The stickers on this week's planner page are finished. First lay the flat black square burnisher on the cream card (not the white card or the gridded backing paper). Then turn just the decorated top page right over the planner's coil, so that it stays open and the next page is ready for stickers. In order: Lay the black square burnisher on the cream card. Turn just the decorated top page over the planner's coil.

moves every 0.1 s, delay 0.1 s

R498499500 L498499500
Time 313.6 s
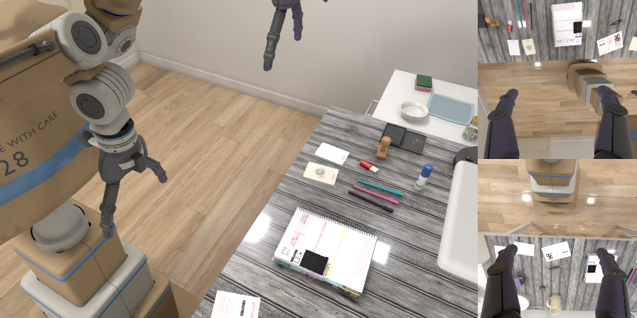C544 R453626355500600500550500586126t500426646i500574647e422550312 L523585423500600500450500414126t500575646i500426647e466522427

hold
hold
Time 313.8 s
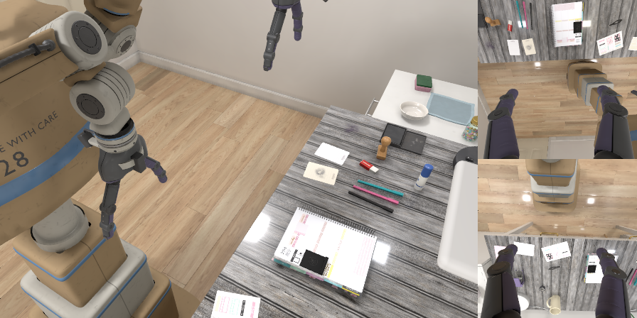C544 R453626355500600500550500586126t500426646i500574647e422550312 L523585423500600500450500414126t500575646i500426647e466522427

hold
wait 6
R498502499 L498501499e505506500
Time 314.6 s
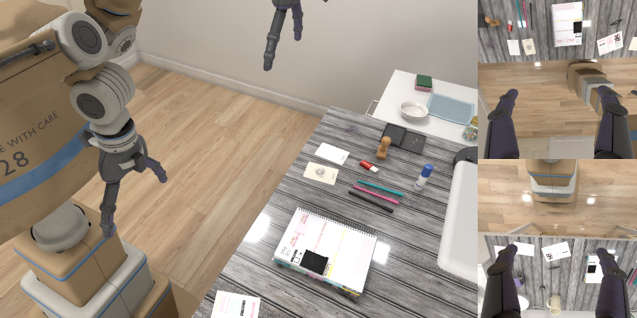C544 R453626355500600500550500586126t500426646i500574647e422550312 L523585423500600500450500414126t500575646i500426647e466522427

R498509499e501510500 L498508499e508515499
R499515499e501517500 L498516500e508522499
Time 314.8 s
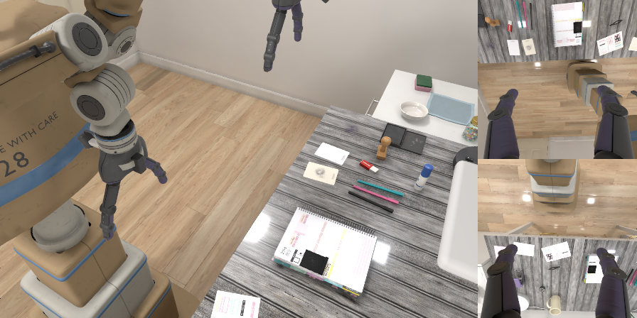C544 R453627355500600500550500586126t500426646i500574647e422550312 L523586423500600500450500414126t500575646i500426647e466522427

R499517499e500520501 L498518500e505523501
R498512500e500514501 L497512500e503517502
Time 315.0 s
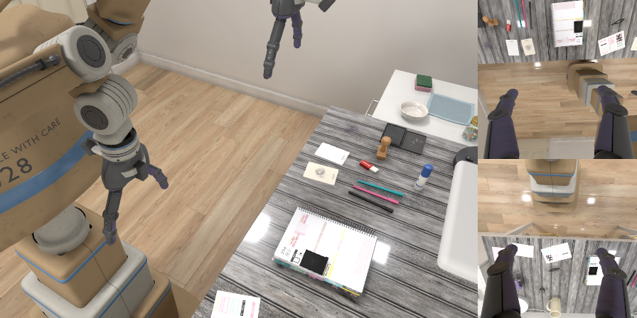C544 R453631355500600500550500586126t500426646i500574647e422554312 L524590423500600500450500414126t500575646i500426647e467527426

R497505500 L496505500e502509502
hold
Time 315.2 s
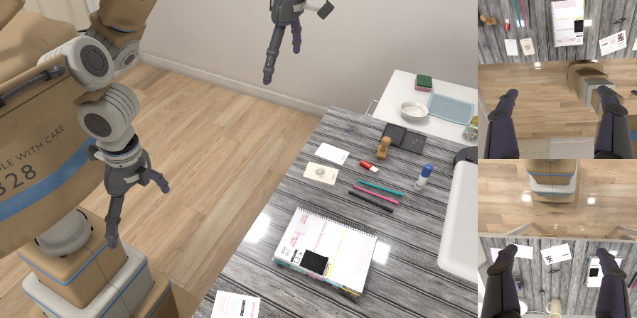C544 R453634355500600500550500587126t500426646i500574647e422557312 L523593423500600500450500414126t500575646i500426647e468531426

hold
hold
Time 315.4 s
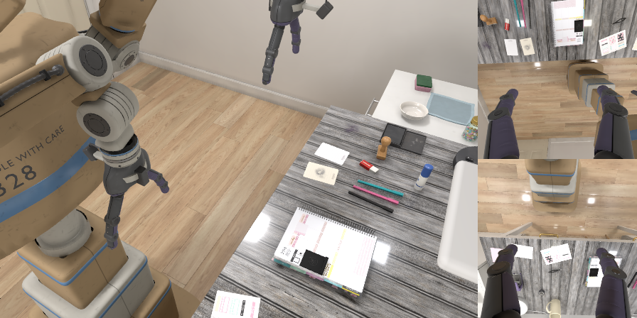C544 R452634355500600500550500586126t500426646i500574647e422557312 L523593423500600500450500414126t500575646i500426647e467531426

hold
L499499500
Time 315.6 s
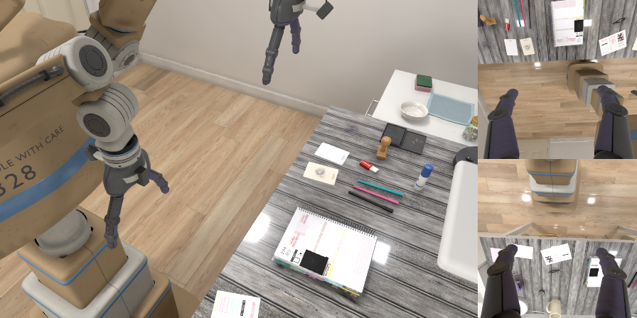C544 R453634355500600500550500586126t500426646i500574647e422558312 L523593423500600500450500414126t500575646i500426647e467531426

L499498501501500500500
L499498501503501499500
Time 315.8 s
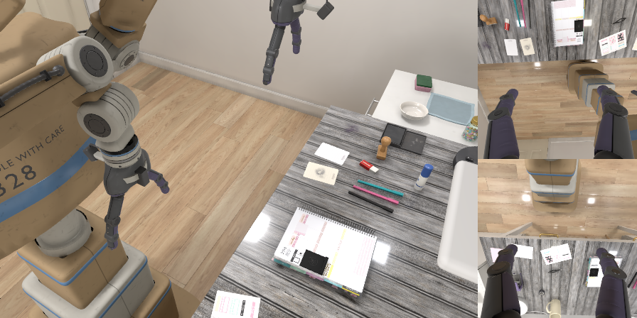C544 R453634355500600500550500586126t500426646i500574647e422558312 L523593423500600501450500414126t500575646i500426647e468531427

L501497501506501499500
L503495501508501498500
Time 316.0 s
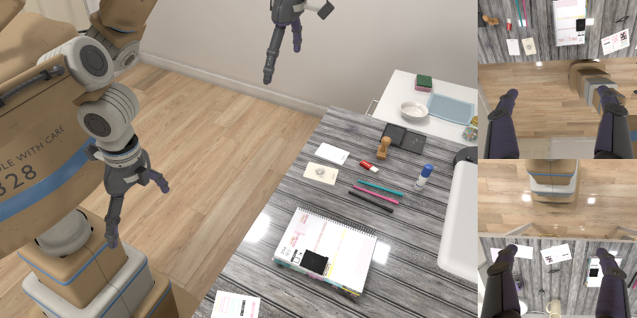C544 R453634355500600500550500586126t500426646i500574647e422558312 L524592424500600503449503414126t500575646i500426647e468531426

L505494503510501498500
L506493503512502497500
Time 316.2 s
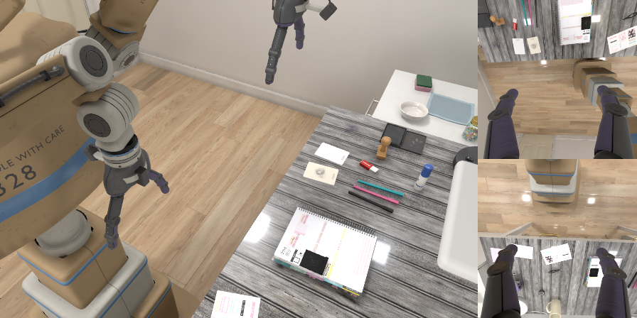C544 R453634355500600500550500586126t500426646i500574647e422558312 L525591424502599510448509415126t500575646i500426647e468532425

L508491503514501496500
L510489502517499495500
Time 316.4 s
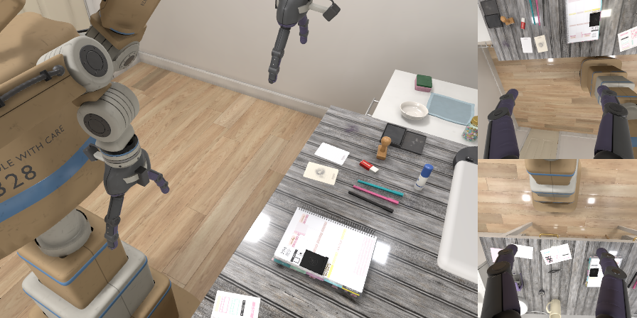C544 R453634355500600500550500586126t500426646i500574647e422558312 L528589426505597522448521417126t500575646i500426647e469533421

L513489501519496493500e511513487
L516490499520492491500e514517485
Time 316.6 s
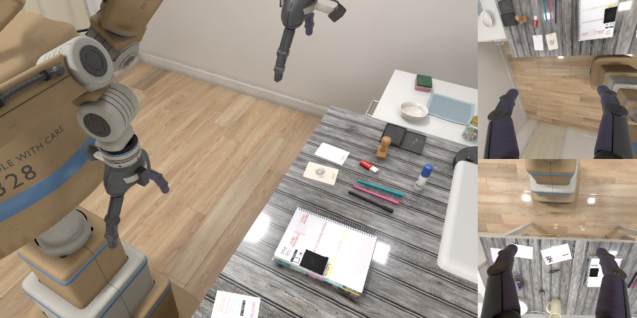C544 R452634355500600500550500586126t500426646i500574647e422558312 L531587426509593536452535420126t500575646i500426647e471536418

L520493498521485487500e515522481
L521499496520478482500e517527479
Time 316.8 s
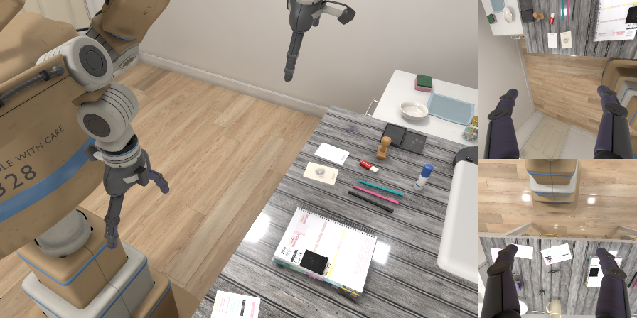C544 R453634355500600500550500586126t500426646i500574647e422557312 L535586426512588547459547422126t500575646i500426647e472537417

L520508495517471477500e518532478
L518516496514467473500e518535479
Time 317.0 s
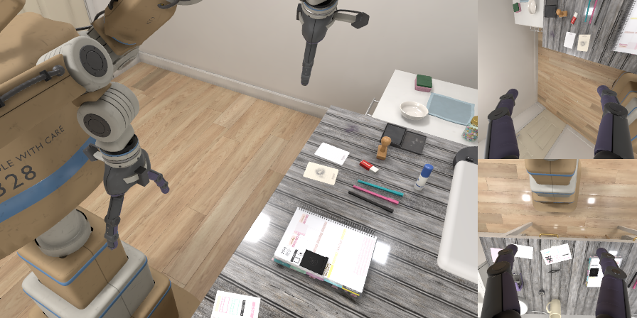C544 R453634355500600500550500586126t500426646i500574647e422557312 L541587425513575564491565425126t500575646i500426647e477546410

L514523496512466470500e517538481
L512529496512464465500e517543482
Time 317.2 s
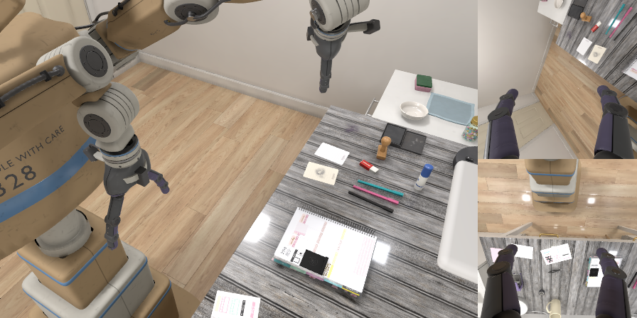C544 R453634355500600500550500586126t500426646i500574647e422557312 L545592425511567574525570433126t500575646i500426647e481554406

L510533496512465461500e515546484
L507538495512467458500e514550485
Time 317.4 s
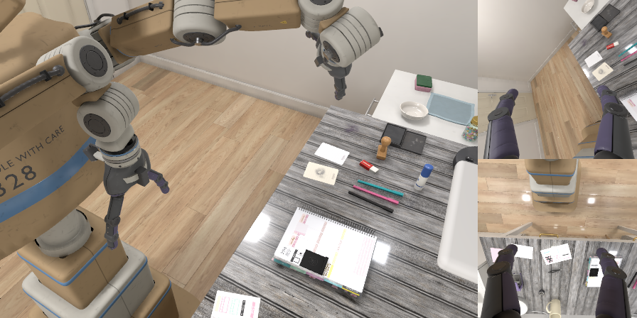C544 R453634355500600500550500586126t500426646i500574647e422557312 L548599424507557582561562451126t500575646i500426647e484563402

L503542493511469455500e510552487
L498546492512472452500e506555489
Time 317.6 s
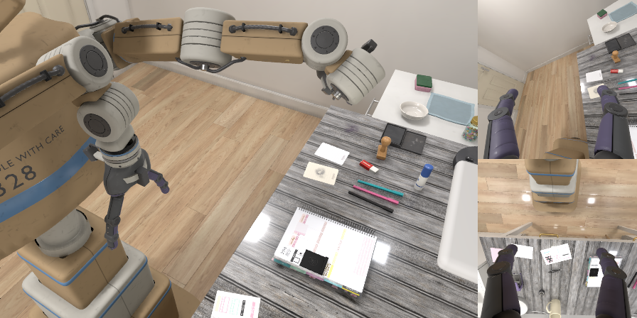C544 R453634355500600500550500586126t500426646i500574647e422557312 L549606423505550586582547468126t500575646i500426647e485569400

L492549495513476452500
L488552502515480456500
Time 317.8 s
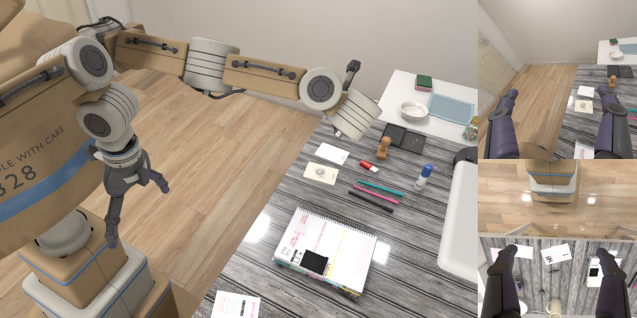C544 R453634355500600500550500586126t500426646i500574647e422557312 L548619421502538592600507495126t500575646i500426647e485586396

L485547515519487469500
L484537532525495489500e497560506
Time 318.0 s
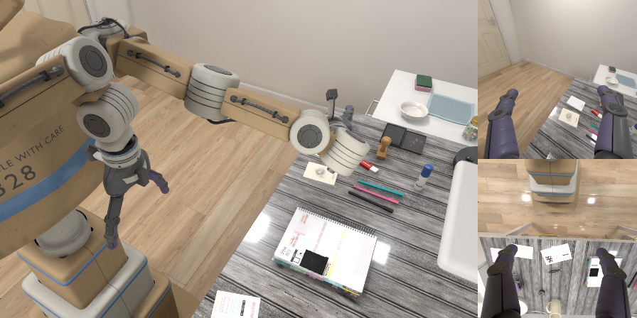C544 R453634355500600500550500586126t500426646i500574647e422557312 L546628423501529596599485504126t500575646i500426647e486592396

L485521546531498511500e492557512
L487501550534497527500e494549517
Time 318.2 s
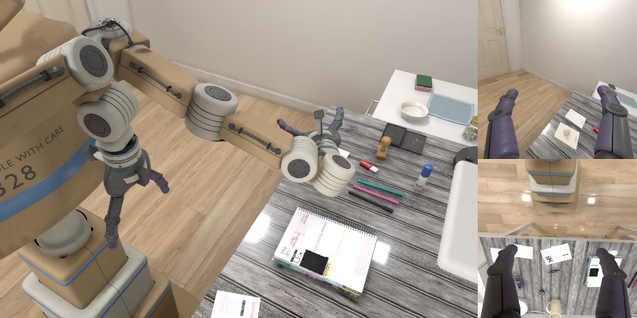C544 R453634355500600500550500586126t500426646i500574647e422557312 L544635431498508600598482503126t500575646i500426647e484605397

L489484545533493535500e494542518
L490473537533488537500e492539520
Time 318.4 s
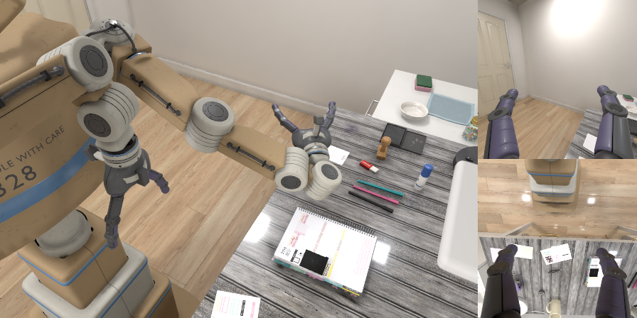C544 R453634355500600500550500586126t500426646i500574647e422557312 L541632444495475597599511508126t500575646i500426647e482620401

L491463528533484533500e492537523
L491451523534481526500e492534526
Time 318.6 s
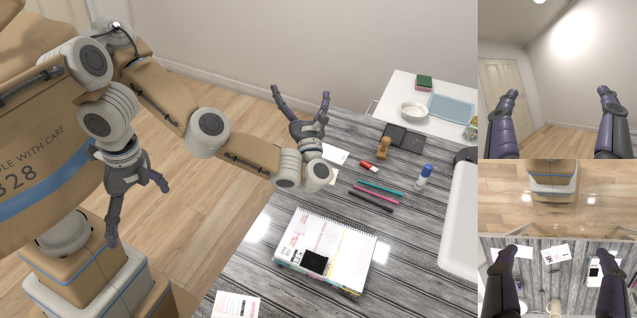C544 R453634355500600500550500586126t500426646i500574647e422557312 L540626449494457590594528519126t500575646i500426647e481624403

L489435518535479516500e494530530
L483419509535480505500e497525535
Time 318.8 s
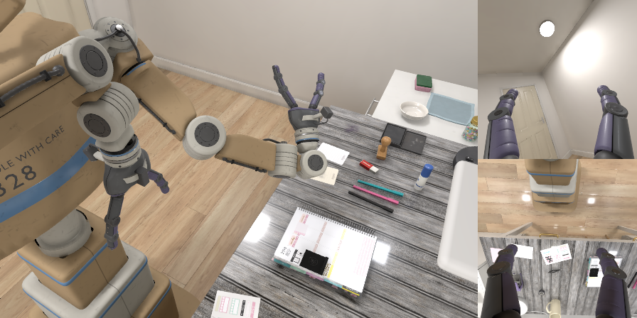C544 R453634355500600500550500586126t500426646i500574647e422558312 L539614453491434575584535541126t500575646i500426647e478632408

L476407497535485495500e498521539
L472404481536496490500
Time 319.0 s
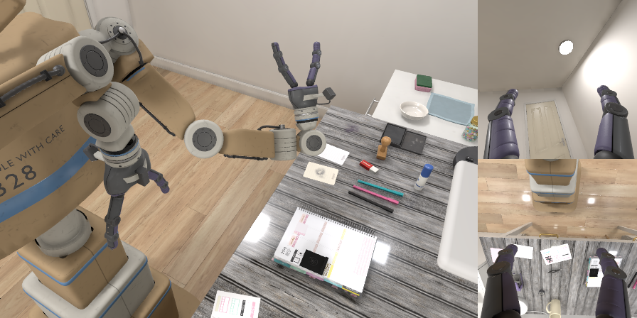C544 R453634355500600500550500586126t500426646i500574647e422557312 L535595454482417553577522560126t500575646i500426647e477638414

L476409463541511492500
L490423448545528501500
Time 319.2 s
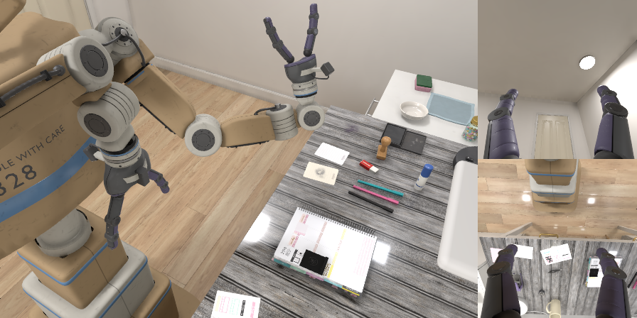C544 R453634355500600500550500586126t500426646i500574647e422558312 L529575448475408529579499562126t500575646i500426647e477642423

L506447442545539514500e498507551
L519471442540542526500e496504548
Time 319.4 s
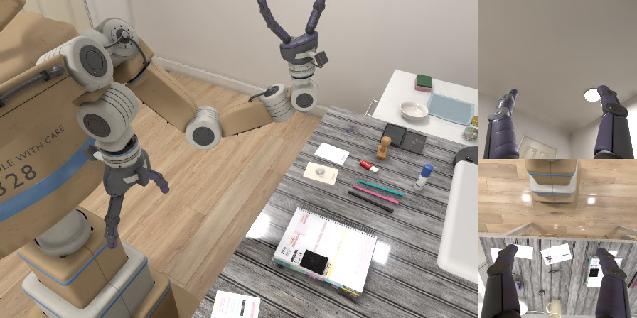C544 R452634355500600500550500586126t500426646i500574647e422558312 L528560435482402502592484537126t500575646i500426647e477645433

L527490444534541535500e496500545
L530507448528537541500e496497542
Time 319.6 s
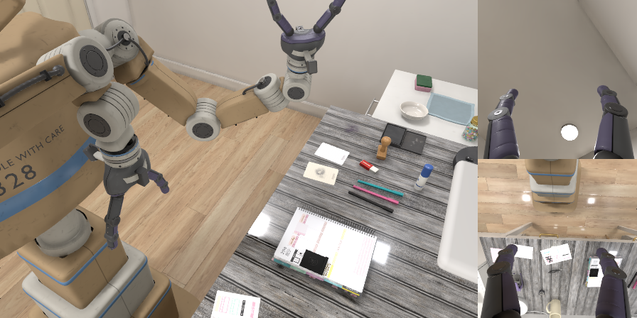C544 R453634355500600500550500586126t500426646i500574647e422557312 L536556417505405470600507496126t500575646i500426647e475646447

L530522450523532546500e496495539
L528536452519527550500e496493535
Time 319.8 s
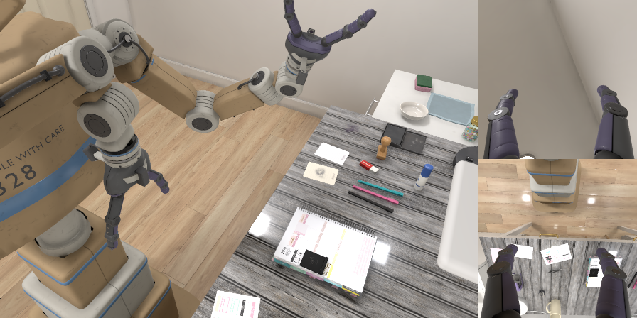C544 R453634355500600500550500586126t500426646i500574647e422558312 L541560408520413454593532480126t500575646i500426647e475645452

L526551453516522553500e497491531
L521566455513517555500e499491524
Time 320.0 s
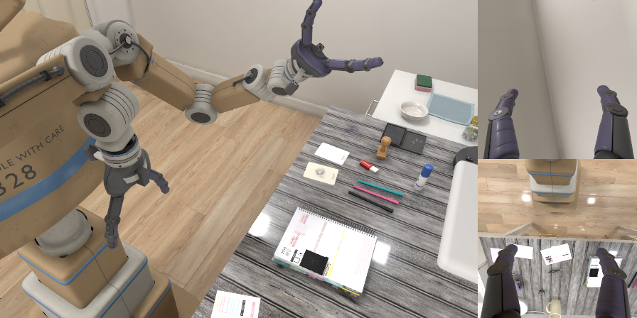C544 R453634355500600500550500586126t500426646i500574647e422558312 L548570397538432437569566471126t500575646i500426647e474645459

L515583454511512557500e500493516
L507600452511506557500e503495506
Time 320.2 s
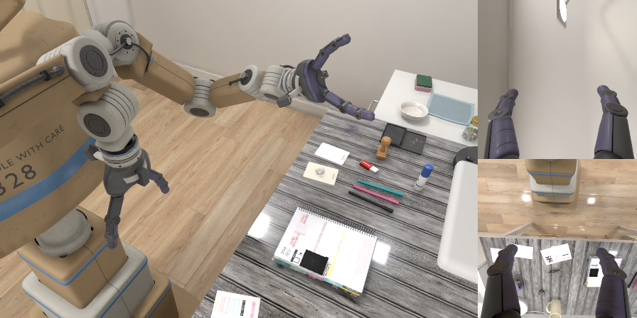C544 R453634355500600500550500586126t500426646i500574647e422558312 L552588386553459426531591472126t500575646i500426647e473643464

L494613451512502556500e505498495
L479618452514499553500e507501484
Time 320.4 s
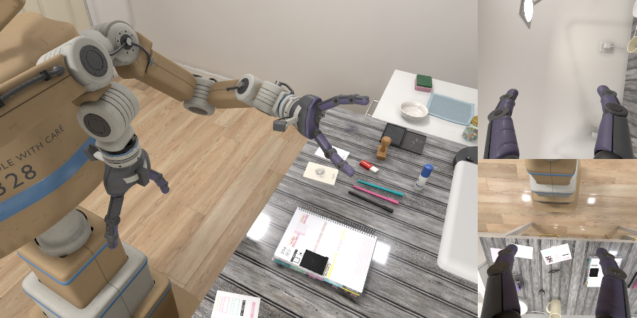C544 R453634355500600500550500586126t500426646i500574647e422558312 L553613374561491421489597481126t500575646i500426647e473642465

L469613459515496549500e508503475
L468597471514491543500e508503470
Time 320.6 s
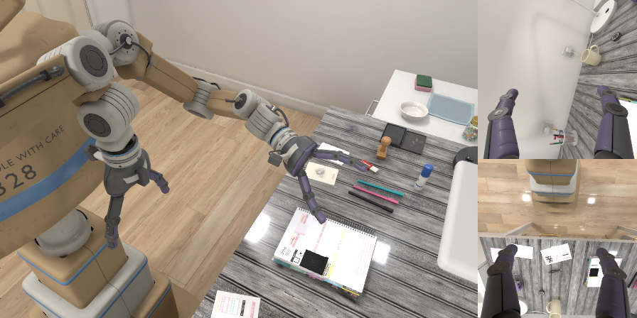C544 R453634355500600500550500586126t500426646i500574647e422558312 L545647362557531424445583492126t500575646i500426647e474644459

L477568486510484536500e507503469
L490541497505479529500e505503469
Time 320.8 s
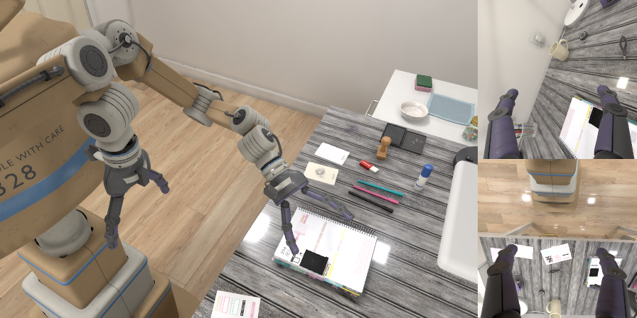C544 R453634355500600500550500586126t500426646i500574647e422557312 L541662359554548431429570493126t500575646i500426647e475645456

L499523503500475525500e502503470
L504511507496473522500e500503472
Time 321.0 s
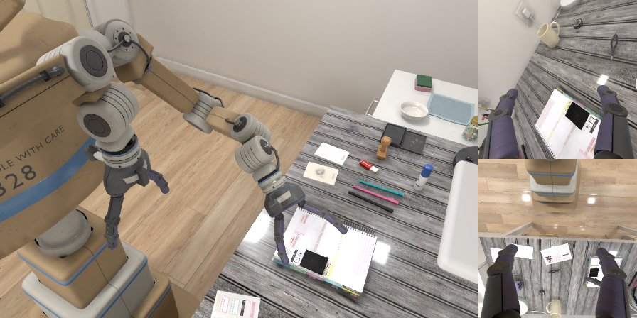C544 R453634355500600500550500586126t500426646i500574647e422558312 L540670360554561442418554481126t500575646i500426647e475646450

L506505510494472519500e499503475
L506503511494473517500e498503477
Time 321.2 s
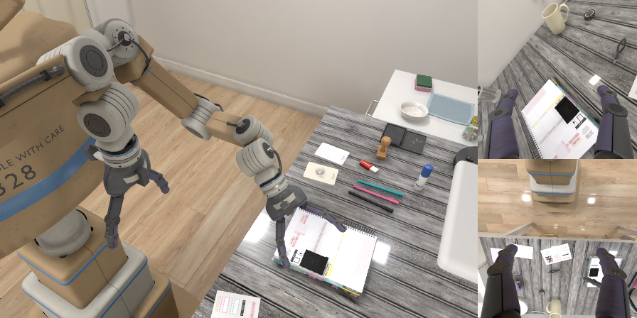C544 R453634355500600500550500586126t500426646i500574647e422558312 L542673362555569453417536456126t500575646i500426647e474647442

L505502512494475515500e497502478
L503502512493476514500e497501481
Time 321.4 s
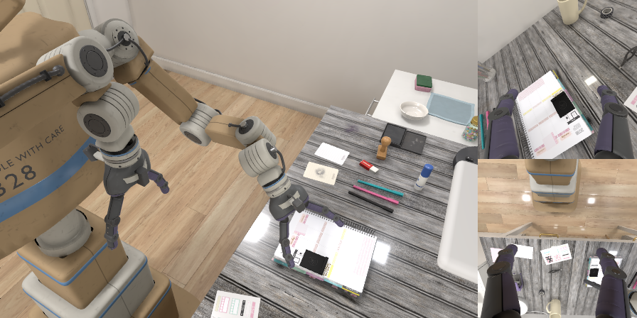C544 R453634355500600500550500586126t500426646i500574647e422557312 L543674365555573460424524440126t500575646i500426647e473648437

L500503511494478513500e498501484
L499503510495481511500e498500486
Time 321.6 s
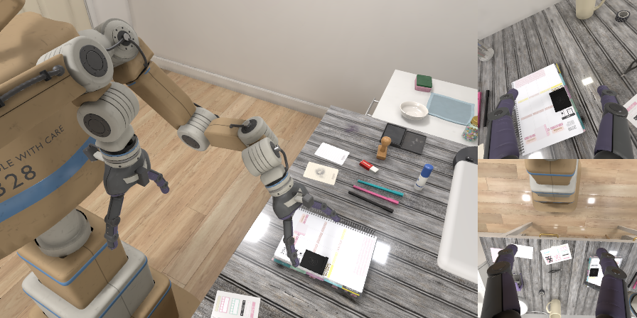C544 R453634355500600500550500586126t500426646i500574647e422557312 L544675367554576464431515429126t500575646i500426647e473648436

L498502508496484509500e498500489
L497502507496486508500e499499490
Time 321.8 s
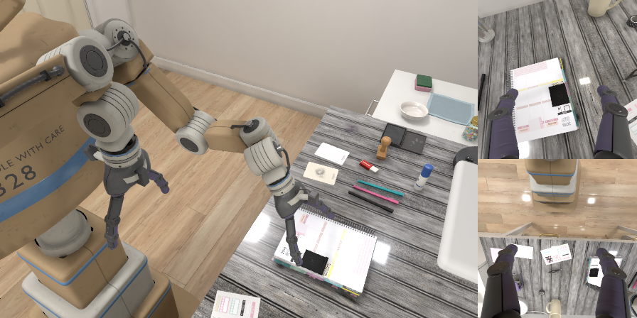C544 R453634355500600500550500586126t500426646i500574647e422558312 L544676370552579468440507420126t500575646i500426647e472648432

L497502505497489506500
L497501504498492505500
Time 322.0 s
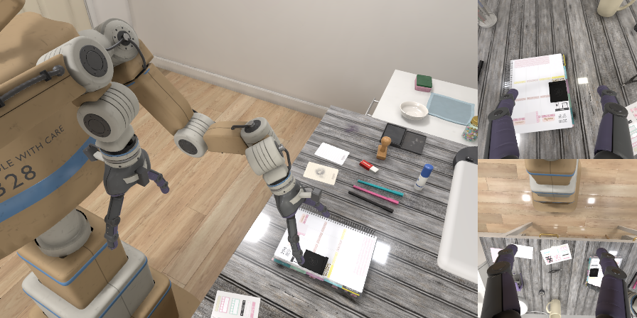C544 R453634355500600500550500586126t500426646i500574647e422558312 L543677371550581471448502415126t500575646i500426647e471649430

L497500503499495503500
L498499501500497501500
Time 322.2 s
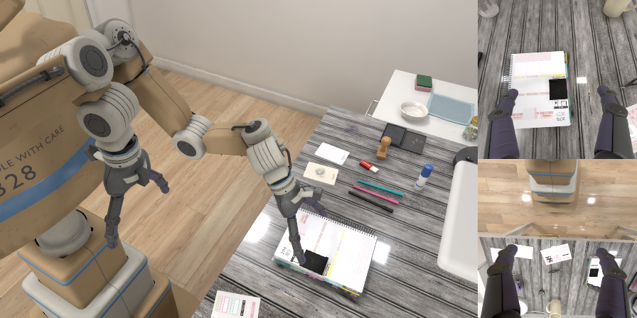C544 R453634355500600500550500586126t500426646i500574647e422558312 L543677372549583472452499412126t500575646i500426647e470649429

hold
hold
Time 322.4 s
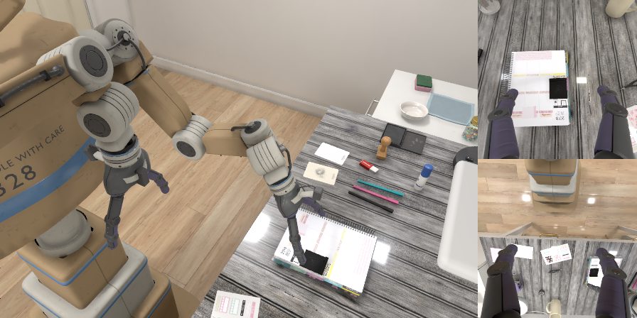C544 R453634355500600500550500586126t500426646i500574647e422558312 L543678372549583473454498411126t500575646i500426647e470649428

hold
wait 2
L497496500
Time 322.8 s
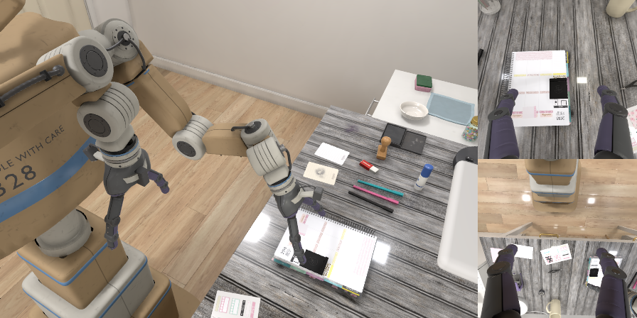C544 R453634355500600500550500586126t500426646i500574647e422558312 L543678372549583473454499411126t500575646i500426647e470649428

hold
L497497499
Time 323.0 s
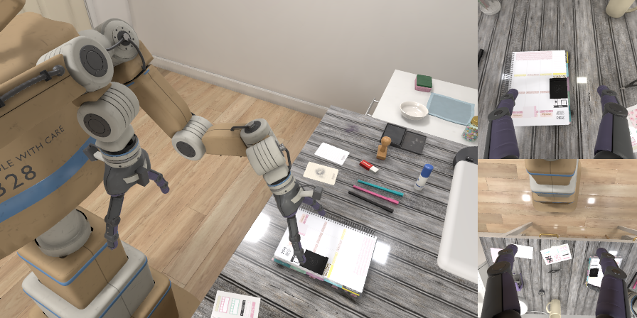C544 R453634355500600500550500586126t500426646i500574647e422558312 L542677372549583473454499411126t500575646i500426647e470649428

hold
hold
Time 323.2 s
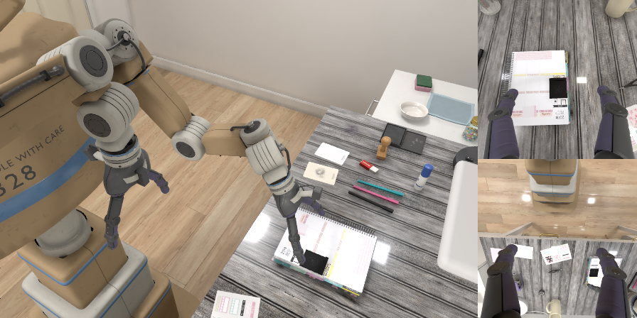C544 R453634355500600500550500586126t500426646i500574647e422558312 L542677372549583473454499411126t500575646i500426647e470649428

L499498500
L500502499t500488500i500512500
L503509497
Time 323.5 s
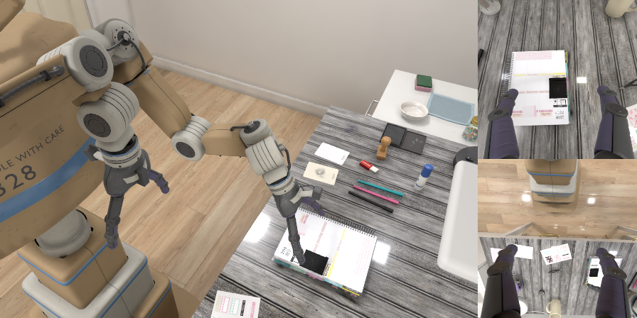C544 R453634355500600500550500586126t500426646i500574647e422558312 L542677372549583473454499411126t500575646i500426647e470649428

L505514496t500490499i500511499
L505516496t500493499i500510499
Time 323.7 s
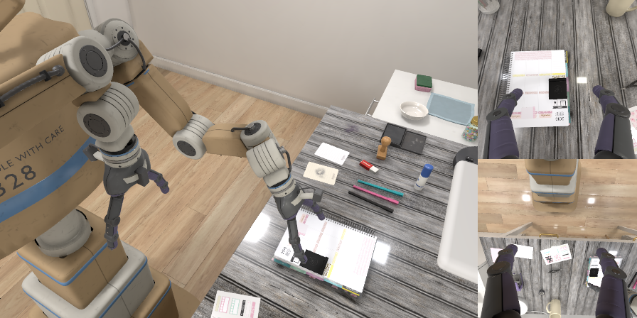C544 R453634355500600500550500586126t500426646i500574647e422558312 L544680371549583473454499411109t500563646i500437647e472648431

L505517496t500494500i500511500
L504516496t500494500i500512500
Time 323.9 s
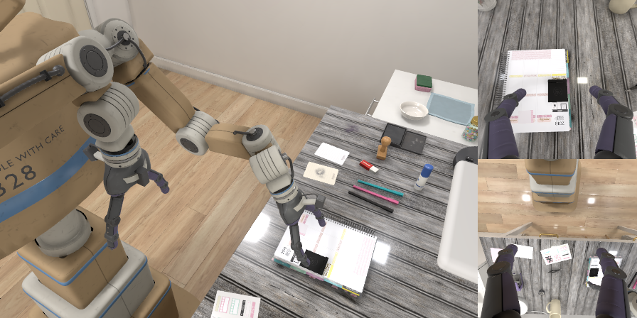C544 R453634355500600500550500586126t500426646i500574647e422558312 L545683370549583474454499411102t500560646i500442646e473648432

L504516497t500494500i500513498
L504517496t500493500i500512494e507494503
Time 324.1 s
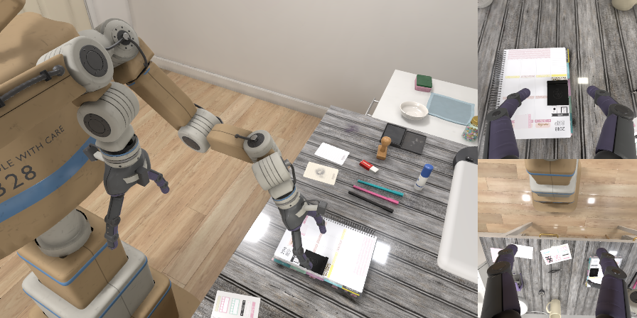C544 R453634355500600500550500586126t500426646i500574647e422558312 L546687370549583474454499411091t500556646i500449647e474647433

L504516497t500492500i500513487e507494502
L503515498t500492499i500505493
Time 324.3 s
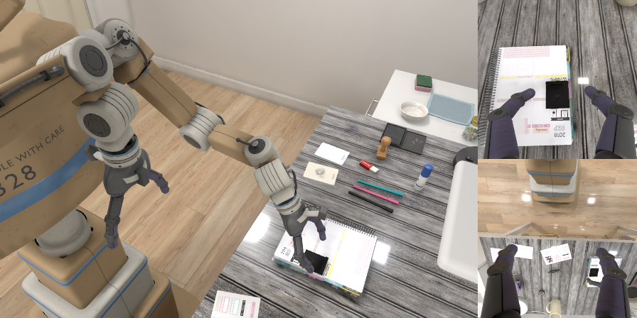C544 R453634355500600500550500586126t500426646i500574647e422557312 L548693369549583474454499411074t500551646i500460642e476645434

L501513498t500492496i500504494
L501511498t500492492i500501497
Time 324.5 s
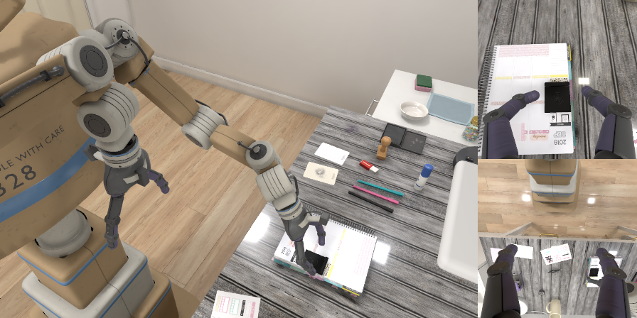C544 R453634355500600500550500586126t500426646i500574647e422558312 L548696368549583473454499411065t500547646i500465636e476645434

L500508499t500495494
L499506499t500495494
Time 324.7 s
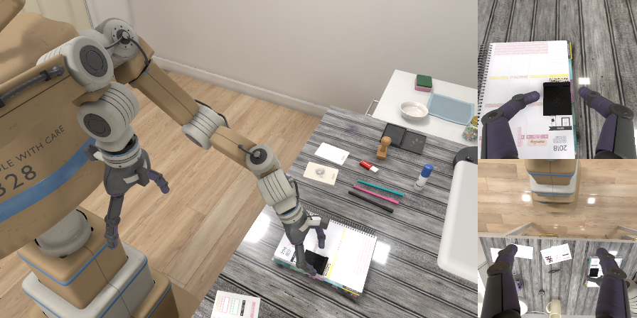C544 R453634355500600500550500586126t500426646i500574647e422558312 L549699368549583473454499411058t500541642i500466634e476645434

L499503500t500496495
Lt500497495
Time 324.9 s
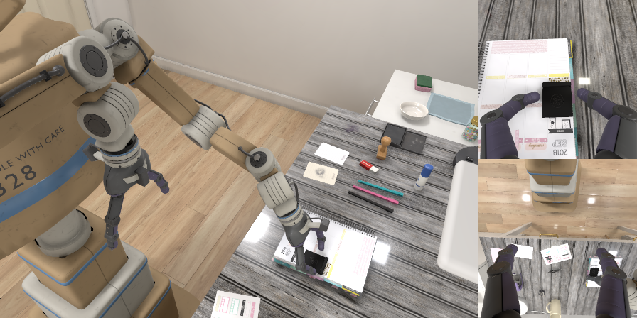C544 R453634355500600500550500586126t500426646i500574647e422558312 L549701368549583473454499411054t500537637i500466633e476645433

Lt500499501i500503499
Lt500498503i500508498
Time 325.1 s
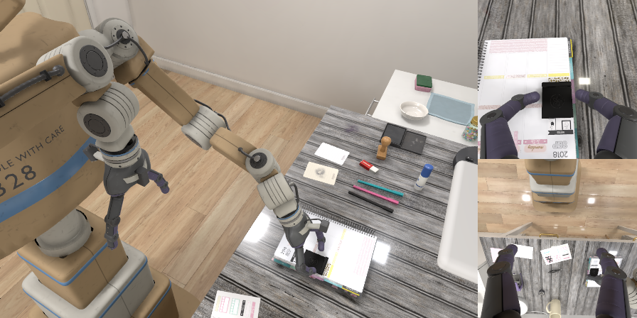C544 R453634355500600500550500586126t500426646i500574647e422558312 L549701368549583473454499411052t500535634i500466633e476645433

Lt500500499i500499500
L498499500500501500500i500497501
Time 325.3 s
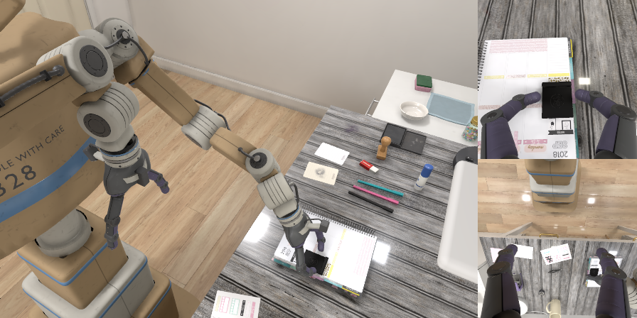C544 R453634355500600500550500586126t500426646i500574647e422558312 L549701368549583473454499411049t500535636i500469632e476645433

L498501499499502500500
L499502499
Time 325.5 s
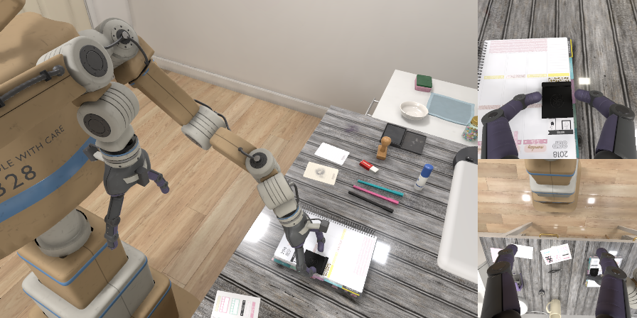C544 R453634355500600500550500586126t500426646i500574647e422558312 L549701368549583473453499412051t500535634i500467633e476645434

L499502500t500500499
L498502500
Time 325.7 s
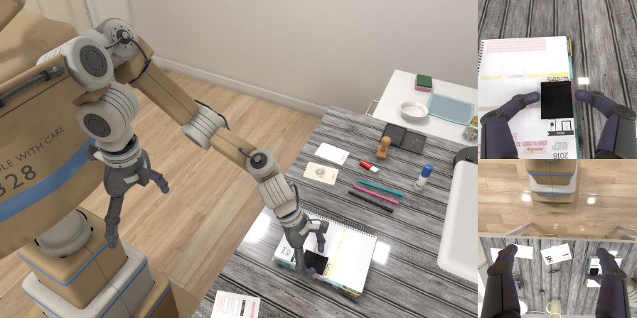C544 R453634355500600500550500586126t500426646i500574647e422558312 L549702368548583472452498412052t500535633i500466633e476645434

L498503500
L499503500
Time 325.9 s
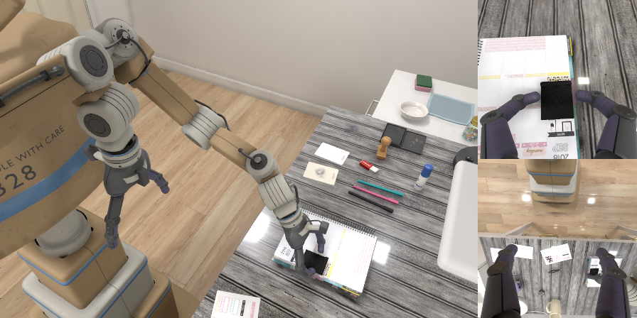C544 R453634355500600500550500586126t500426646i500574647e422558312 L549703368548583472452498412052t500535633i500466633e476645434

L499502500
L498502500
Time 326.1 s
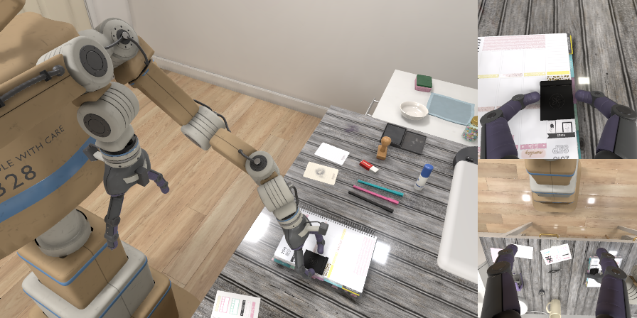C544 R453634355500600500550500586126t500426646i500574647e422558312 L549704368548583472452498412052t500535633i500466633e476645433

L498498500
hold
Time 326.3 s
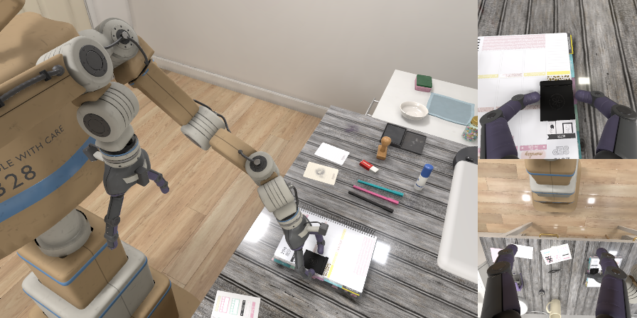C544 R452634355500600500550500586126t500426646i500574647e422557312 L549704368549583472452498412052t500535633i500466633e476645433

hold
hold
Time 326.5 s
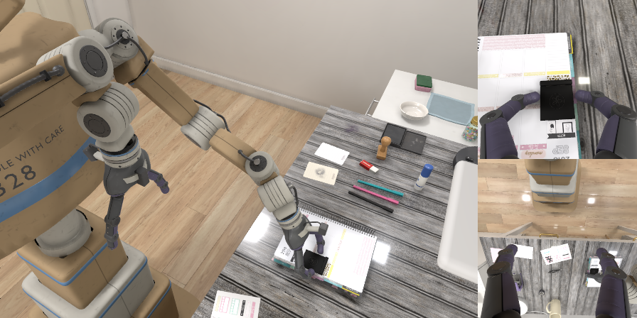C544 R453634355500600500550500586126t500426646i500574647e422558312 L549704368549583472452498412052t500535633i500466633e476645433

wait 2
Lt500489497i500511497
L499500500t500498499i500503499
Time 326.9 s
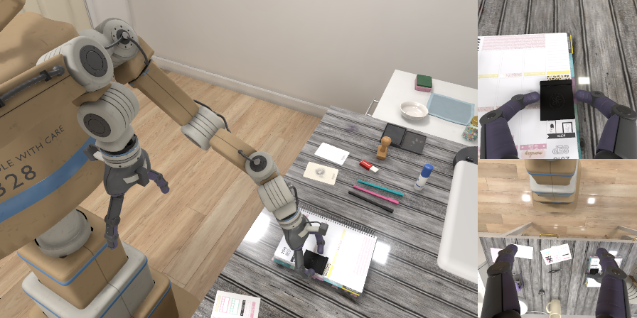C544 R453634355500600500550500586126t500426646i500574647e422558312 L549704368548583472452498412051t500534632i500466633e476645433

Lt500498500i500504499
L498500499
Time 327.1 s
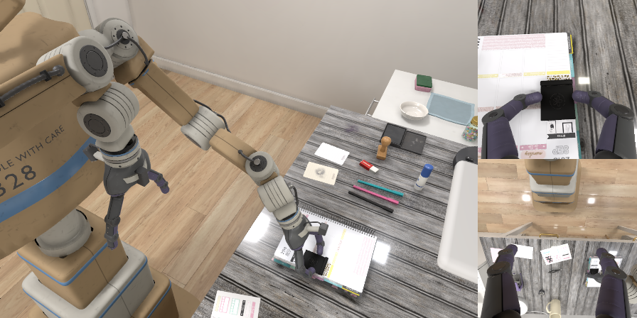C544 R453634355500600500550500586126t500426646i500574647e422558312 L549704368548583472452498412045t500531632i500469632e476645433

Lt500499499i500503499
Lt500498499
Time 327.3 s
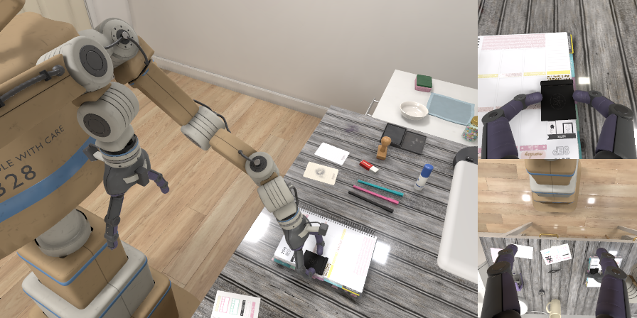C544 R453634355500600500550500586126t500426646i500574647e422558312 L549704368549583472452498412045t500531632i500470632e476645433

hold
Lt500496497i500505497
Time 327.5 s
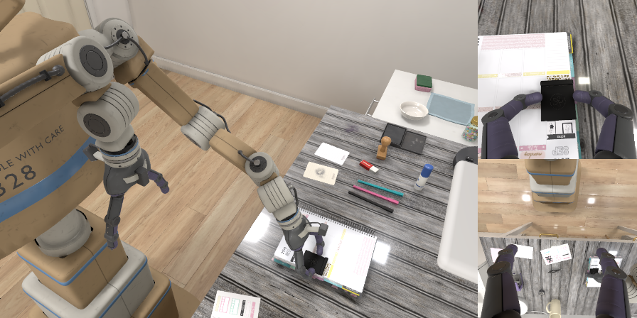C544 R453634355500600500550500586126t500426646i500574647e422558312 L549704368549583472452498412045t500531632i500470632e476645433

hold
hold
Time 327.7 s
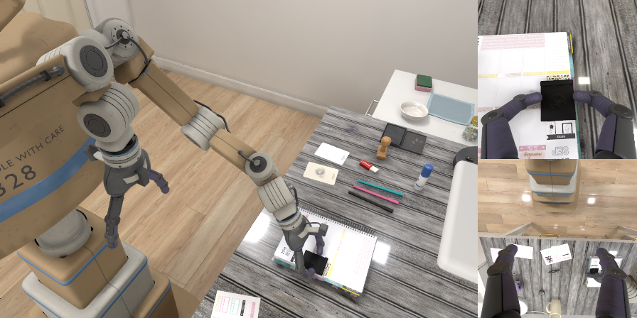C544 R453634355500600500550500586126t500426646i500574647e422558312 L549705368549583472452498412045t500531631i500469631e476645433

L499494500
L499489502t500497499
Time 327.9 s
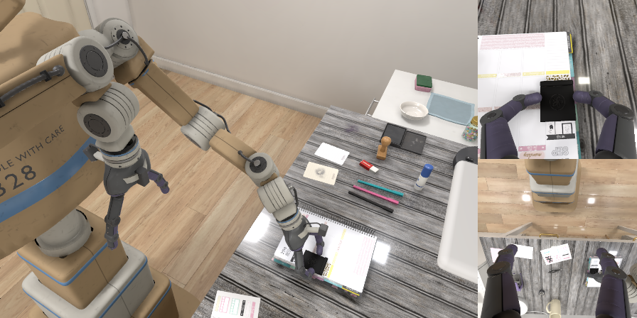C544 R453634355500600500550500586126t500426646i500574647e422558312 L549705367548583472452498412046t500531630i500469631e476645433

L501483509
L503479518
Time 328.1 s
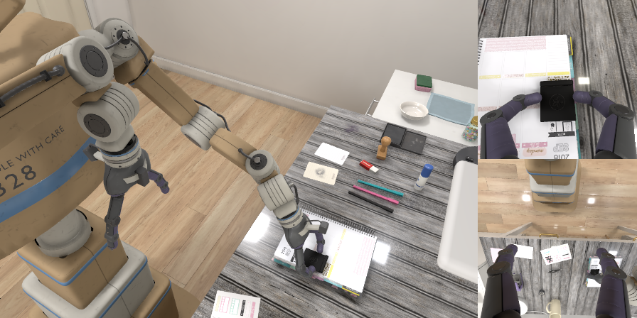C544 R453634355500600500550500586126t500426646i500574647e422558312 L549702368548583472452498412046t500531630i500469631e476645434

L506480531
L508483542500499500500
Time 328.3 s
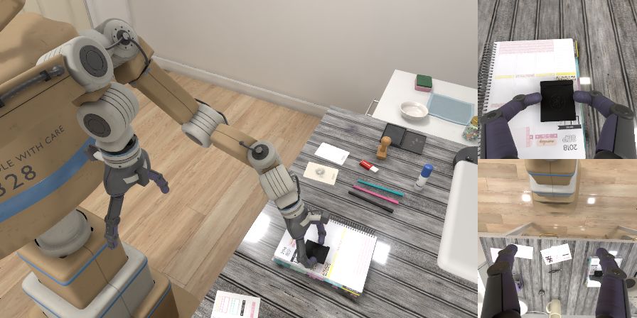C544 R453634355500600500550500586126t500426646i500574647e422558312 L550698373549583472452498412046t500531630i500469630e476646436

L510488548e502497525
L511491550501498500500e503495526
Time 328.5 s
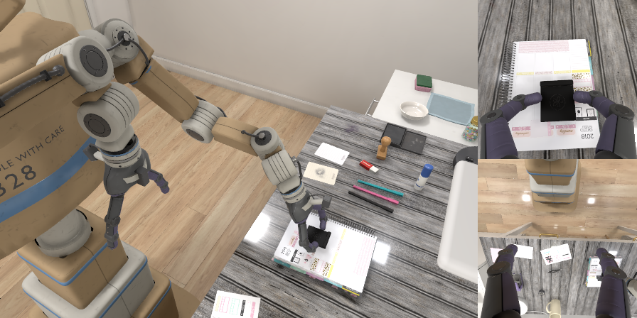C544 R453634355500600500550500586126t500426646i500574647e422558312 L553695384549583472453498412046t500531630i500469630e475646441

L510494548e502495523
L510496549500498500500e502494524
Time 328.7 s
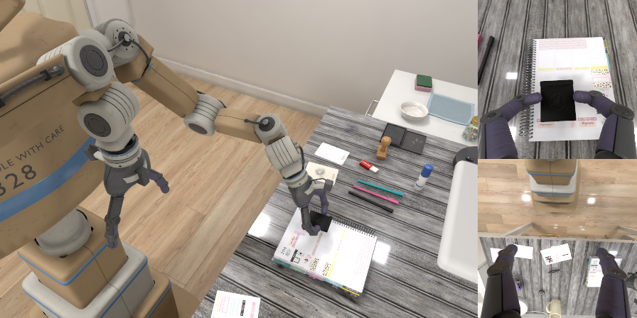C544 R453634355500600500550500586126t500426646i500574647e422557312 L556693394549583473454498411046t500531630i500469630e475646448

L510497550500498500500
L510499551500498500500
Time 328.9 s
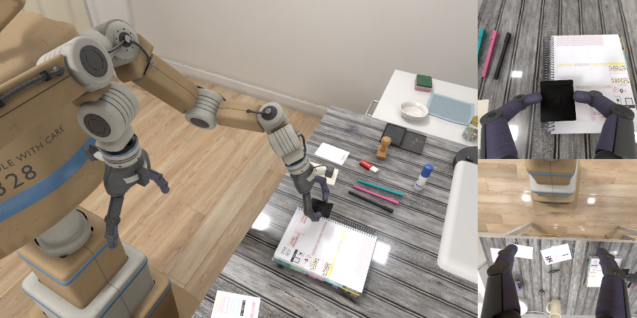C544 R453634355500600500550500586126t500426646i500574647e422558312 L559693408550583474456498410046t500531630i500469630e475644456

L510500550500498500500
L510502548501498500500
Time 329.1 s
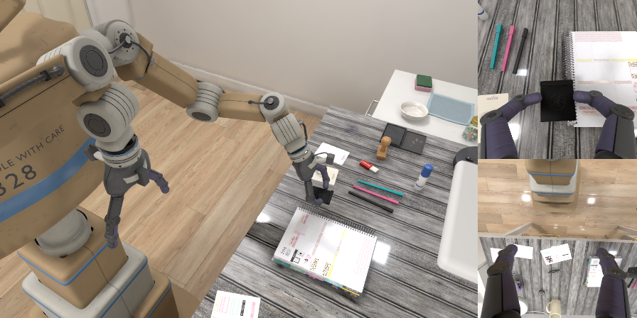C544 R453634355500600500550500586126t500426646i500574647e422558312 L561693417550583474456498410046t500531630i500469630e475643459

L510504547501497500500
L509505545
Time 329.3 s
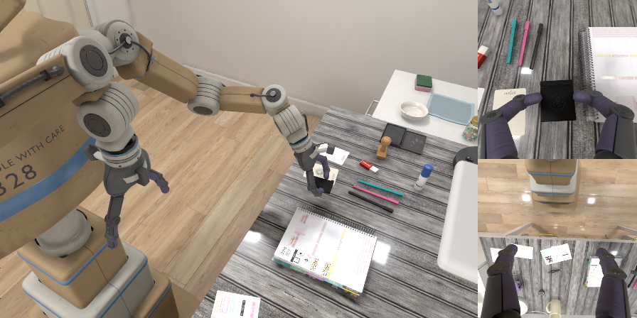C544 R453634355500600500550500586126t500426646i500574647e422558312 L564695428550583475458498409046t500531630i500469630e475641464

L508507540500498500500
L507509536
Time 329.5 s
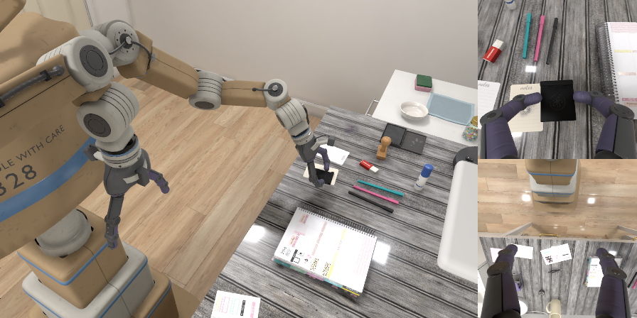C544 R453634355500600500550500586126t500426646i500574647e422558312 L566696437551583476459498409046t500531630i500469630e476639467

L505510531
L504511525
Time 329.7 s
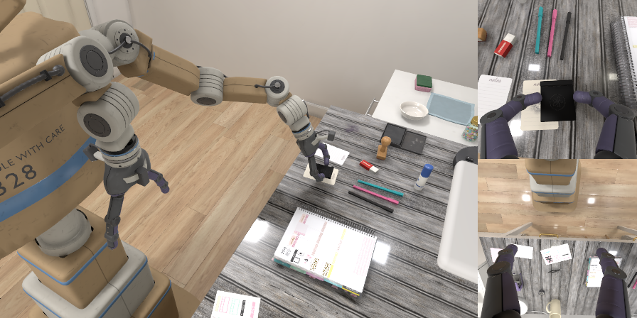C544 R453634355500600500550500586126t500426646i500574647e422558312 L568700446551583476460498408046t500531630i500469630e477636470

L503513519
L501513513
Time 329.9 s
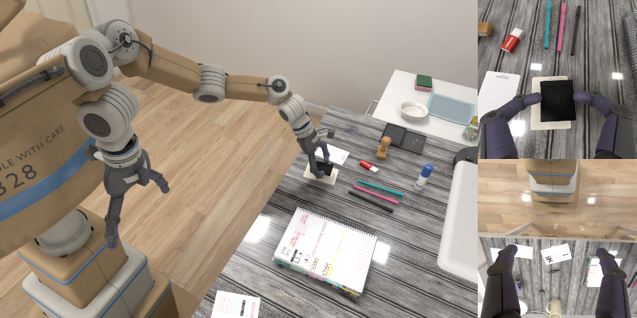C544 R453634355500600500550500586126t500426646i500574647e422558312 L569702450551583476460498408046t500531630i500469630e478635470

L500511508
L499509504
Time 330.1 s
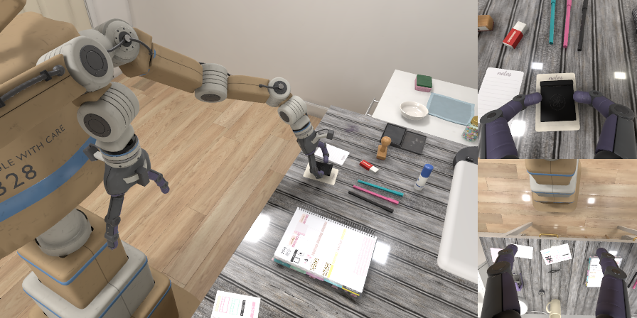C544 R453634355500600500550500586126t500426646i500574647e422558312 L570706453551583476460498408046t500531630i500469630e480634469

hold
L497499499
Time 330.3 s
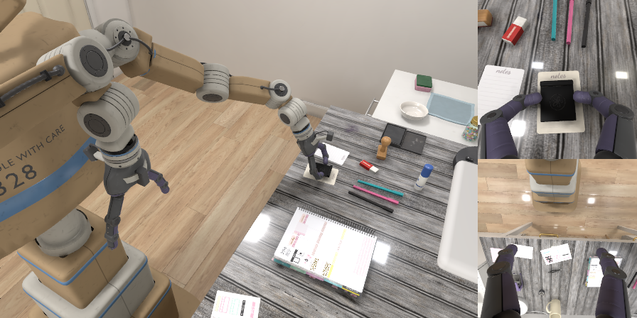C544 R453634355500600500550500586126t500426646i500574647e422558312 L570708454551583476460498408046t500531630i500469630e481633468

L497498499
hold
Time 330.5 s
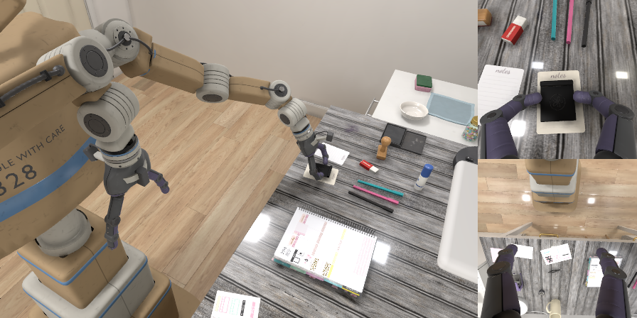C544 R453634355500600500550500586126t500426646i500574647e422558312 L570708454551583476460498408046t500531630i500469630e481633467

hold
L497499498
L496501497
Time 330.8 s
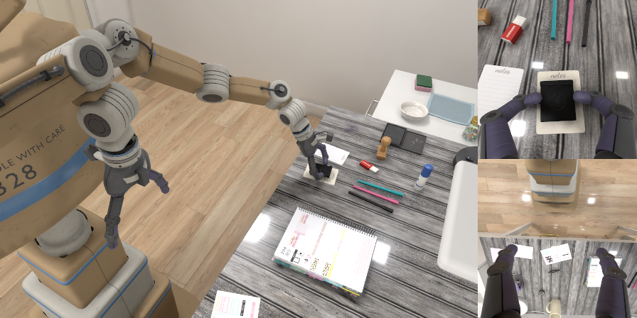C544 R453634355500600500550500586126t500426646i500574647e422558312 L570708454551583476460498408046t500531630i500469630e481633467

L496502497
L497501499
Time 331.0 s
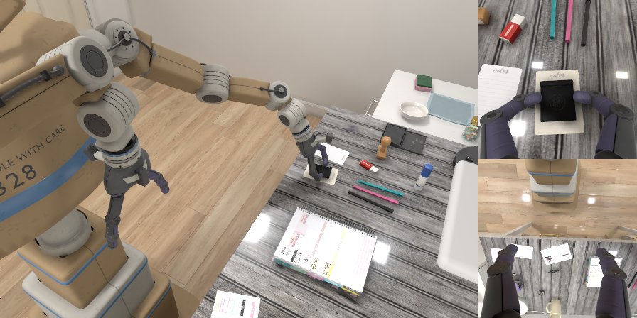C544 R453634355500600500550500586126t500426646i500574647e422558312 L570709453551583476460498408046t500531630i500469630e481633467

L498501499
L498502499
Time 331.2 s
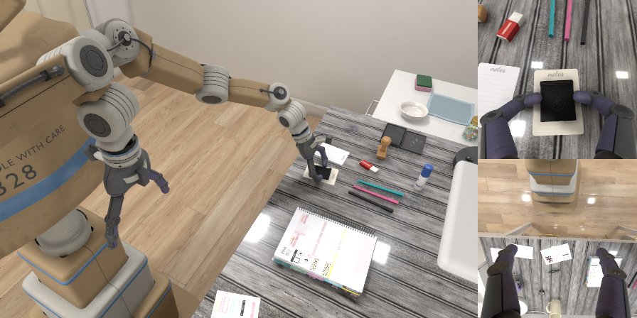C544 R453634355500600500550500586126t500426646i500574647e422558312 L570710453551583476460498408046t500531630i500469630e481634467

L498502499
L497497499
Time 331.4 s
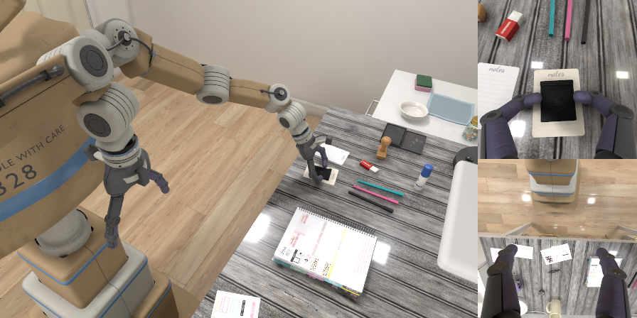C544 R452634355500600500550500586126t500426646i500574647e422558312 L570710453551583476460498408046t500532630i500470630e482633466

hold
hold
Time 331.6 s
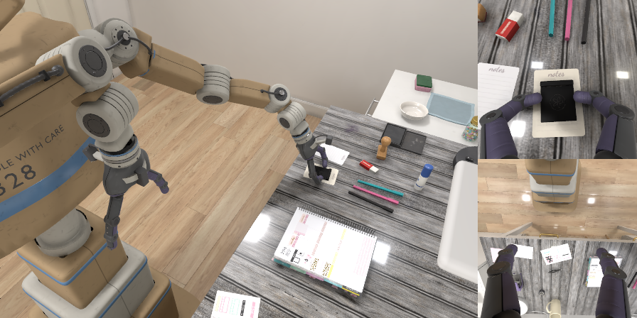C544 R452634355500600500550500586126t500426646i500574647e422558312 L570710453551583477460499408046t500532630i500469630e482633466

hold
hold
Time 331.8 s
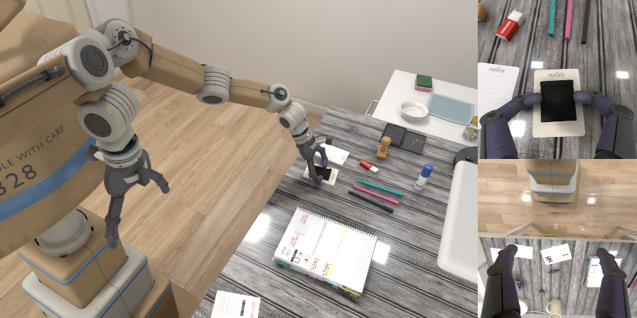C544 R453634355500600500550500586126t500426646i500574647e422558312 L570710453551583477460498408046t500532630i500469630e481633466

hold
L497496500t500497499i500504500
L497495500t500499500i500501500
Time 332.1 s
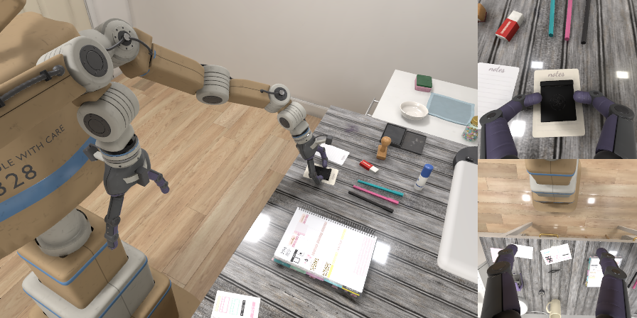C544 R453634355500600500550500586126t500426646i500574647e422558312 L570710453551583477460498408046t500532630i500469630e481633466

L497495500t500502502i500499501
L498493499t500504505i500497503
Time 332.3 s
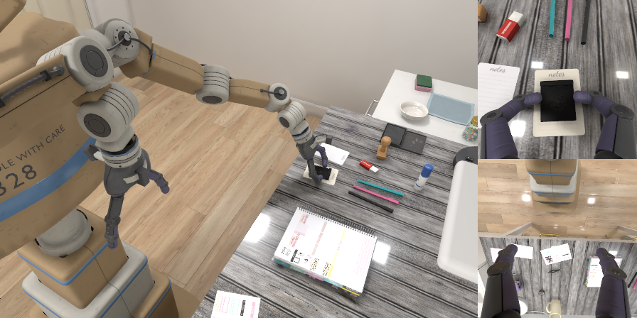C544 R453634355500600500550500586126t500426646i500574647e422558312 L570710453551583477460498408046t500532630i500469631e481634467

L498490499i500494506
L496486499i500494507
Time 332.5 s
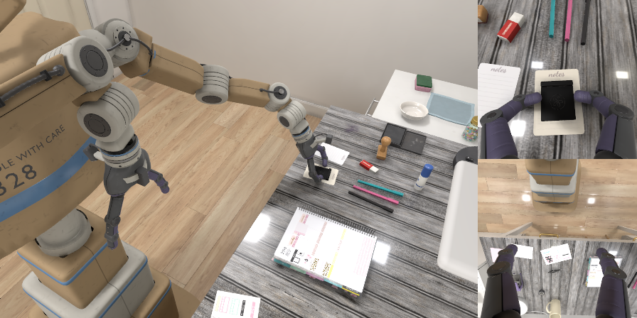C544 R453634355500600500550500586126t500426646i500574647e422558312 L570709453551583477460498408049t500534633i500468632e481634467

L491478495498500497500t500505507i500493509
L483473490497501494500t500506507
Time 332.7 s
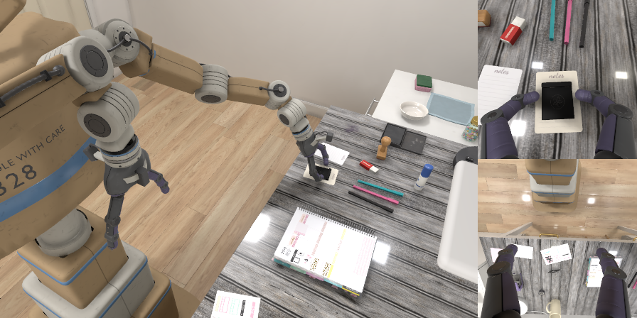C544 R453634355500600500550500586126t500426646i500574647e422558312 L569705452551583476460498408057t500536636i500463638e477636471

L473474481496502491500
L465479472494502487500
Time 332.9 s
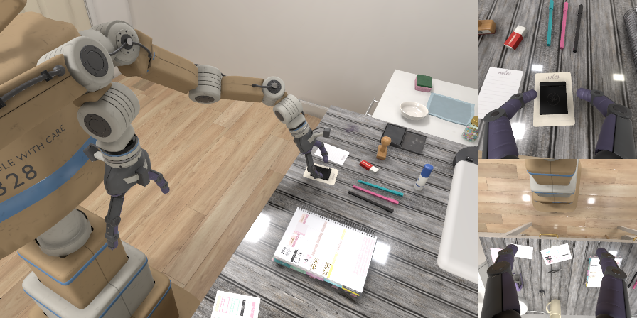C544 R453634355500600500550500586126t500426646i500574647e422558312 L567701451554580475460498408064t500540641i500459642e473638473

L461486466492502485500
L461491464492502485500
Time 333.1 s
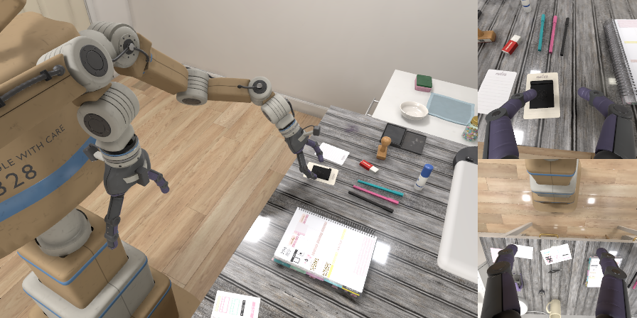C544 R453634355500600500550500586126t500426646i500574647e422558312 L560697445561574471458499409066t500541642i500459643e462644478

L461495463492503485500
L461497463492503484500
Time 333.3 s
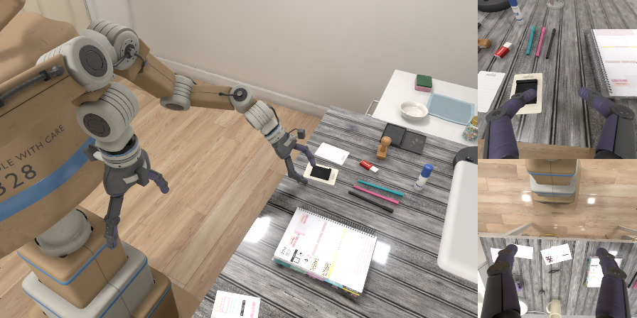C544 R453634355500600500550500586126t500426646i500574647e422558312 L549694435569563465456498410066t500541642i500459643e444652477

L464500463492502484500
L464503462492502484500
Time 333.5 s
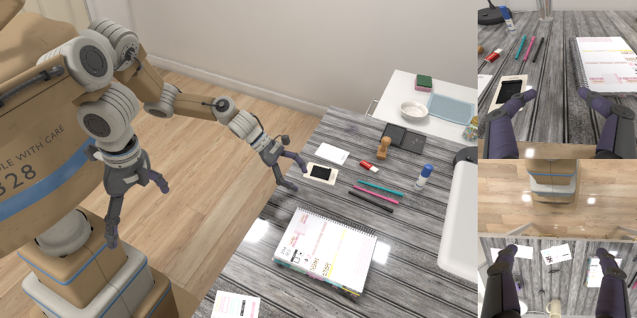C544 R453634355500600500550500586126t500426646i500574647e422558312 L543694430573556461455497411066t500541642i500459643e438654476

L467504463493502485500
L470505465494501486500
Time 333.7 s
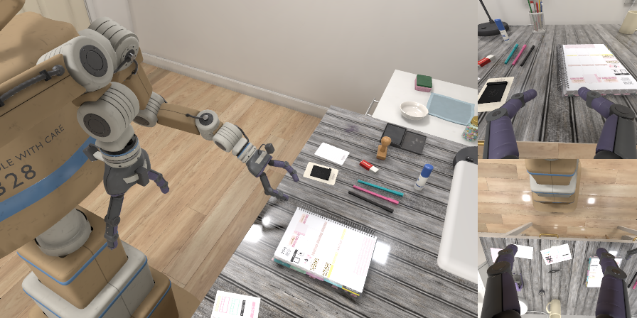C544 R452634355500600500550500586126t500426646i500574647e422558312 L536694421579544457453497412066t500541642i500459643e427657470

L473507467494501487500
L476508468495502488500
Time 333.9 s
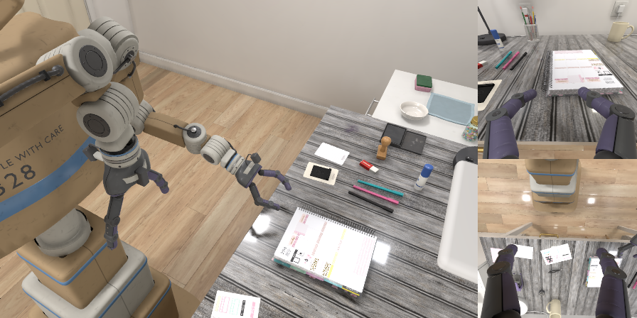C544 R452634355500600500550500586126t500426646i500574647e422558312 L528696412583532454452498412066t500541642i500459643e417660462

L480508470495502489500
L484508473495501491500
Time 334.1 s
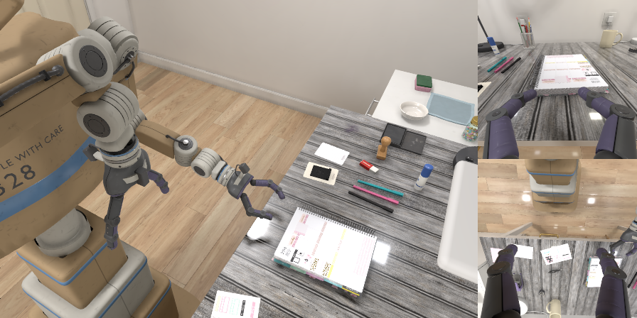C544 R452634355500600500550500586126t500426646i500574647e422558312 L524697407584525452451499413066t500541642i500459643e415660459

L489508476496501493500
L492508479497501494500
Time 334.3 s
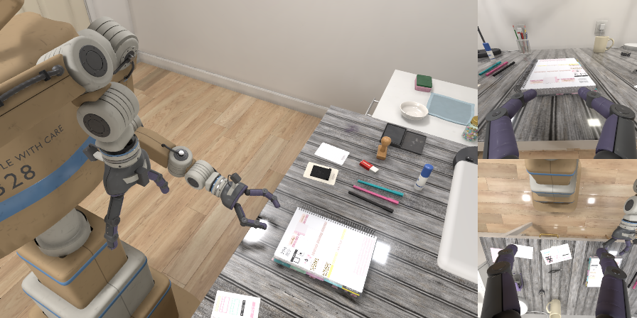C544 R453634355500600500550500586126t500426646i500574647e422558312 L520699399586515451450499413066t500541642i500459643e414661453

L495508482498501496500
L499507484
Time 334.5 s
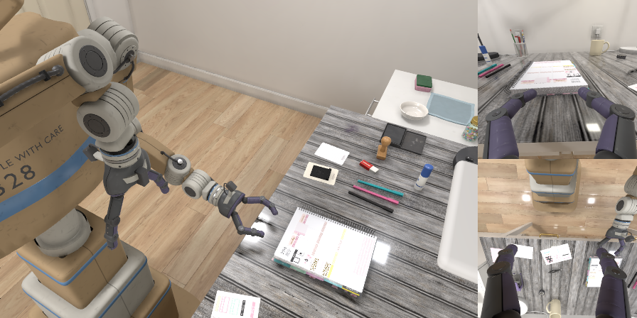C544 R453634355500600500550500586126t500426646i500574647e422558312 L519701395586511450449499414066t500541642i500459643e415662450

L501506488
L502504492
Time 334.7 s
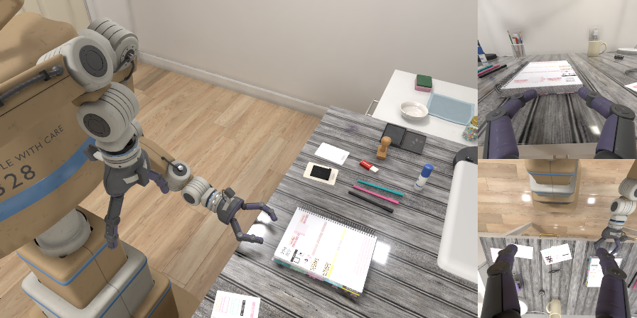C544 R453634355500600500550500586126t500426646i500574647e422558312 L519703393586510449449500414066t500541642i500459643e416662449

L501501496
hold
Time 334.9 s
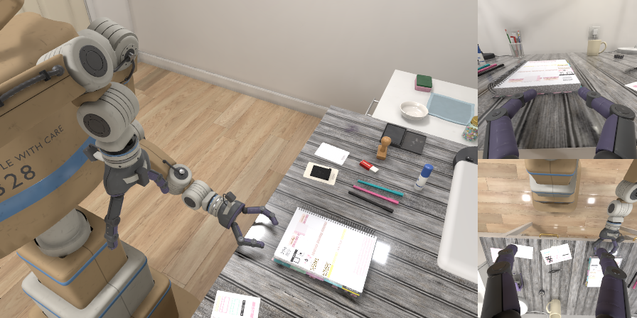C544 R453634355500600500550500586126t500426646i500574647e422558312 L520704390586510449449499414066t500541642i500459643e418663447

hold
Le503500504
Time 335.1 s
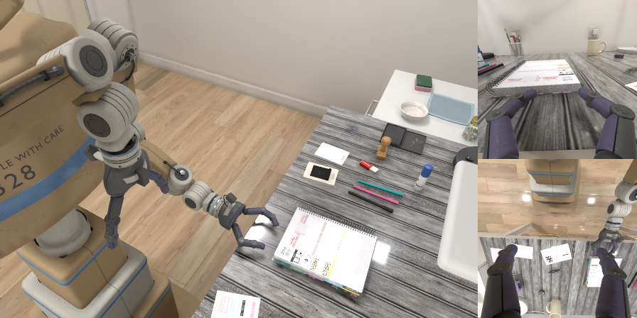C544 R453634355500600500550500586126t500426646i500574647e422558312 L520704390586510449449499414066t500541642i500459643e417663447

Le506500509
Le508500512
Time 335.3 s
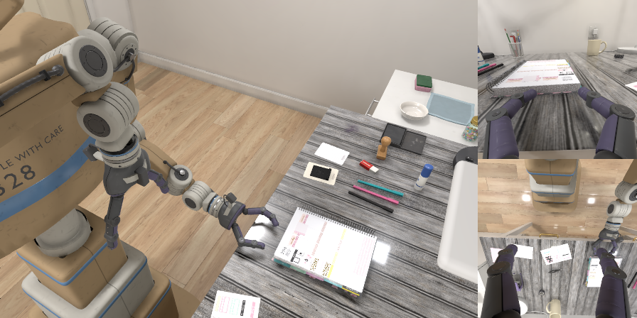C544 R452634355500600500550500586126t500426646i500574647e422558312 L520704390586510449449499414066t500541642i500459643e418663447

Le510499513
L501499499e511499510
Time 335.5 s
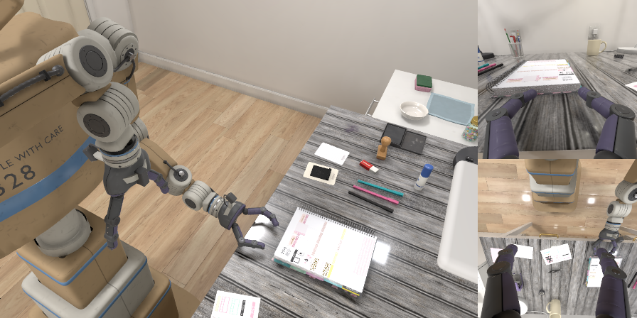C544 R453634355500600500550500586126t500426646i500574647e422558312 L520704390586510449449499414066t500541642i500459643e419663450

L507501498501500500500e514501501
L512503496
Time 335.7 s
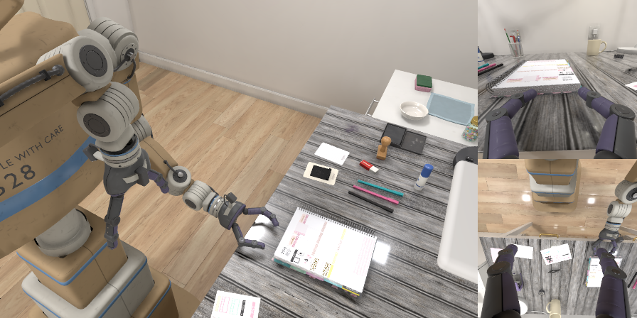C544 R453634355500600500550500586126t500426646i500574647e422558312 L520704390586510449449499414066t500541642i500459643e422662453

L511502495
L507500496
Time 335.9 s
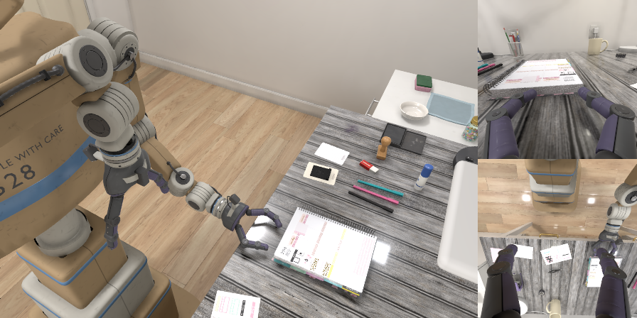C544 R453634355500600500550500586126t500426646i500574647e422558312 L523706389586510449449500414066t500541642i500459643e426663451

L504499497
L503498498
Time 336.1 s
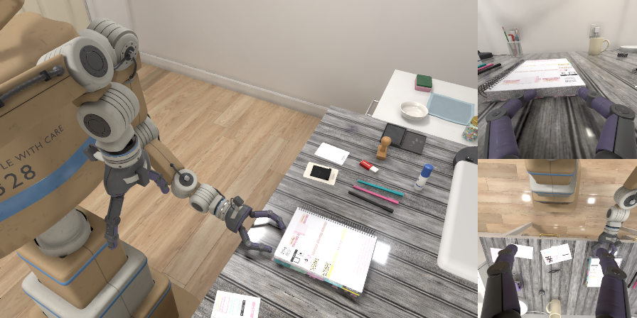C544 R453634355500600500550500586126t500426646i500574647e422558312 L525706389586510449449500414066t500541642i500459643e427663450

L502497499
L501496499
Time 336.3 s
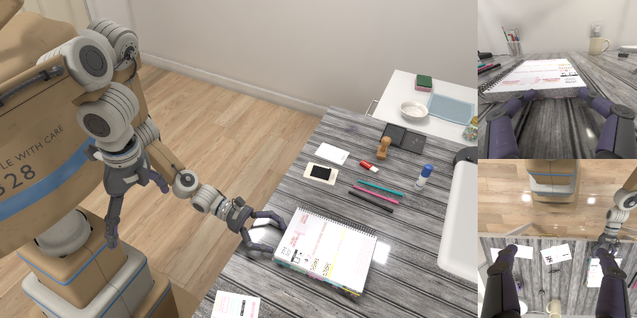C544 R452634355500600500550500586126t500426646i500574647e422558312 L525706388586510449449500414066t500541642i500459642e427663450

L501495499
L501494499
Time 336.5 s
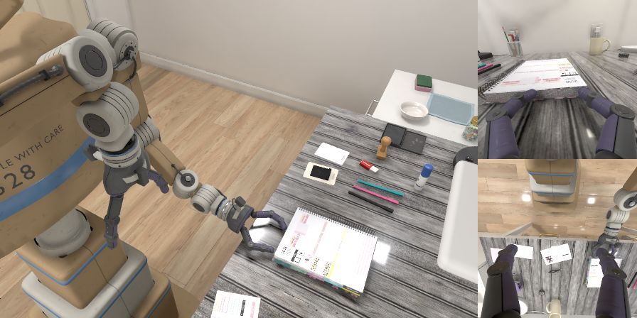C544 R452634355500600500550500586126t500426646i500574647e422558312 L526705388586511449449500414065t500541642i500459642e427663450

L502492499500499499500
L502492498500496498500
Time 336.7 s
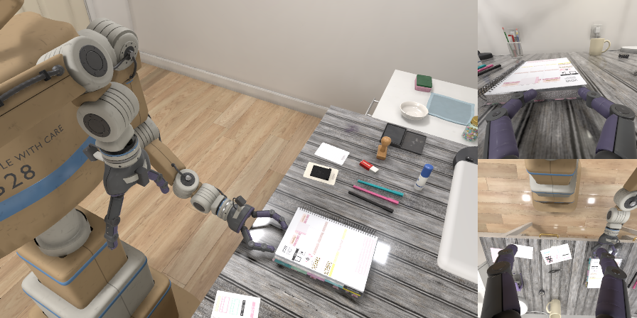C544 R453634355500600500550500586126t500426646i500574647e422558312 L526704388586511450449500414065t500541642i500459642e427663450

L503493496499491497500
L505494495499486498500
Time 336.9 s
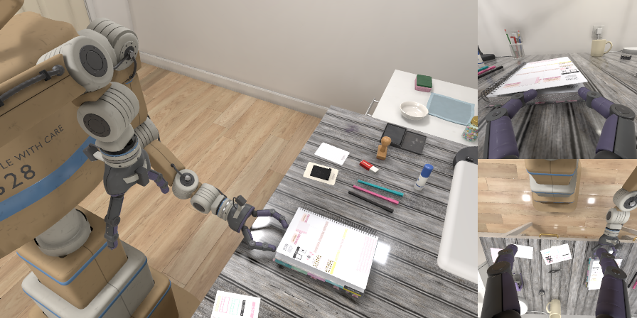C544 R453634355500600500550500586126t500426646i500574647e422558312 L526703388587510452452500412065t500541642i500460642e426663448

L505495494499483499500i500499501
L505495494500483500500e499499463
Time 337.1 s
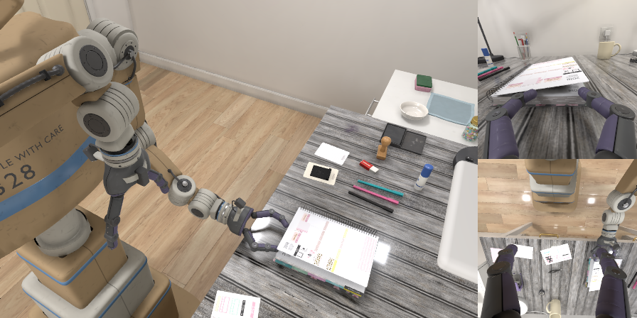C544 R452634355500600500550500586126t500426646i500574647e422558312 L528702387592508461461500408065t500541642i500459642e425664442

L502494497501485502500e498498471
L500492500502489504500
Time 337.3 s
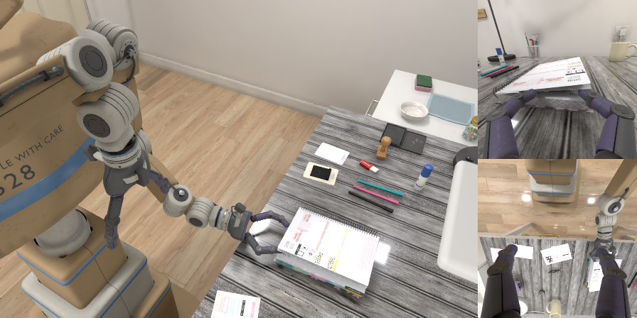C544 R453634355500600500550500586126t500426646i500574647e422558312 L529702386596508473473500404066t500541642i500458643e424663434

L501488502503496503500
L501486503504501502500i500501499
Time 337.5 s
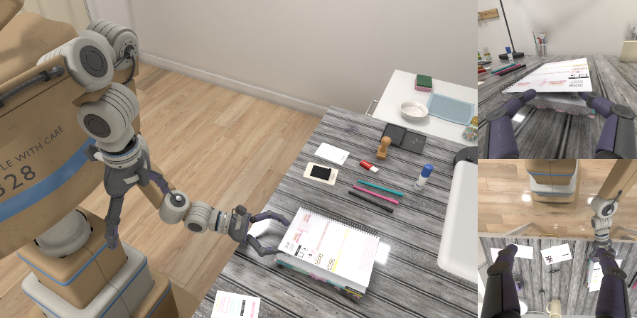C544 R453634355500600500550500586126t500426646i500574647e422558312 L529700387598511482481501402067t500541642i500458643e423663430

L500491502502502501500
hold
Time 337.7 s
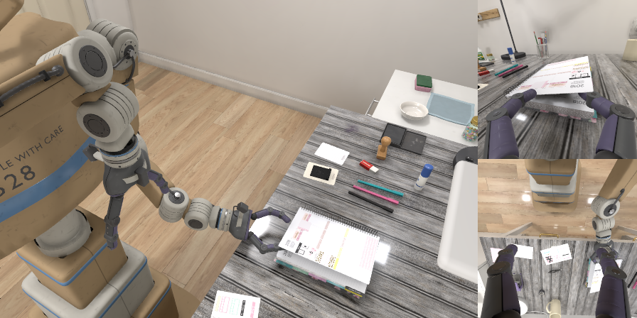C544 R452634355500600500550500586126t500426646i500574647e422558312 L530698387597513481481503402066t500541642i500459643e422663432

hold
L496504498498500500500
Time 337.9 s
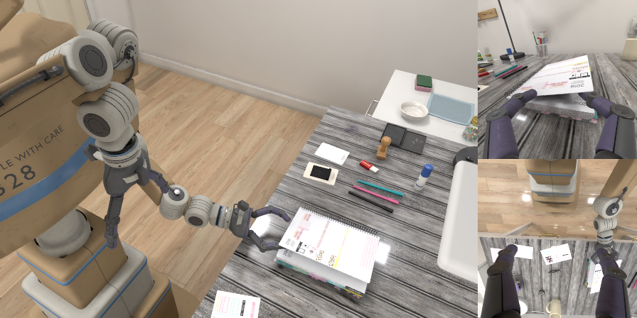C544 R452634355500600500550500586126t500426646i500574647e422558312 L530697387597513481480504402065t500541642i500459642e422663432

L493511497496499499500
L492511498497502499500
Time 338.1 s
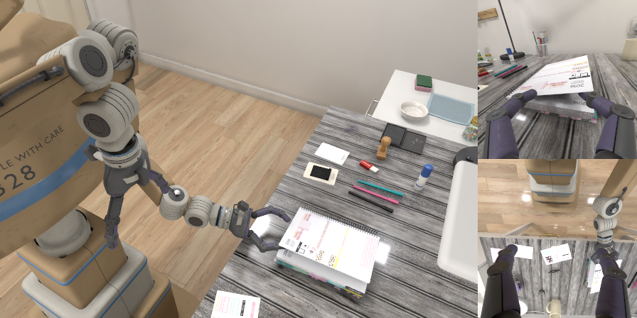C544 R453634355500600500550500586126t500426646i500574647e422558312 L530698387597513481480502402065t500541642i500459642e422663432

L493506501499505500500
L493503503500508500500
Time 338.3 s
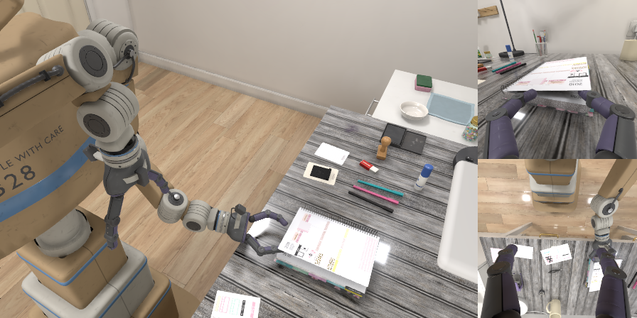C544 R453634355500600500550500586126t500426646i500574647e422558312 L528701387597512479479500402065t500541642i500459642e422663431

L493502503500509500500
L492502505501511501500
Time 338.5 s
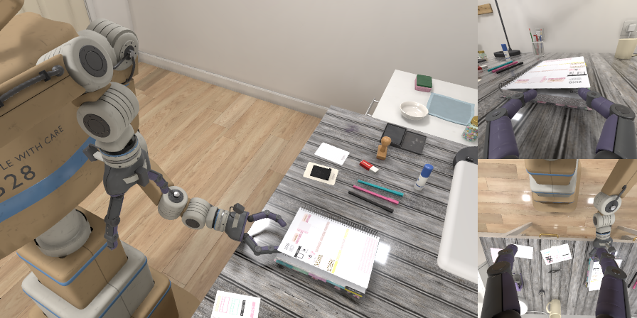C544 R452634355500600500550500586126t500426646i500574647e422558312 L526702387595512472472500404065t500541642i500459642e421663438

L492500505501513501500
L491501506500515500500
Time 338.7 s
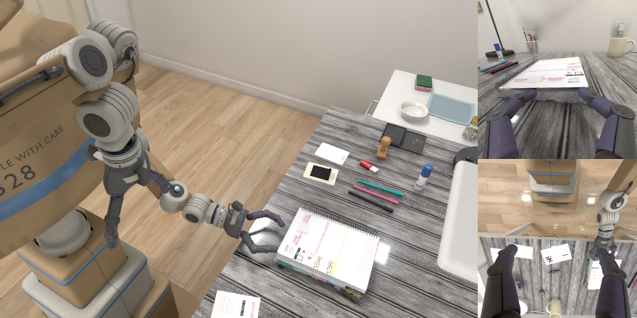C544 R452634355500600500550500586126t500426646i500574647e422558312 L525703388593513467466500406065t500541642i500459642e421664441

L491503506500515500500
L494501504500509500500
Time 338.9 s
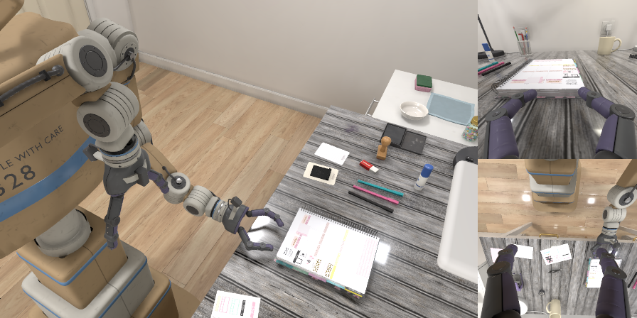C544 R453634355500600500550500586126t500426646i500574647e422558312 L523703389589513457456500410065t500541642i500459642e422663449

hold
hold
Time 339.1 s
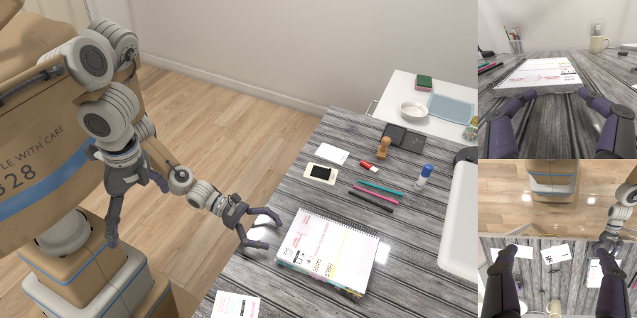C544 R453634355500600500550500586126t500426646i500574647e422558312 L522704390585513450449500414065t500541642i500459642e423663453

hold
hold
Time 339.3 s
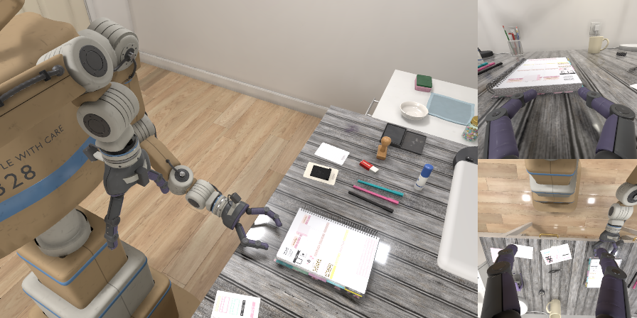C544 R453634355500600500550500586126t500426646i500574647e422558312 L522704390585513450449500414065t500541642i500459642e423663453

hold
L499499500
L499499500
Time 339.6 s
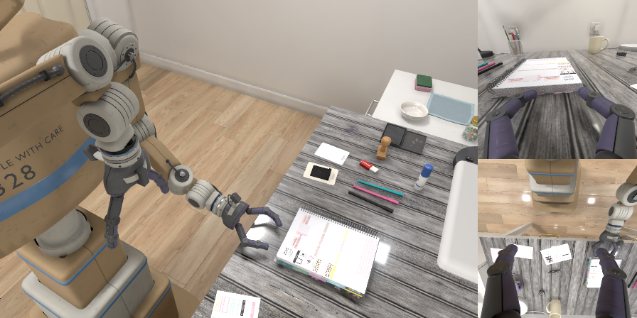C544 R453634355500600500550500586126t500426646i500574647e422558312 L522704390585513450449500414065t500541642i500459642e423663453

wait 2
L504500497500501500500
L509501495
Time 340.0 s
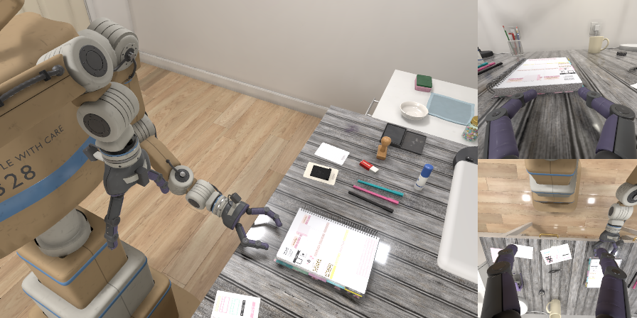C544 R453634355500600500550500586126t500426646i500574647e422558312 L522704390585513450449500414065t500541642i500459642e424663453

L510500495
L507500496
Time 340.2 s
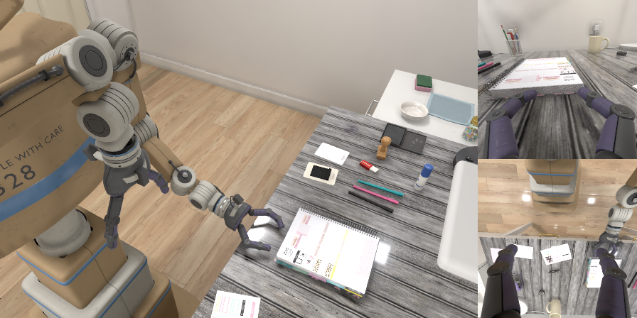C544 R453634355500600500550500586126t500426646i500574647e422558312 L525705389585513449448500414065t500541642i500459642e427663452

L505499497
L503498498
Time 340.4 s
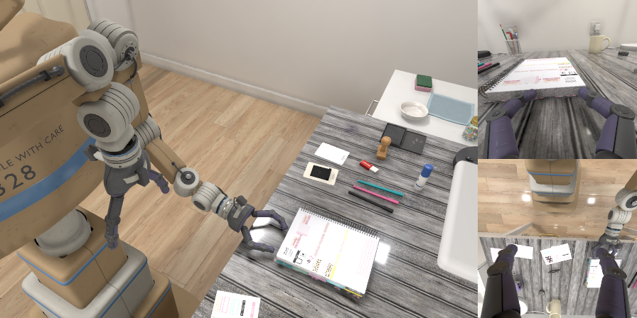C544 R453634355500600500550500586126t500426646i500574647e422558312 L526705388585513449448500414065t500541642i500459642e428663451

L501498499
L501497498500500499500i500499501
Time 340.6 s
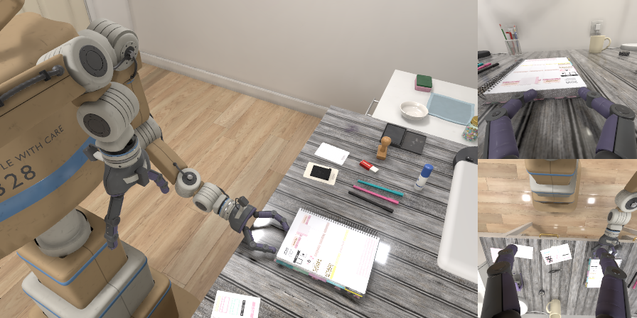C544 R452634355500600500550500586126t500426646i500574647e422558312 L527705388585513449448500414065t500541642i500460642e428663451

L501495498
L501494499
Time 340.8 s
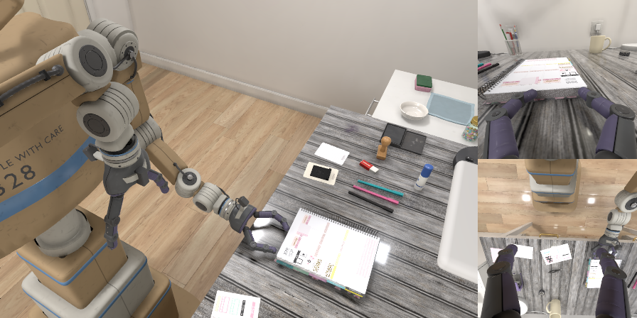C544 R452634355500600500550500586126t500426646i500574647e422558312 L527705388585513449449500414065t500541642i500460642e429663450

L501492500499499500500
L502491499499497499500
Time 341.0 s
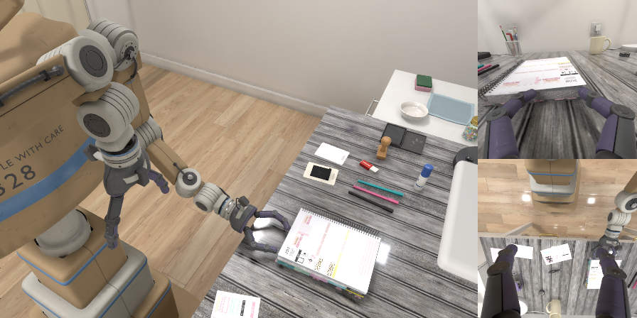C544 R453634355500600500550500586126t500426646i500574647e422558312 L528704387585513449449500414066t500541642i500459643e429663450

L503493497499492498500
L504494495499487497500
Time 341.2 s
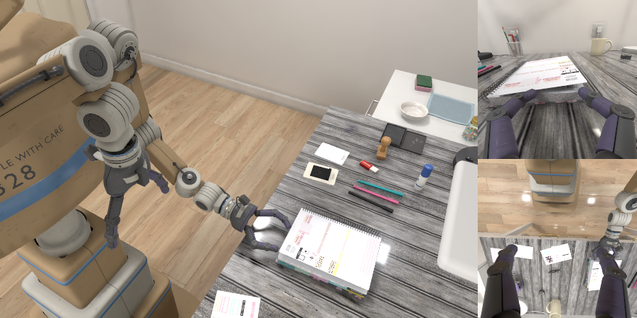C544 R453634355500600500550500586126t500426646i500574647e422558312 L528703387586512451451500413065t500541642i500459643e428663450

L505495495499484497500
L505496495499483498500
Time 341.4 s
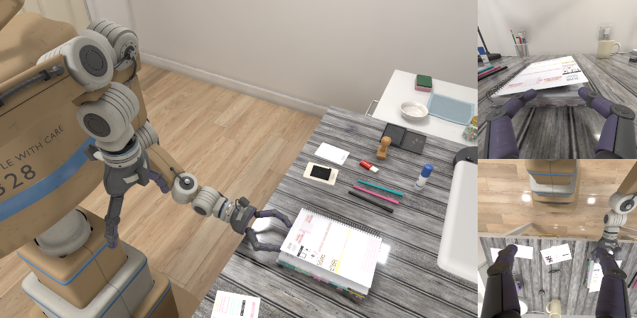C544 R453634355500600500550500586126t500426646i500574647e422558312 L530701387592509462462500408066t500541642i500459643e426664439

L502496496500485500500
L500494498501488502500
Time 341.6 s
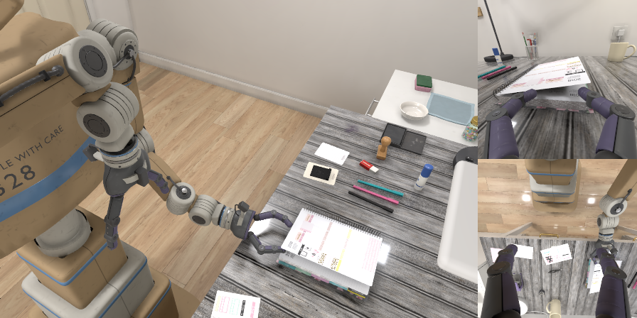C544 R452634355500600500550500586126t500426646i500574647e422558312 L531701386595508471471500404066t500541642i500459643e425664435

L500490502503494503500
L501487503504500502500
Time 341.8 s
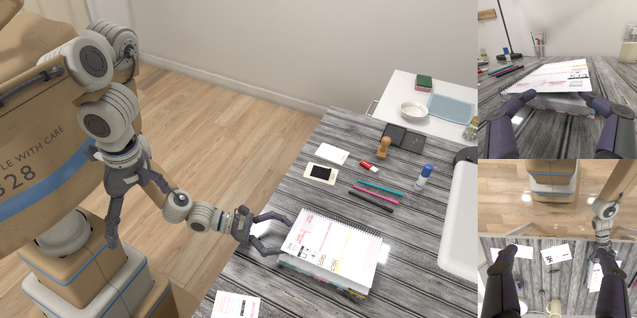C544 R453634355500600500550500586126t500426646i500574647e422558312 L531700386598510481481500402066t500541642i500459643e423663429

L500491502503502501500
hold
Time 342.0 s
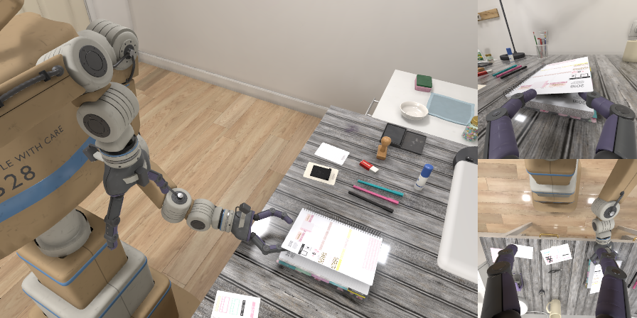C544 R452634355500600500550500586126t500426646i500574647e422558312 L532698387597512481480503402066t500541642i500459643e423663430

hold
hold
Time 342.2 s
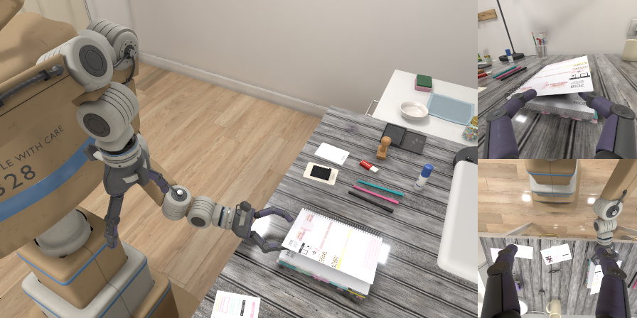C544 R453634355500600500550500586126t500426646i500574647e422558312 L532697387597513480480504402066t500541642i500459643e423663431

hold
L505487502503507500500t500495496i500512488e507502521
L512476504506513501500t500489489
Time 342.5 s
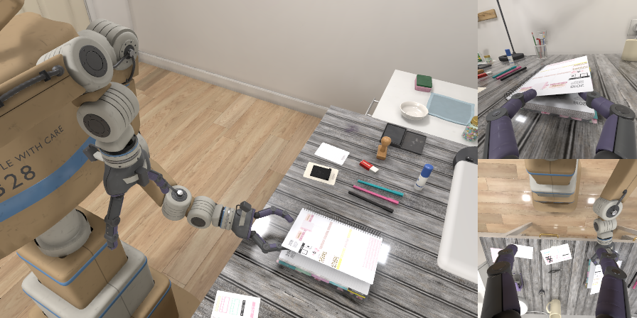C544 R453634355500600500550500586126t500426646i500574647e422558312 L532697387597512480480504402066t500541642i500459643e423663431

L516470508507516502500t500489489i500510490
L518466513507515502500t500493493i500508497
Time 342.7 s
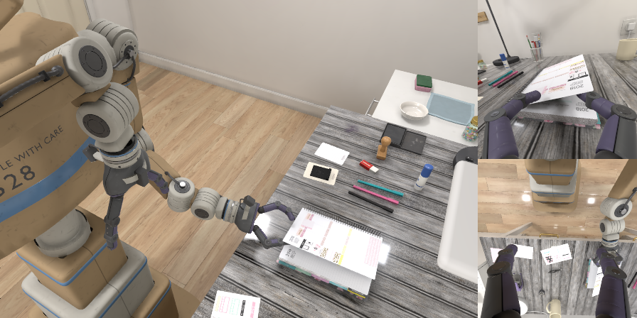C544 R452634355500600500550500586126t500426646i500574647e422558312 L534692387595514472470508405050t500535637i500469634e425664439

L518465520506511503500i500506499
L518467526503507504500t500498499
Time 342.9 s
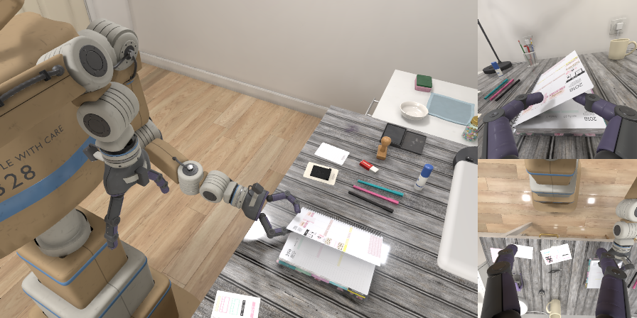C544 R453634355500600500550500586126t500426646i500574647e422558312 L540684391590519460458513410038t500529631i500474631e432662453

L519472533499503506500t500495500
L520478538496500507500t500501500i500503499
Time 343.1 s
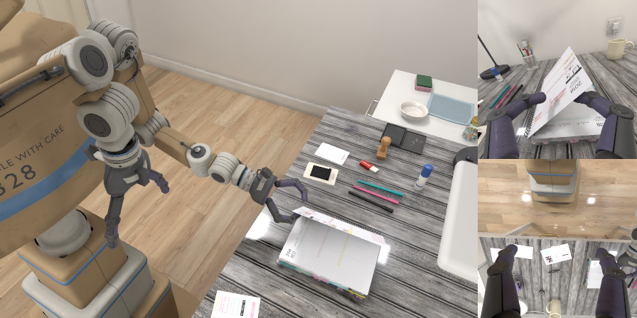C544 R453634355500600500550500586126t500426646i500574647e422558312 L544677397587522457454513412035t500528630i500476631e436660461

L521485541494500508500t500499499i500506498e522484534
L521493542493500508500t500498500i500499500e522482533
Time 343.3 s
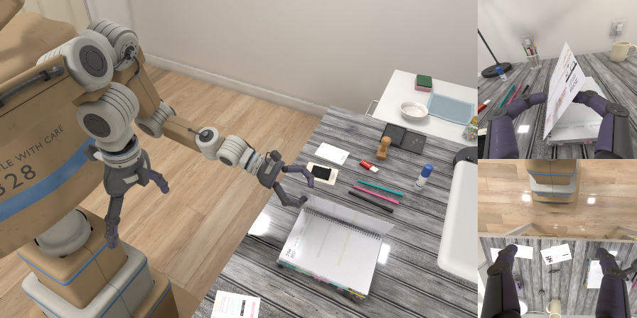C544 R453634355500600500550500586126t500426646i500574647e422558312 L548674404587525457454508412032t500526630i500477631e438659464

L521503542494500508500t500499503i500494504
L520512541494500509500t500508510i500486510
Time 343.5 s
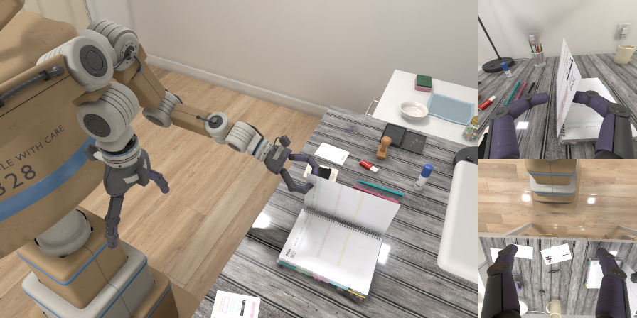C544 R453634355500600500550500586126t500426646i500574647e422558312 L552673413585529455453501412029t500526630i500480630e443655472

L516521535494500509500t500515511i500485511
L511528528495500509500t500512507i500486508
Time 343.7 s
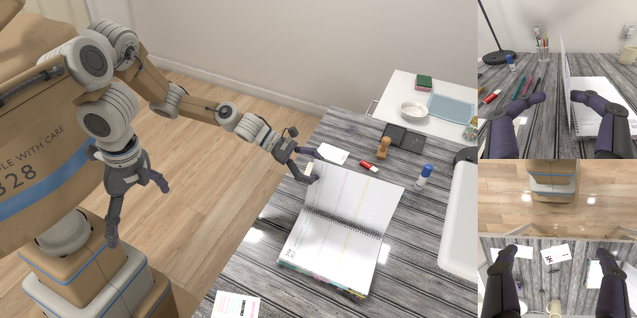C544 R453634355500600500550500586126t500426646i500574647e422558312 L557676422583532454453494412039t500528635i500473635e447652476

L506531520496501510500
L502532513497501510500t500503500i500496501
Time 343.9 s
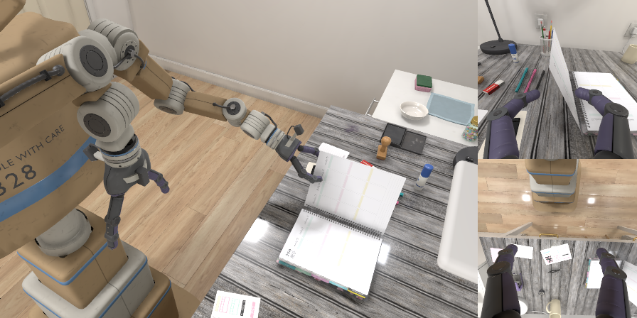C544 R453634355500600500550500586126t500426646i500574647e422558312 L560683428580536452454487412059t500538641i500463642e450650477

L499530507498501508500t500501500
L496526502498501506500
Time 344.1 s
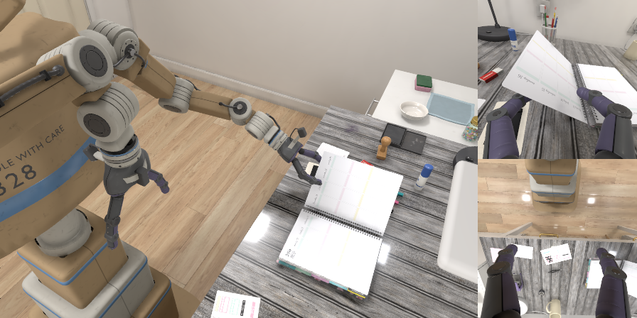C544 R453634355500600500550500586126t500426646i500574647e422558312 L561691431577541450454481413064t500540642i500459643e453649477

L493520501499500505500t500501500
L492515500500500504500t500501500
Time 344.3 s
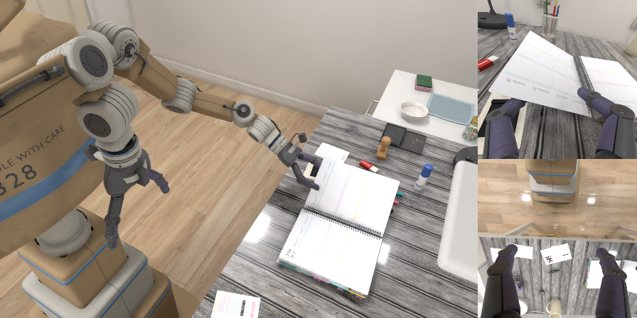C544 R453634355500600500550500586126t500426646i500574647e422558312 L561697432574543449454477414065t500540642i500459643e455649475

L492511500
L492506500
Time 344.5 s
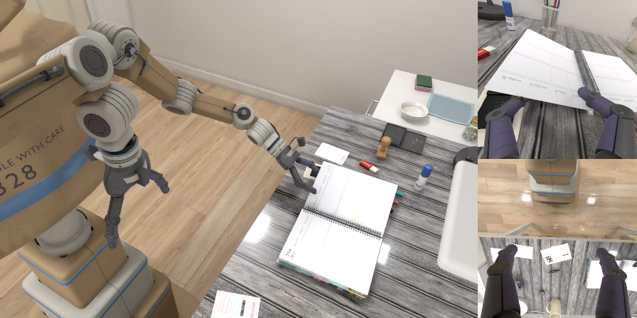C544 R453634355500600500550500586126t500426646i500574647e422558312 L559701432573545449455476414065t500541642i500459643e455649475

L491502502500500500500
L492500503
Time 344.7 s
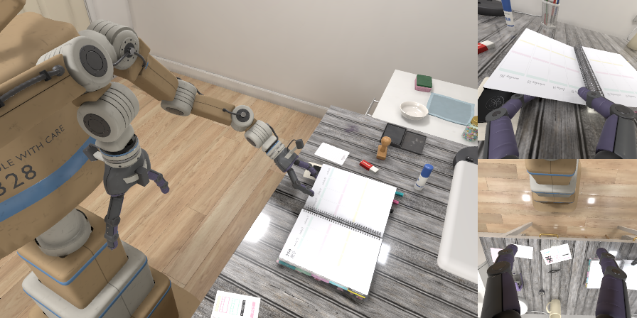C544 R453634355500600500550500586126t500426646i500574647e422558312 L558703432573546449455476414066t500541642i500459643e454650475

L492499503
L491498503
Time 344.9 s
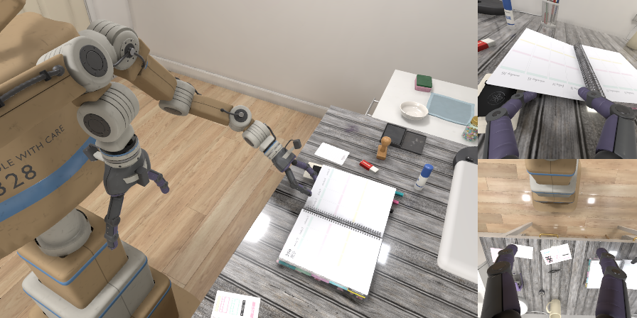C544 R453634355500600500550500586126t500426646i500574647e422558312 L556704433573546449455475414066t500541642i500459643e452650476

L491497504
L492498504
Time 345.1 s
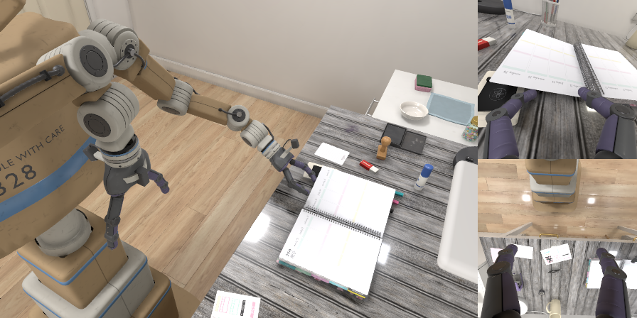C544 R453634355500600500550500586126t500426646i500574647e422558312 L554703434573546449455475414066t500541642i500459643e451650476

L495498501
L497498500
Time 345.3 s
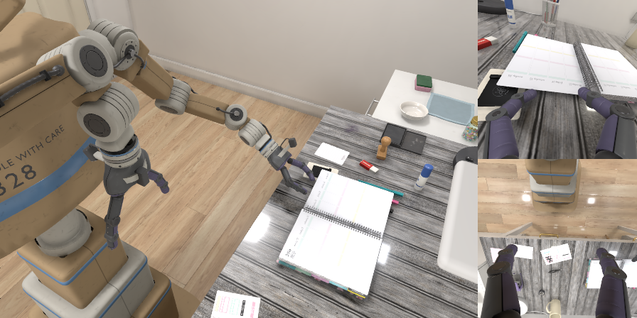C544 R453634355500600500550500586126t500426646i500574647e422558312 L553703435573546449455475414066t500541642i500459643e450650477

hold
hold
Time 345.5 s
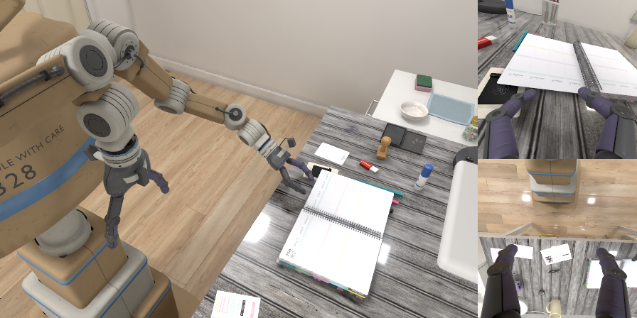C544 R453634355500600500550500586126t500426646i500574647e422558312 L552703435573546449455475414066t500541642i500459643e449650477

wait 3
L498497499
hold
L499498499
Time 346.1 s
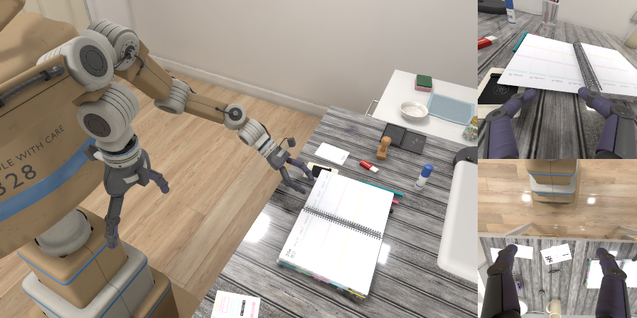C544 R453634355500600500550500586126t500426646i500574647e422558312 L552703435573546449455475414066t500541642i500459643e449650478

hold
hold
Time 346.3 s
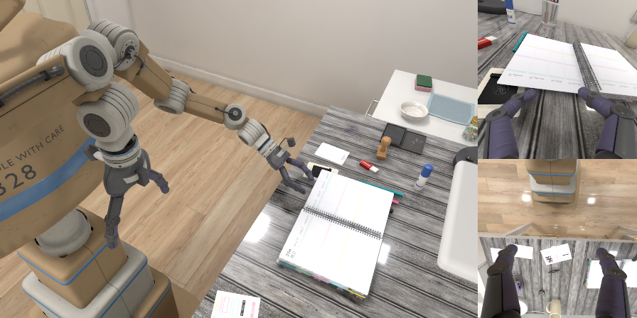C544 R453634355500600500550500586126t500426646i500574647e422558312 L552703435573546449455475414066t500541642i500459643e449650477

L493492502502500497500
L487485504505500494500
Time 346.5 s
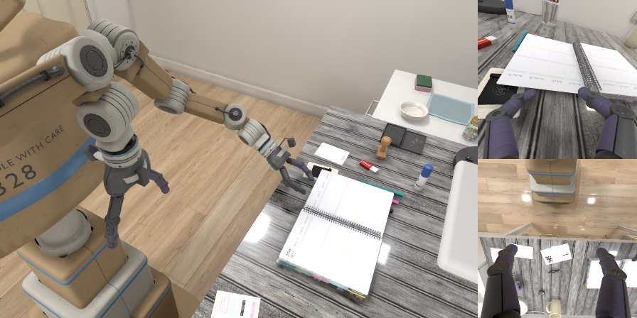C544 R453634355500600500550500586126t500426646i500574647e422558312 L552703435573545449455476414066t500541642i500459643e448650478

L483475504506499492500e476497514
L482465501506499490500
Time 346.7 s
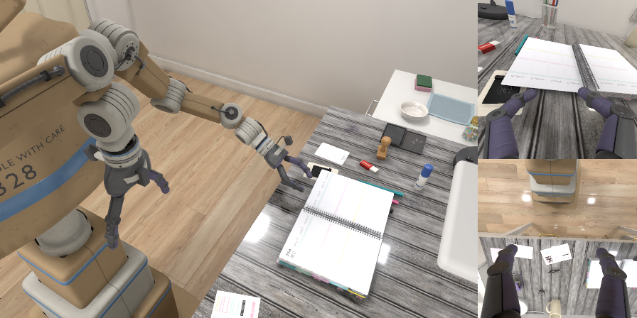C544 R453634355500600500550500586126t500426646i500574647e422558312 L550700436575544450454480413066t500541642i500459643e445650479

L483461497506499490500
L484463493506500491500
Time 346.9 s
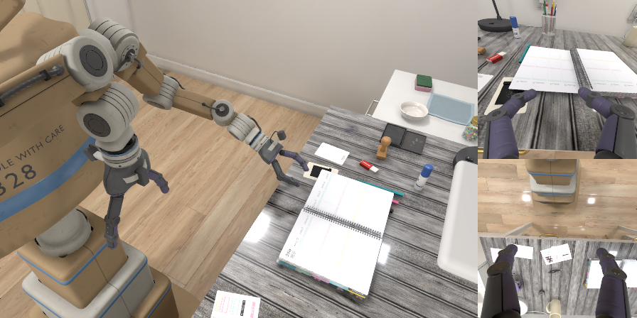C544 R452634355500600500550500586126t500426646i500574647e422558312 L546693437578541453454488412066t500541642i500459643e439649483

L488471491505500494500
L492480491504500496500
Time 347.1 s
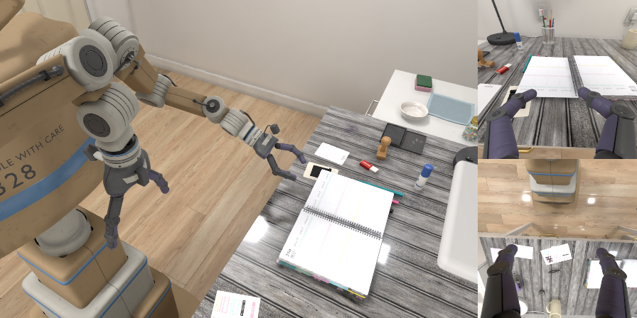C544 R452634355500600500550500586126t500426646i500574647e422558312 L542684435581538456453496412066t500541642i500459643e432648485

L496490495
L498496498
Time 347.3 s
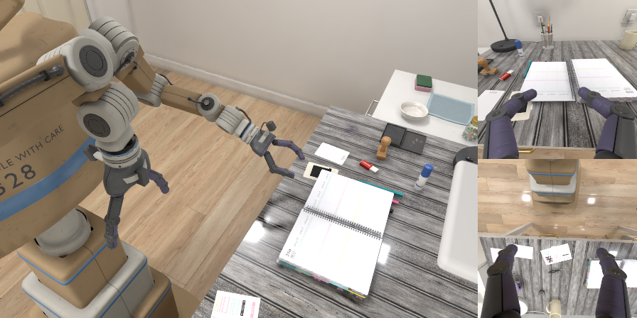C544 R453634355500600500550500586126t500426646i500574647e422558312 L541681433582537457453499411066t500541642i500459643e432648485

hold
hold
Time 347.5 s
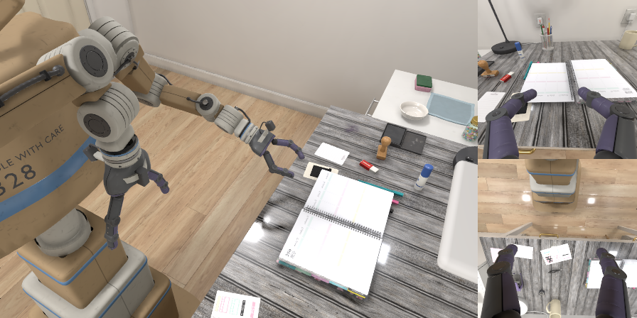C544 R453634355500600500550500586126t500426646i500574647e422558312 L541680433582537457453500412066t500541642i500459643e431649485

hold
L499498500
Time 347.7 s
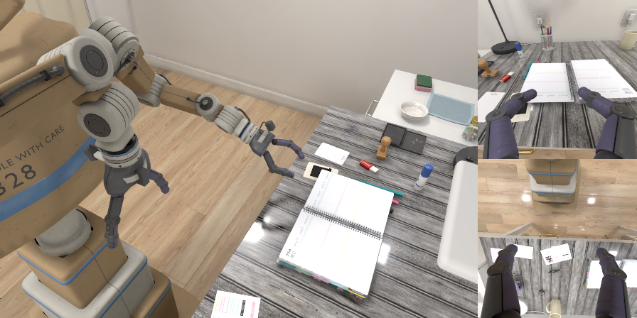C544 R453634355500600500550500586126t500426646i500574647e422558312 L541680433582537457453500412066t500541642i500459643e431649485

hold
hold
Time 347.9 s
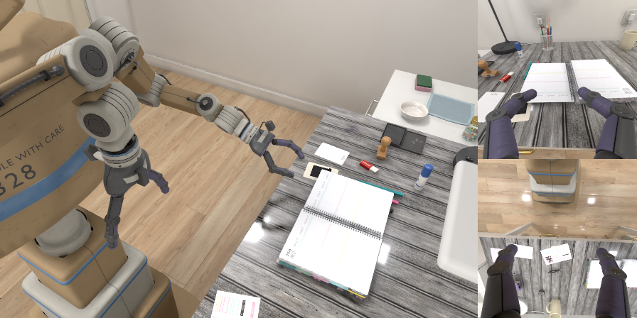C544 R453634355500600500550500586126t500426646i500574647e422558312 L541680433582537457453500412066t500541642i500459643e431649485

hold
hold
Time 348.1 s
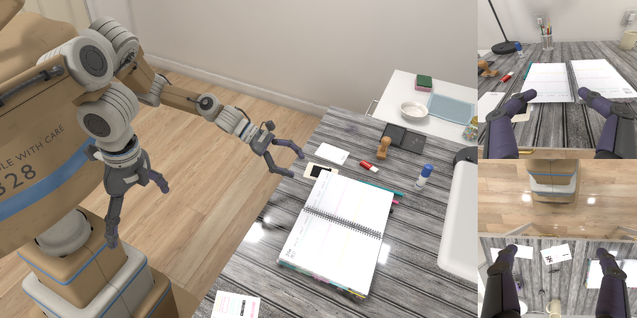C544 R453634355500600500550500586126t500426646i500574647e422558312 L541680433582537456453500412066t500541642i500459643e431649485

done
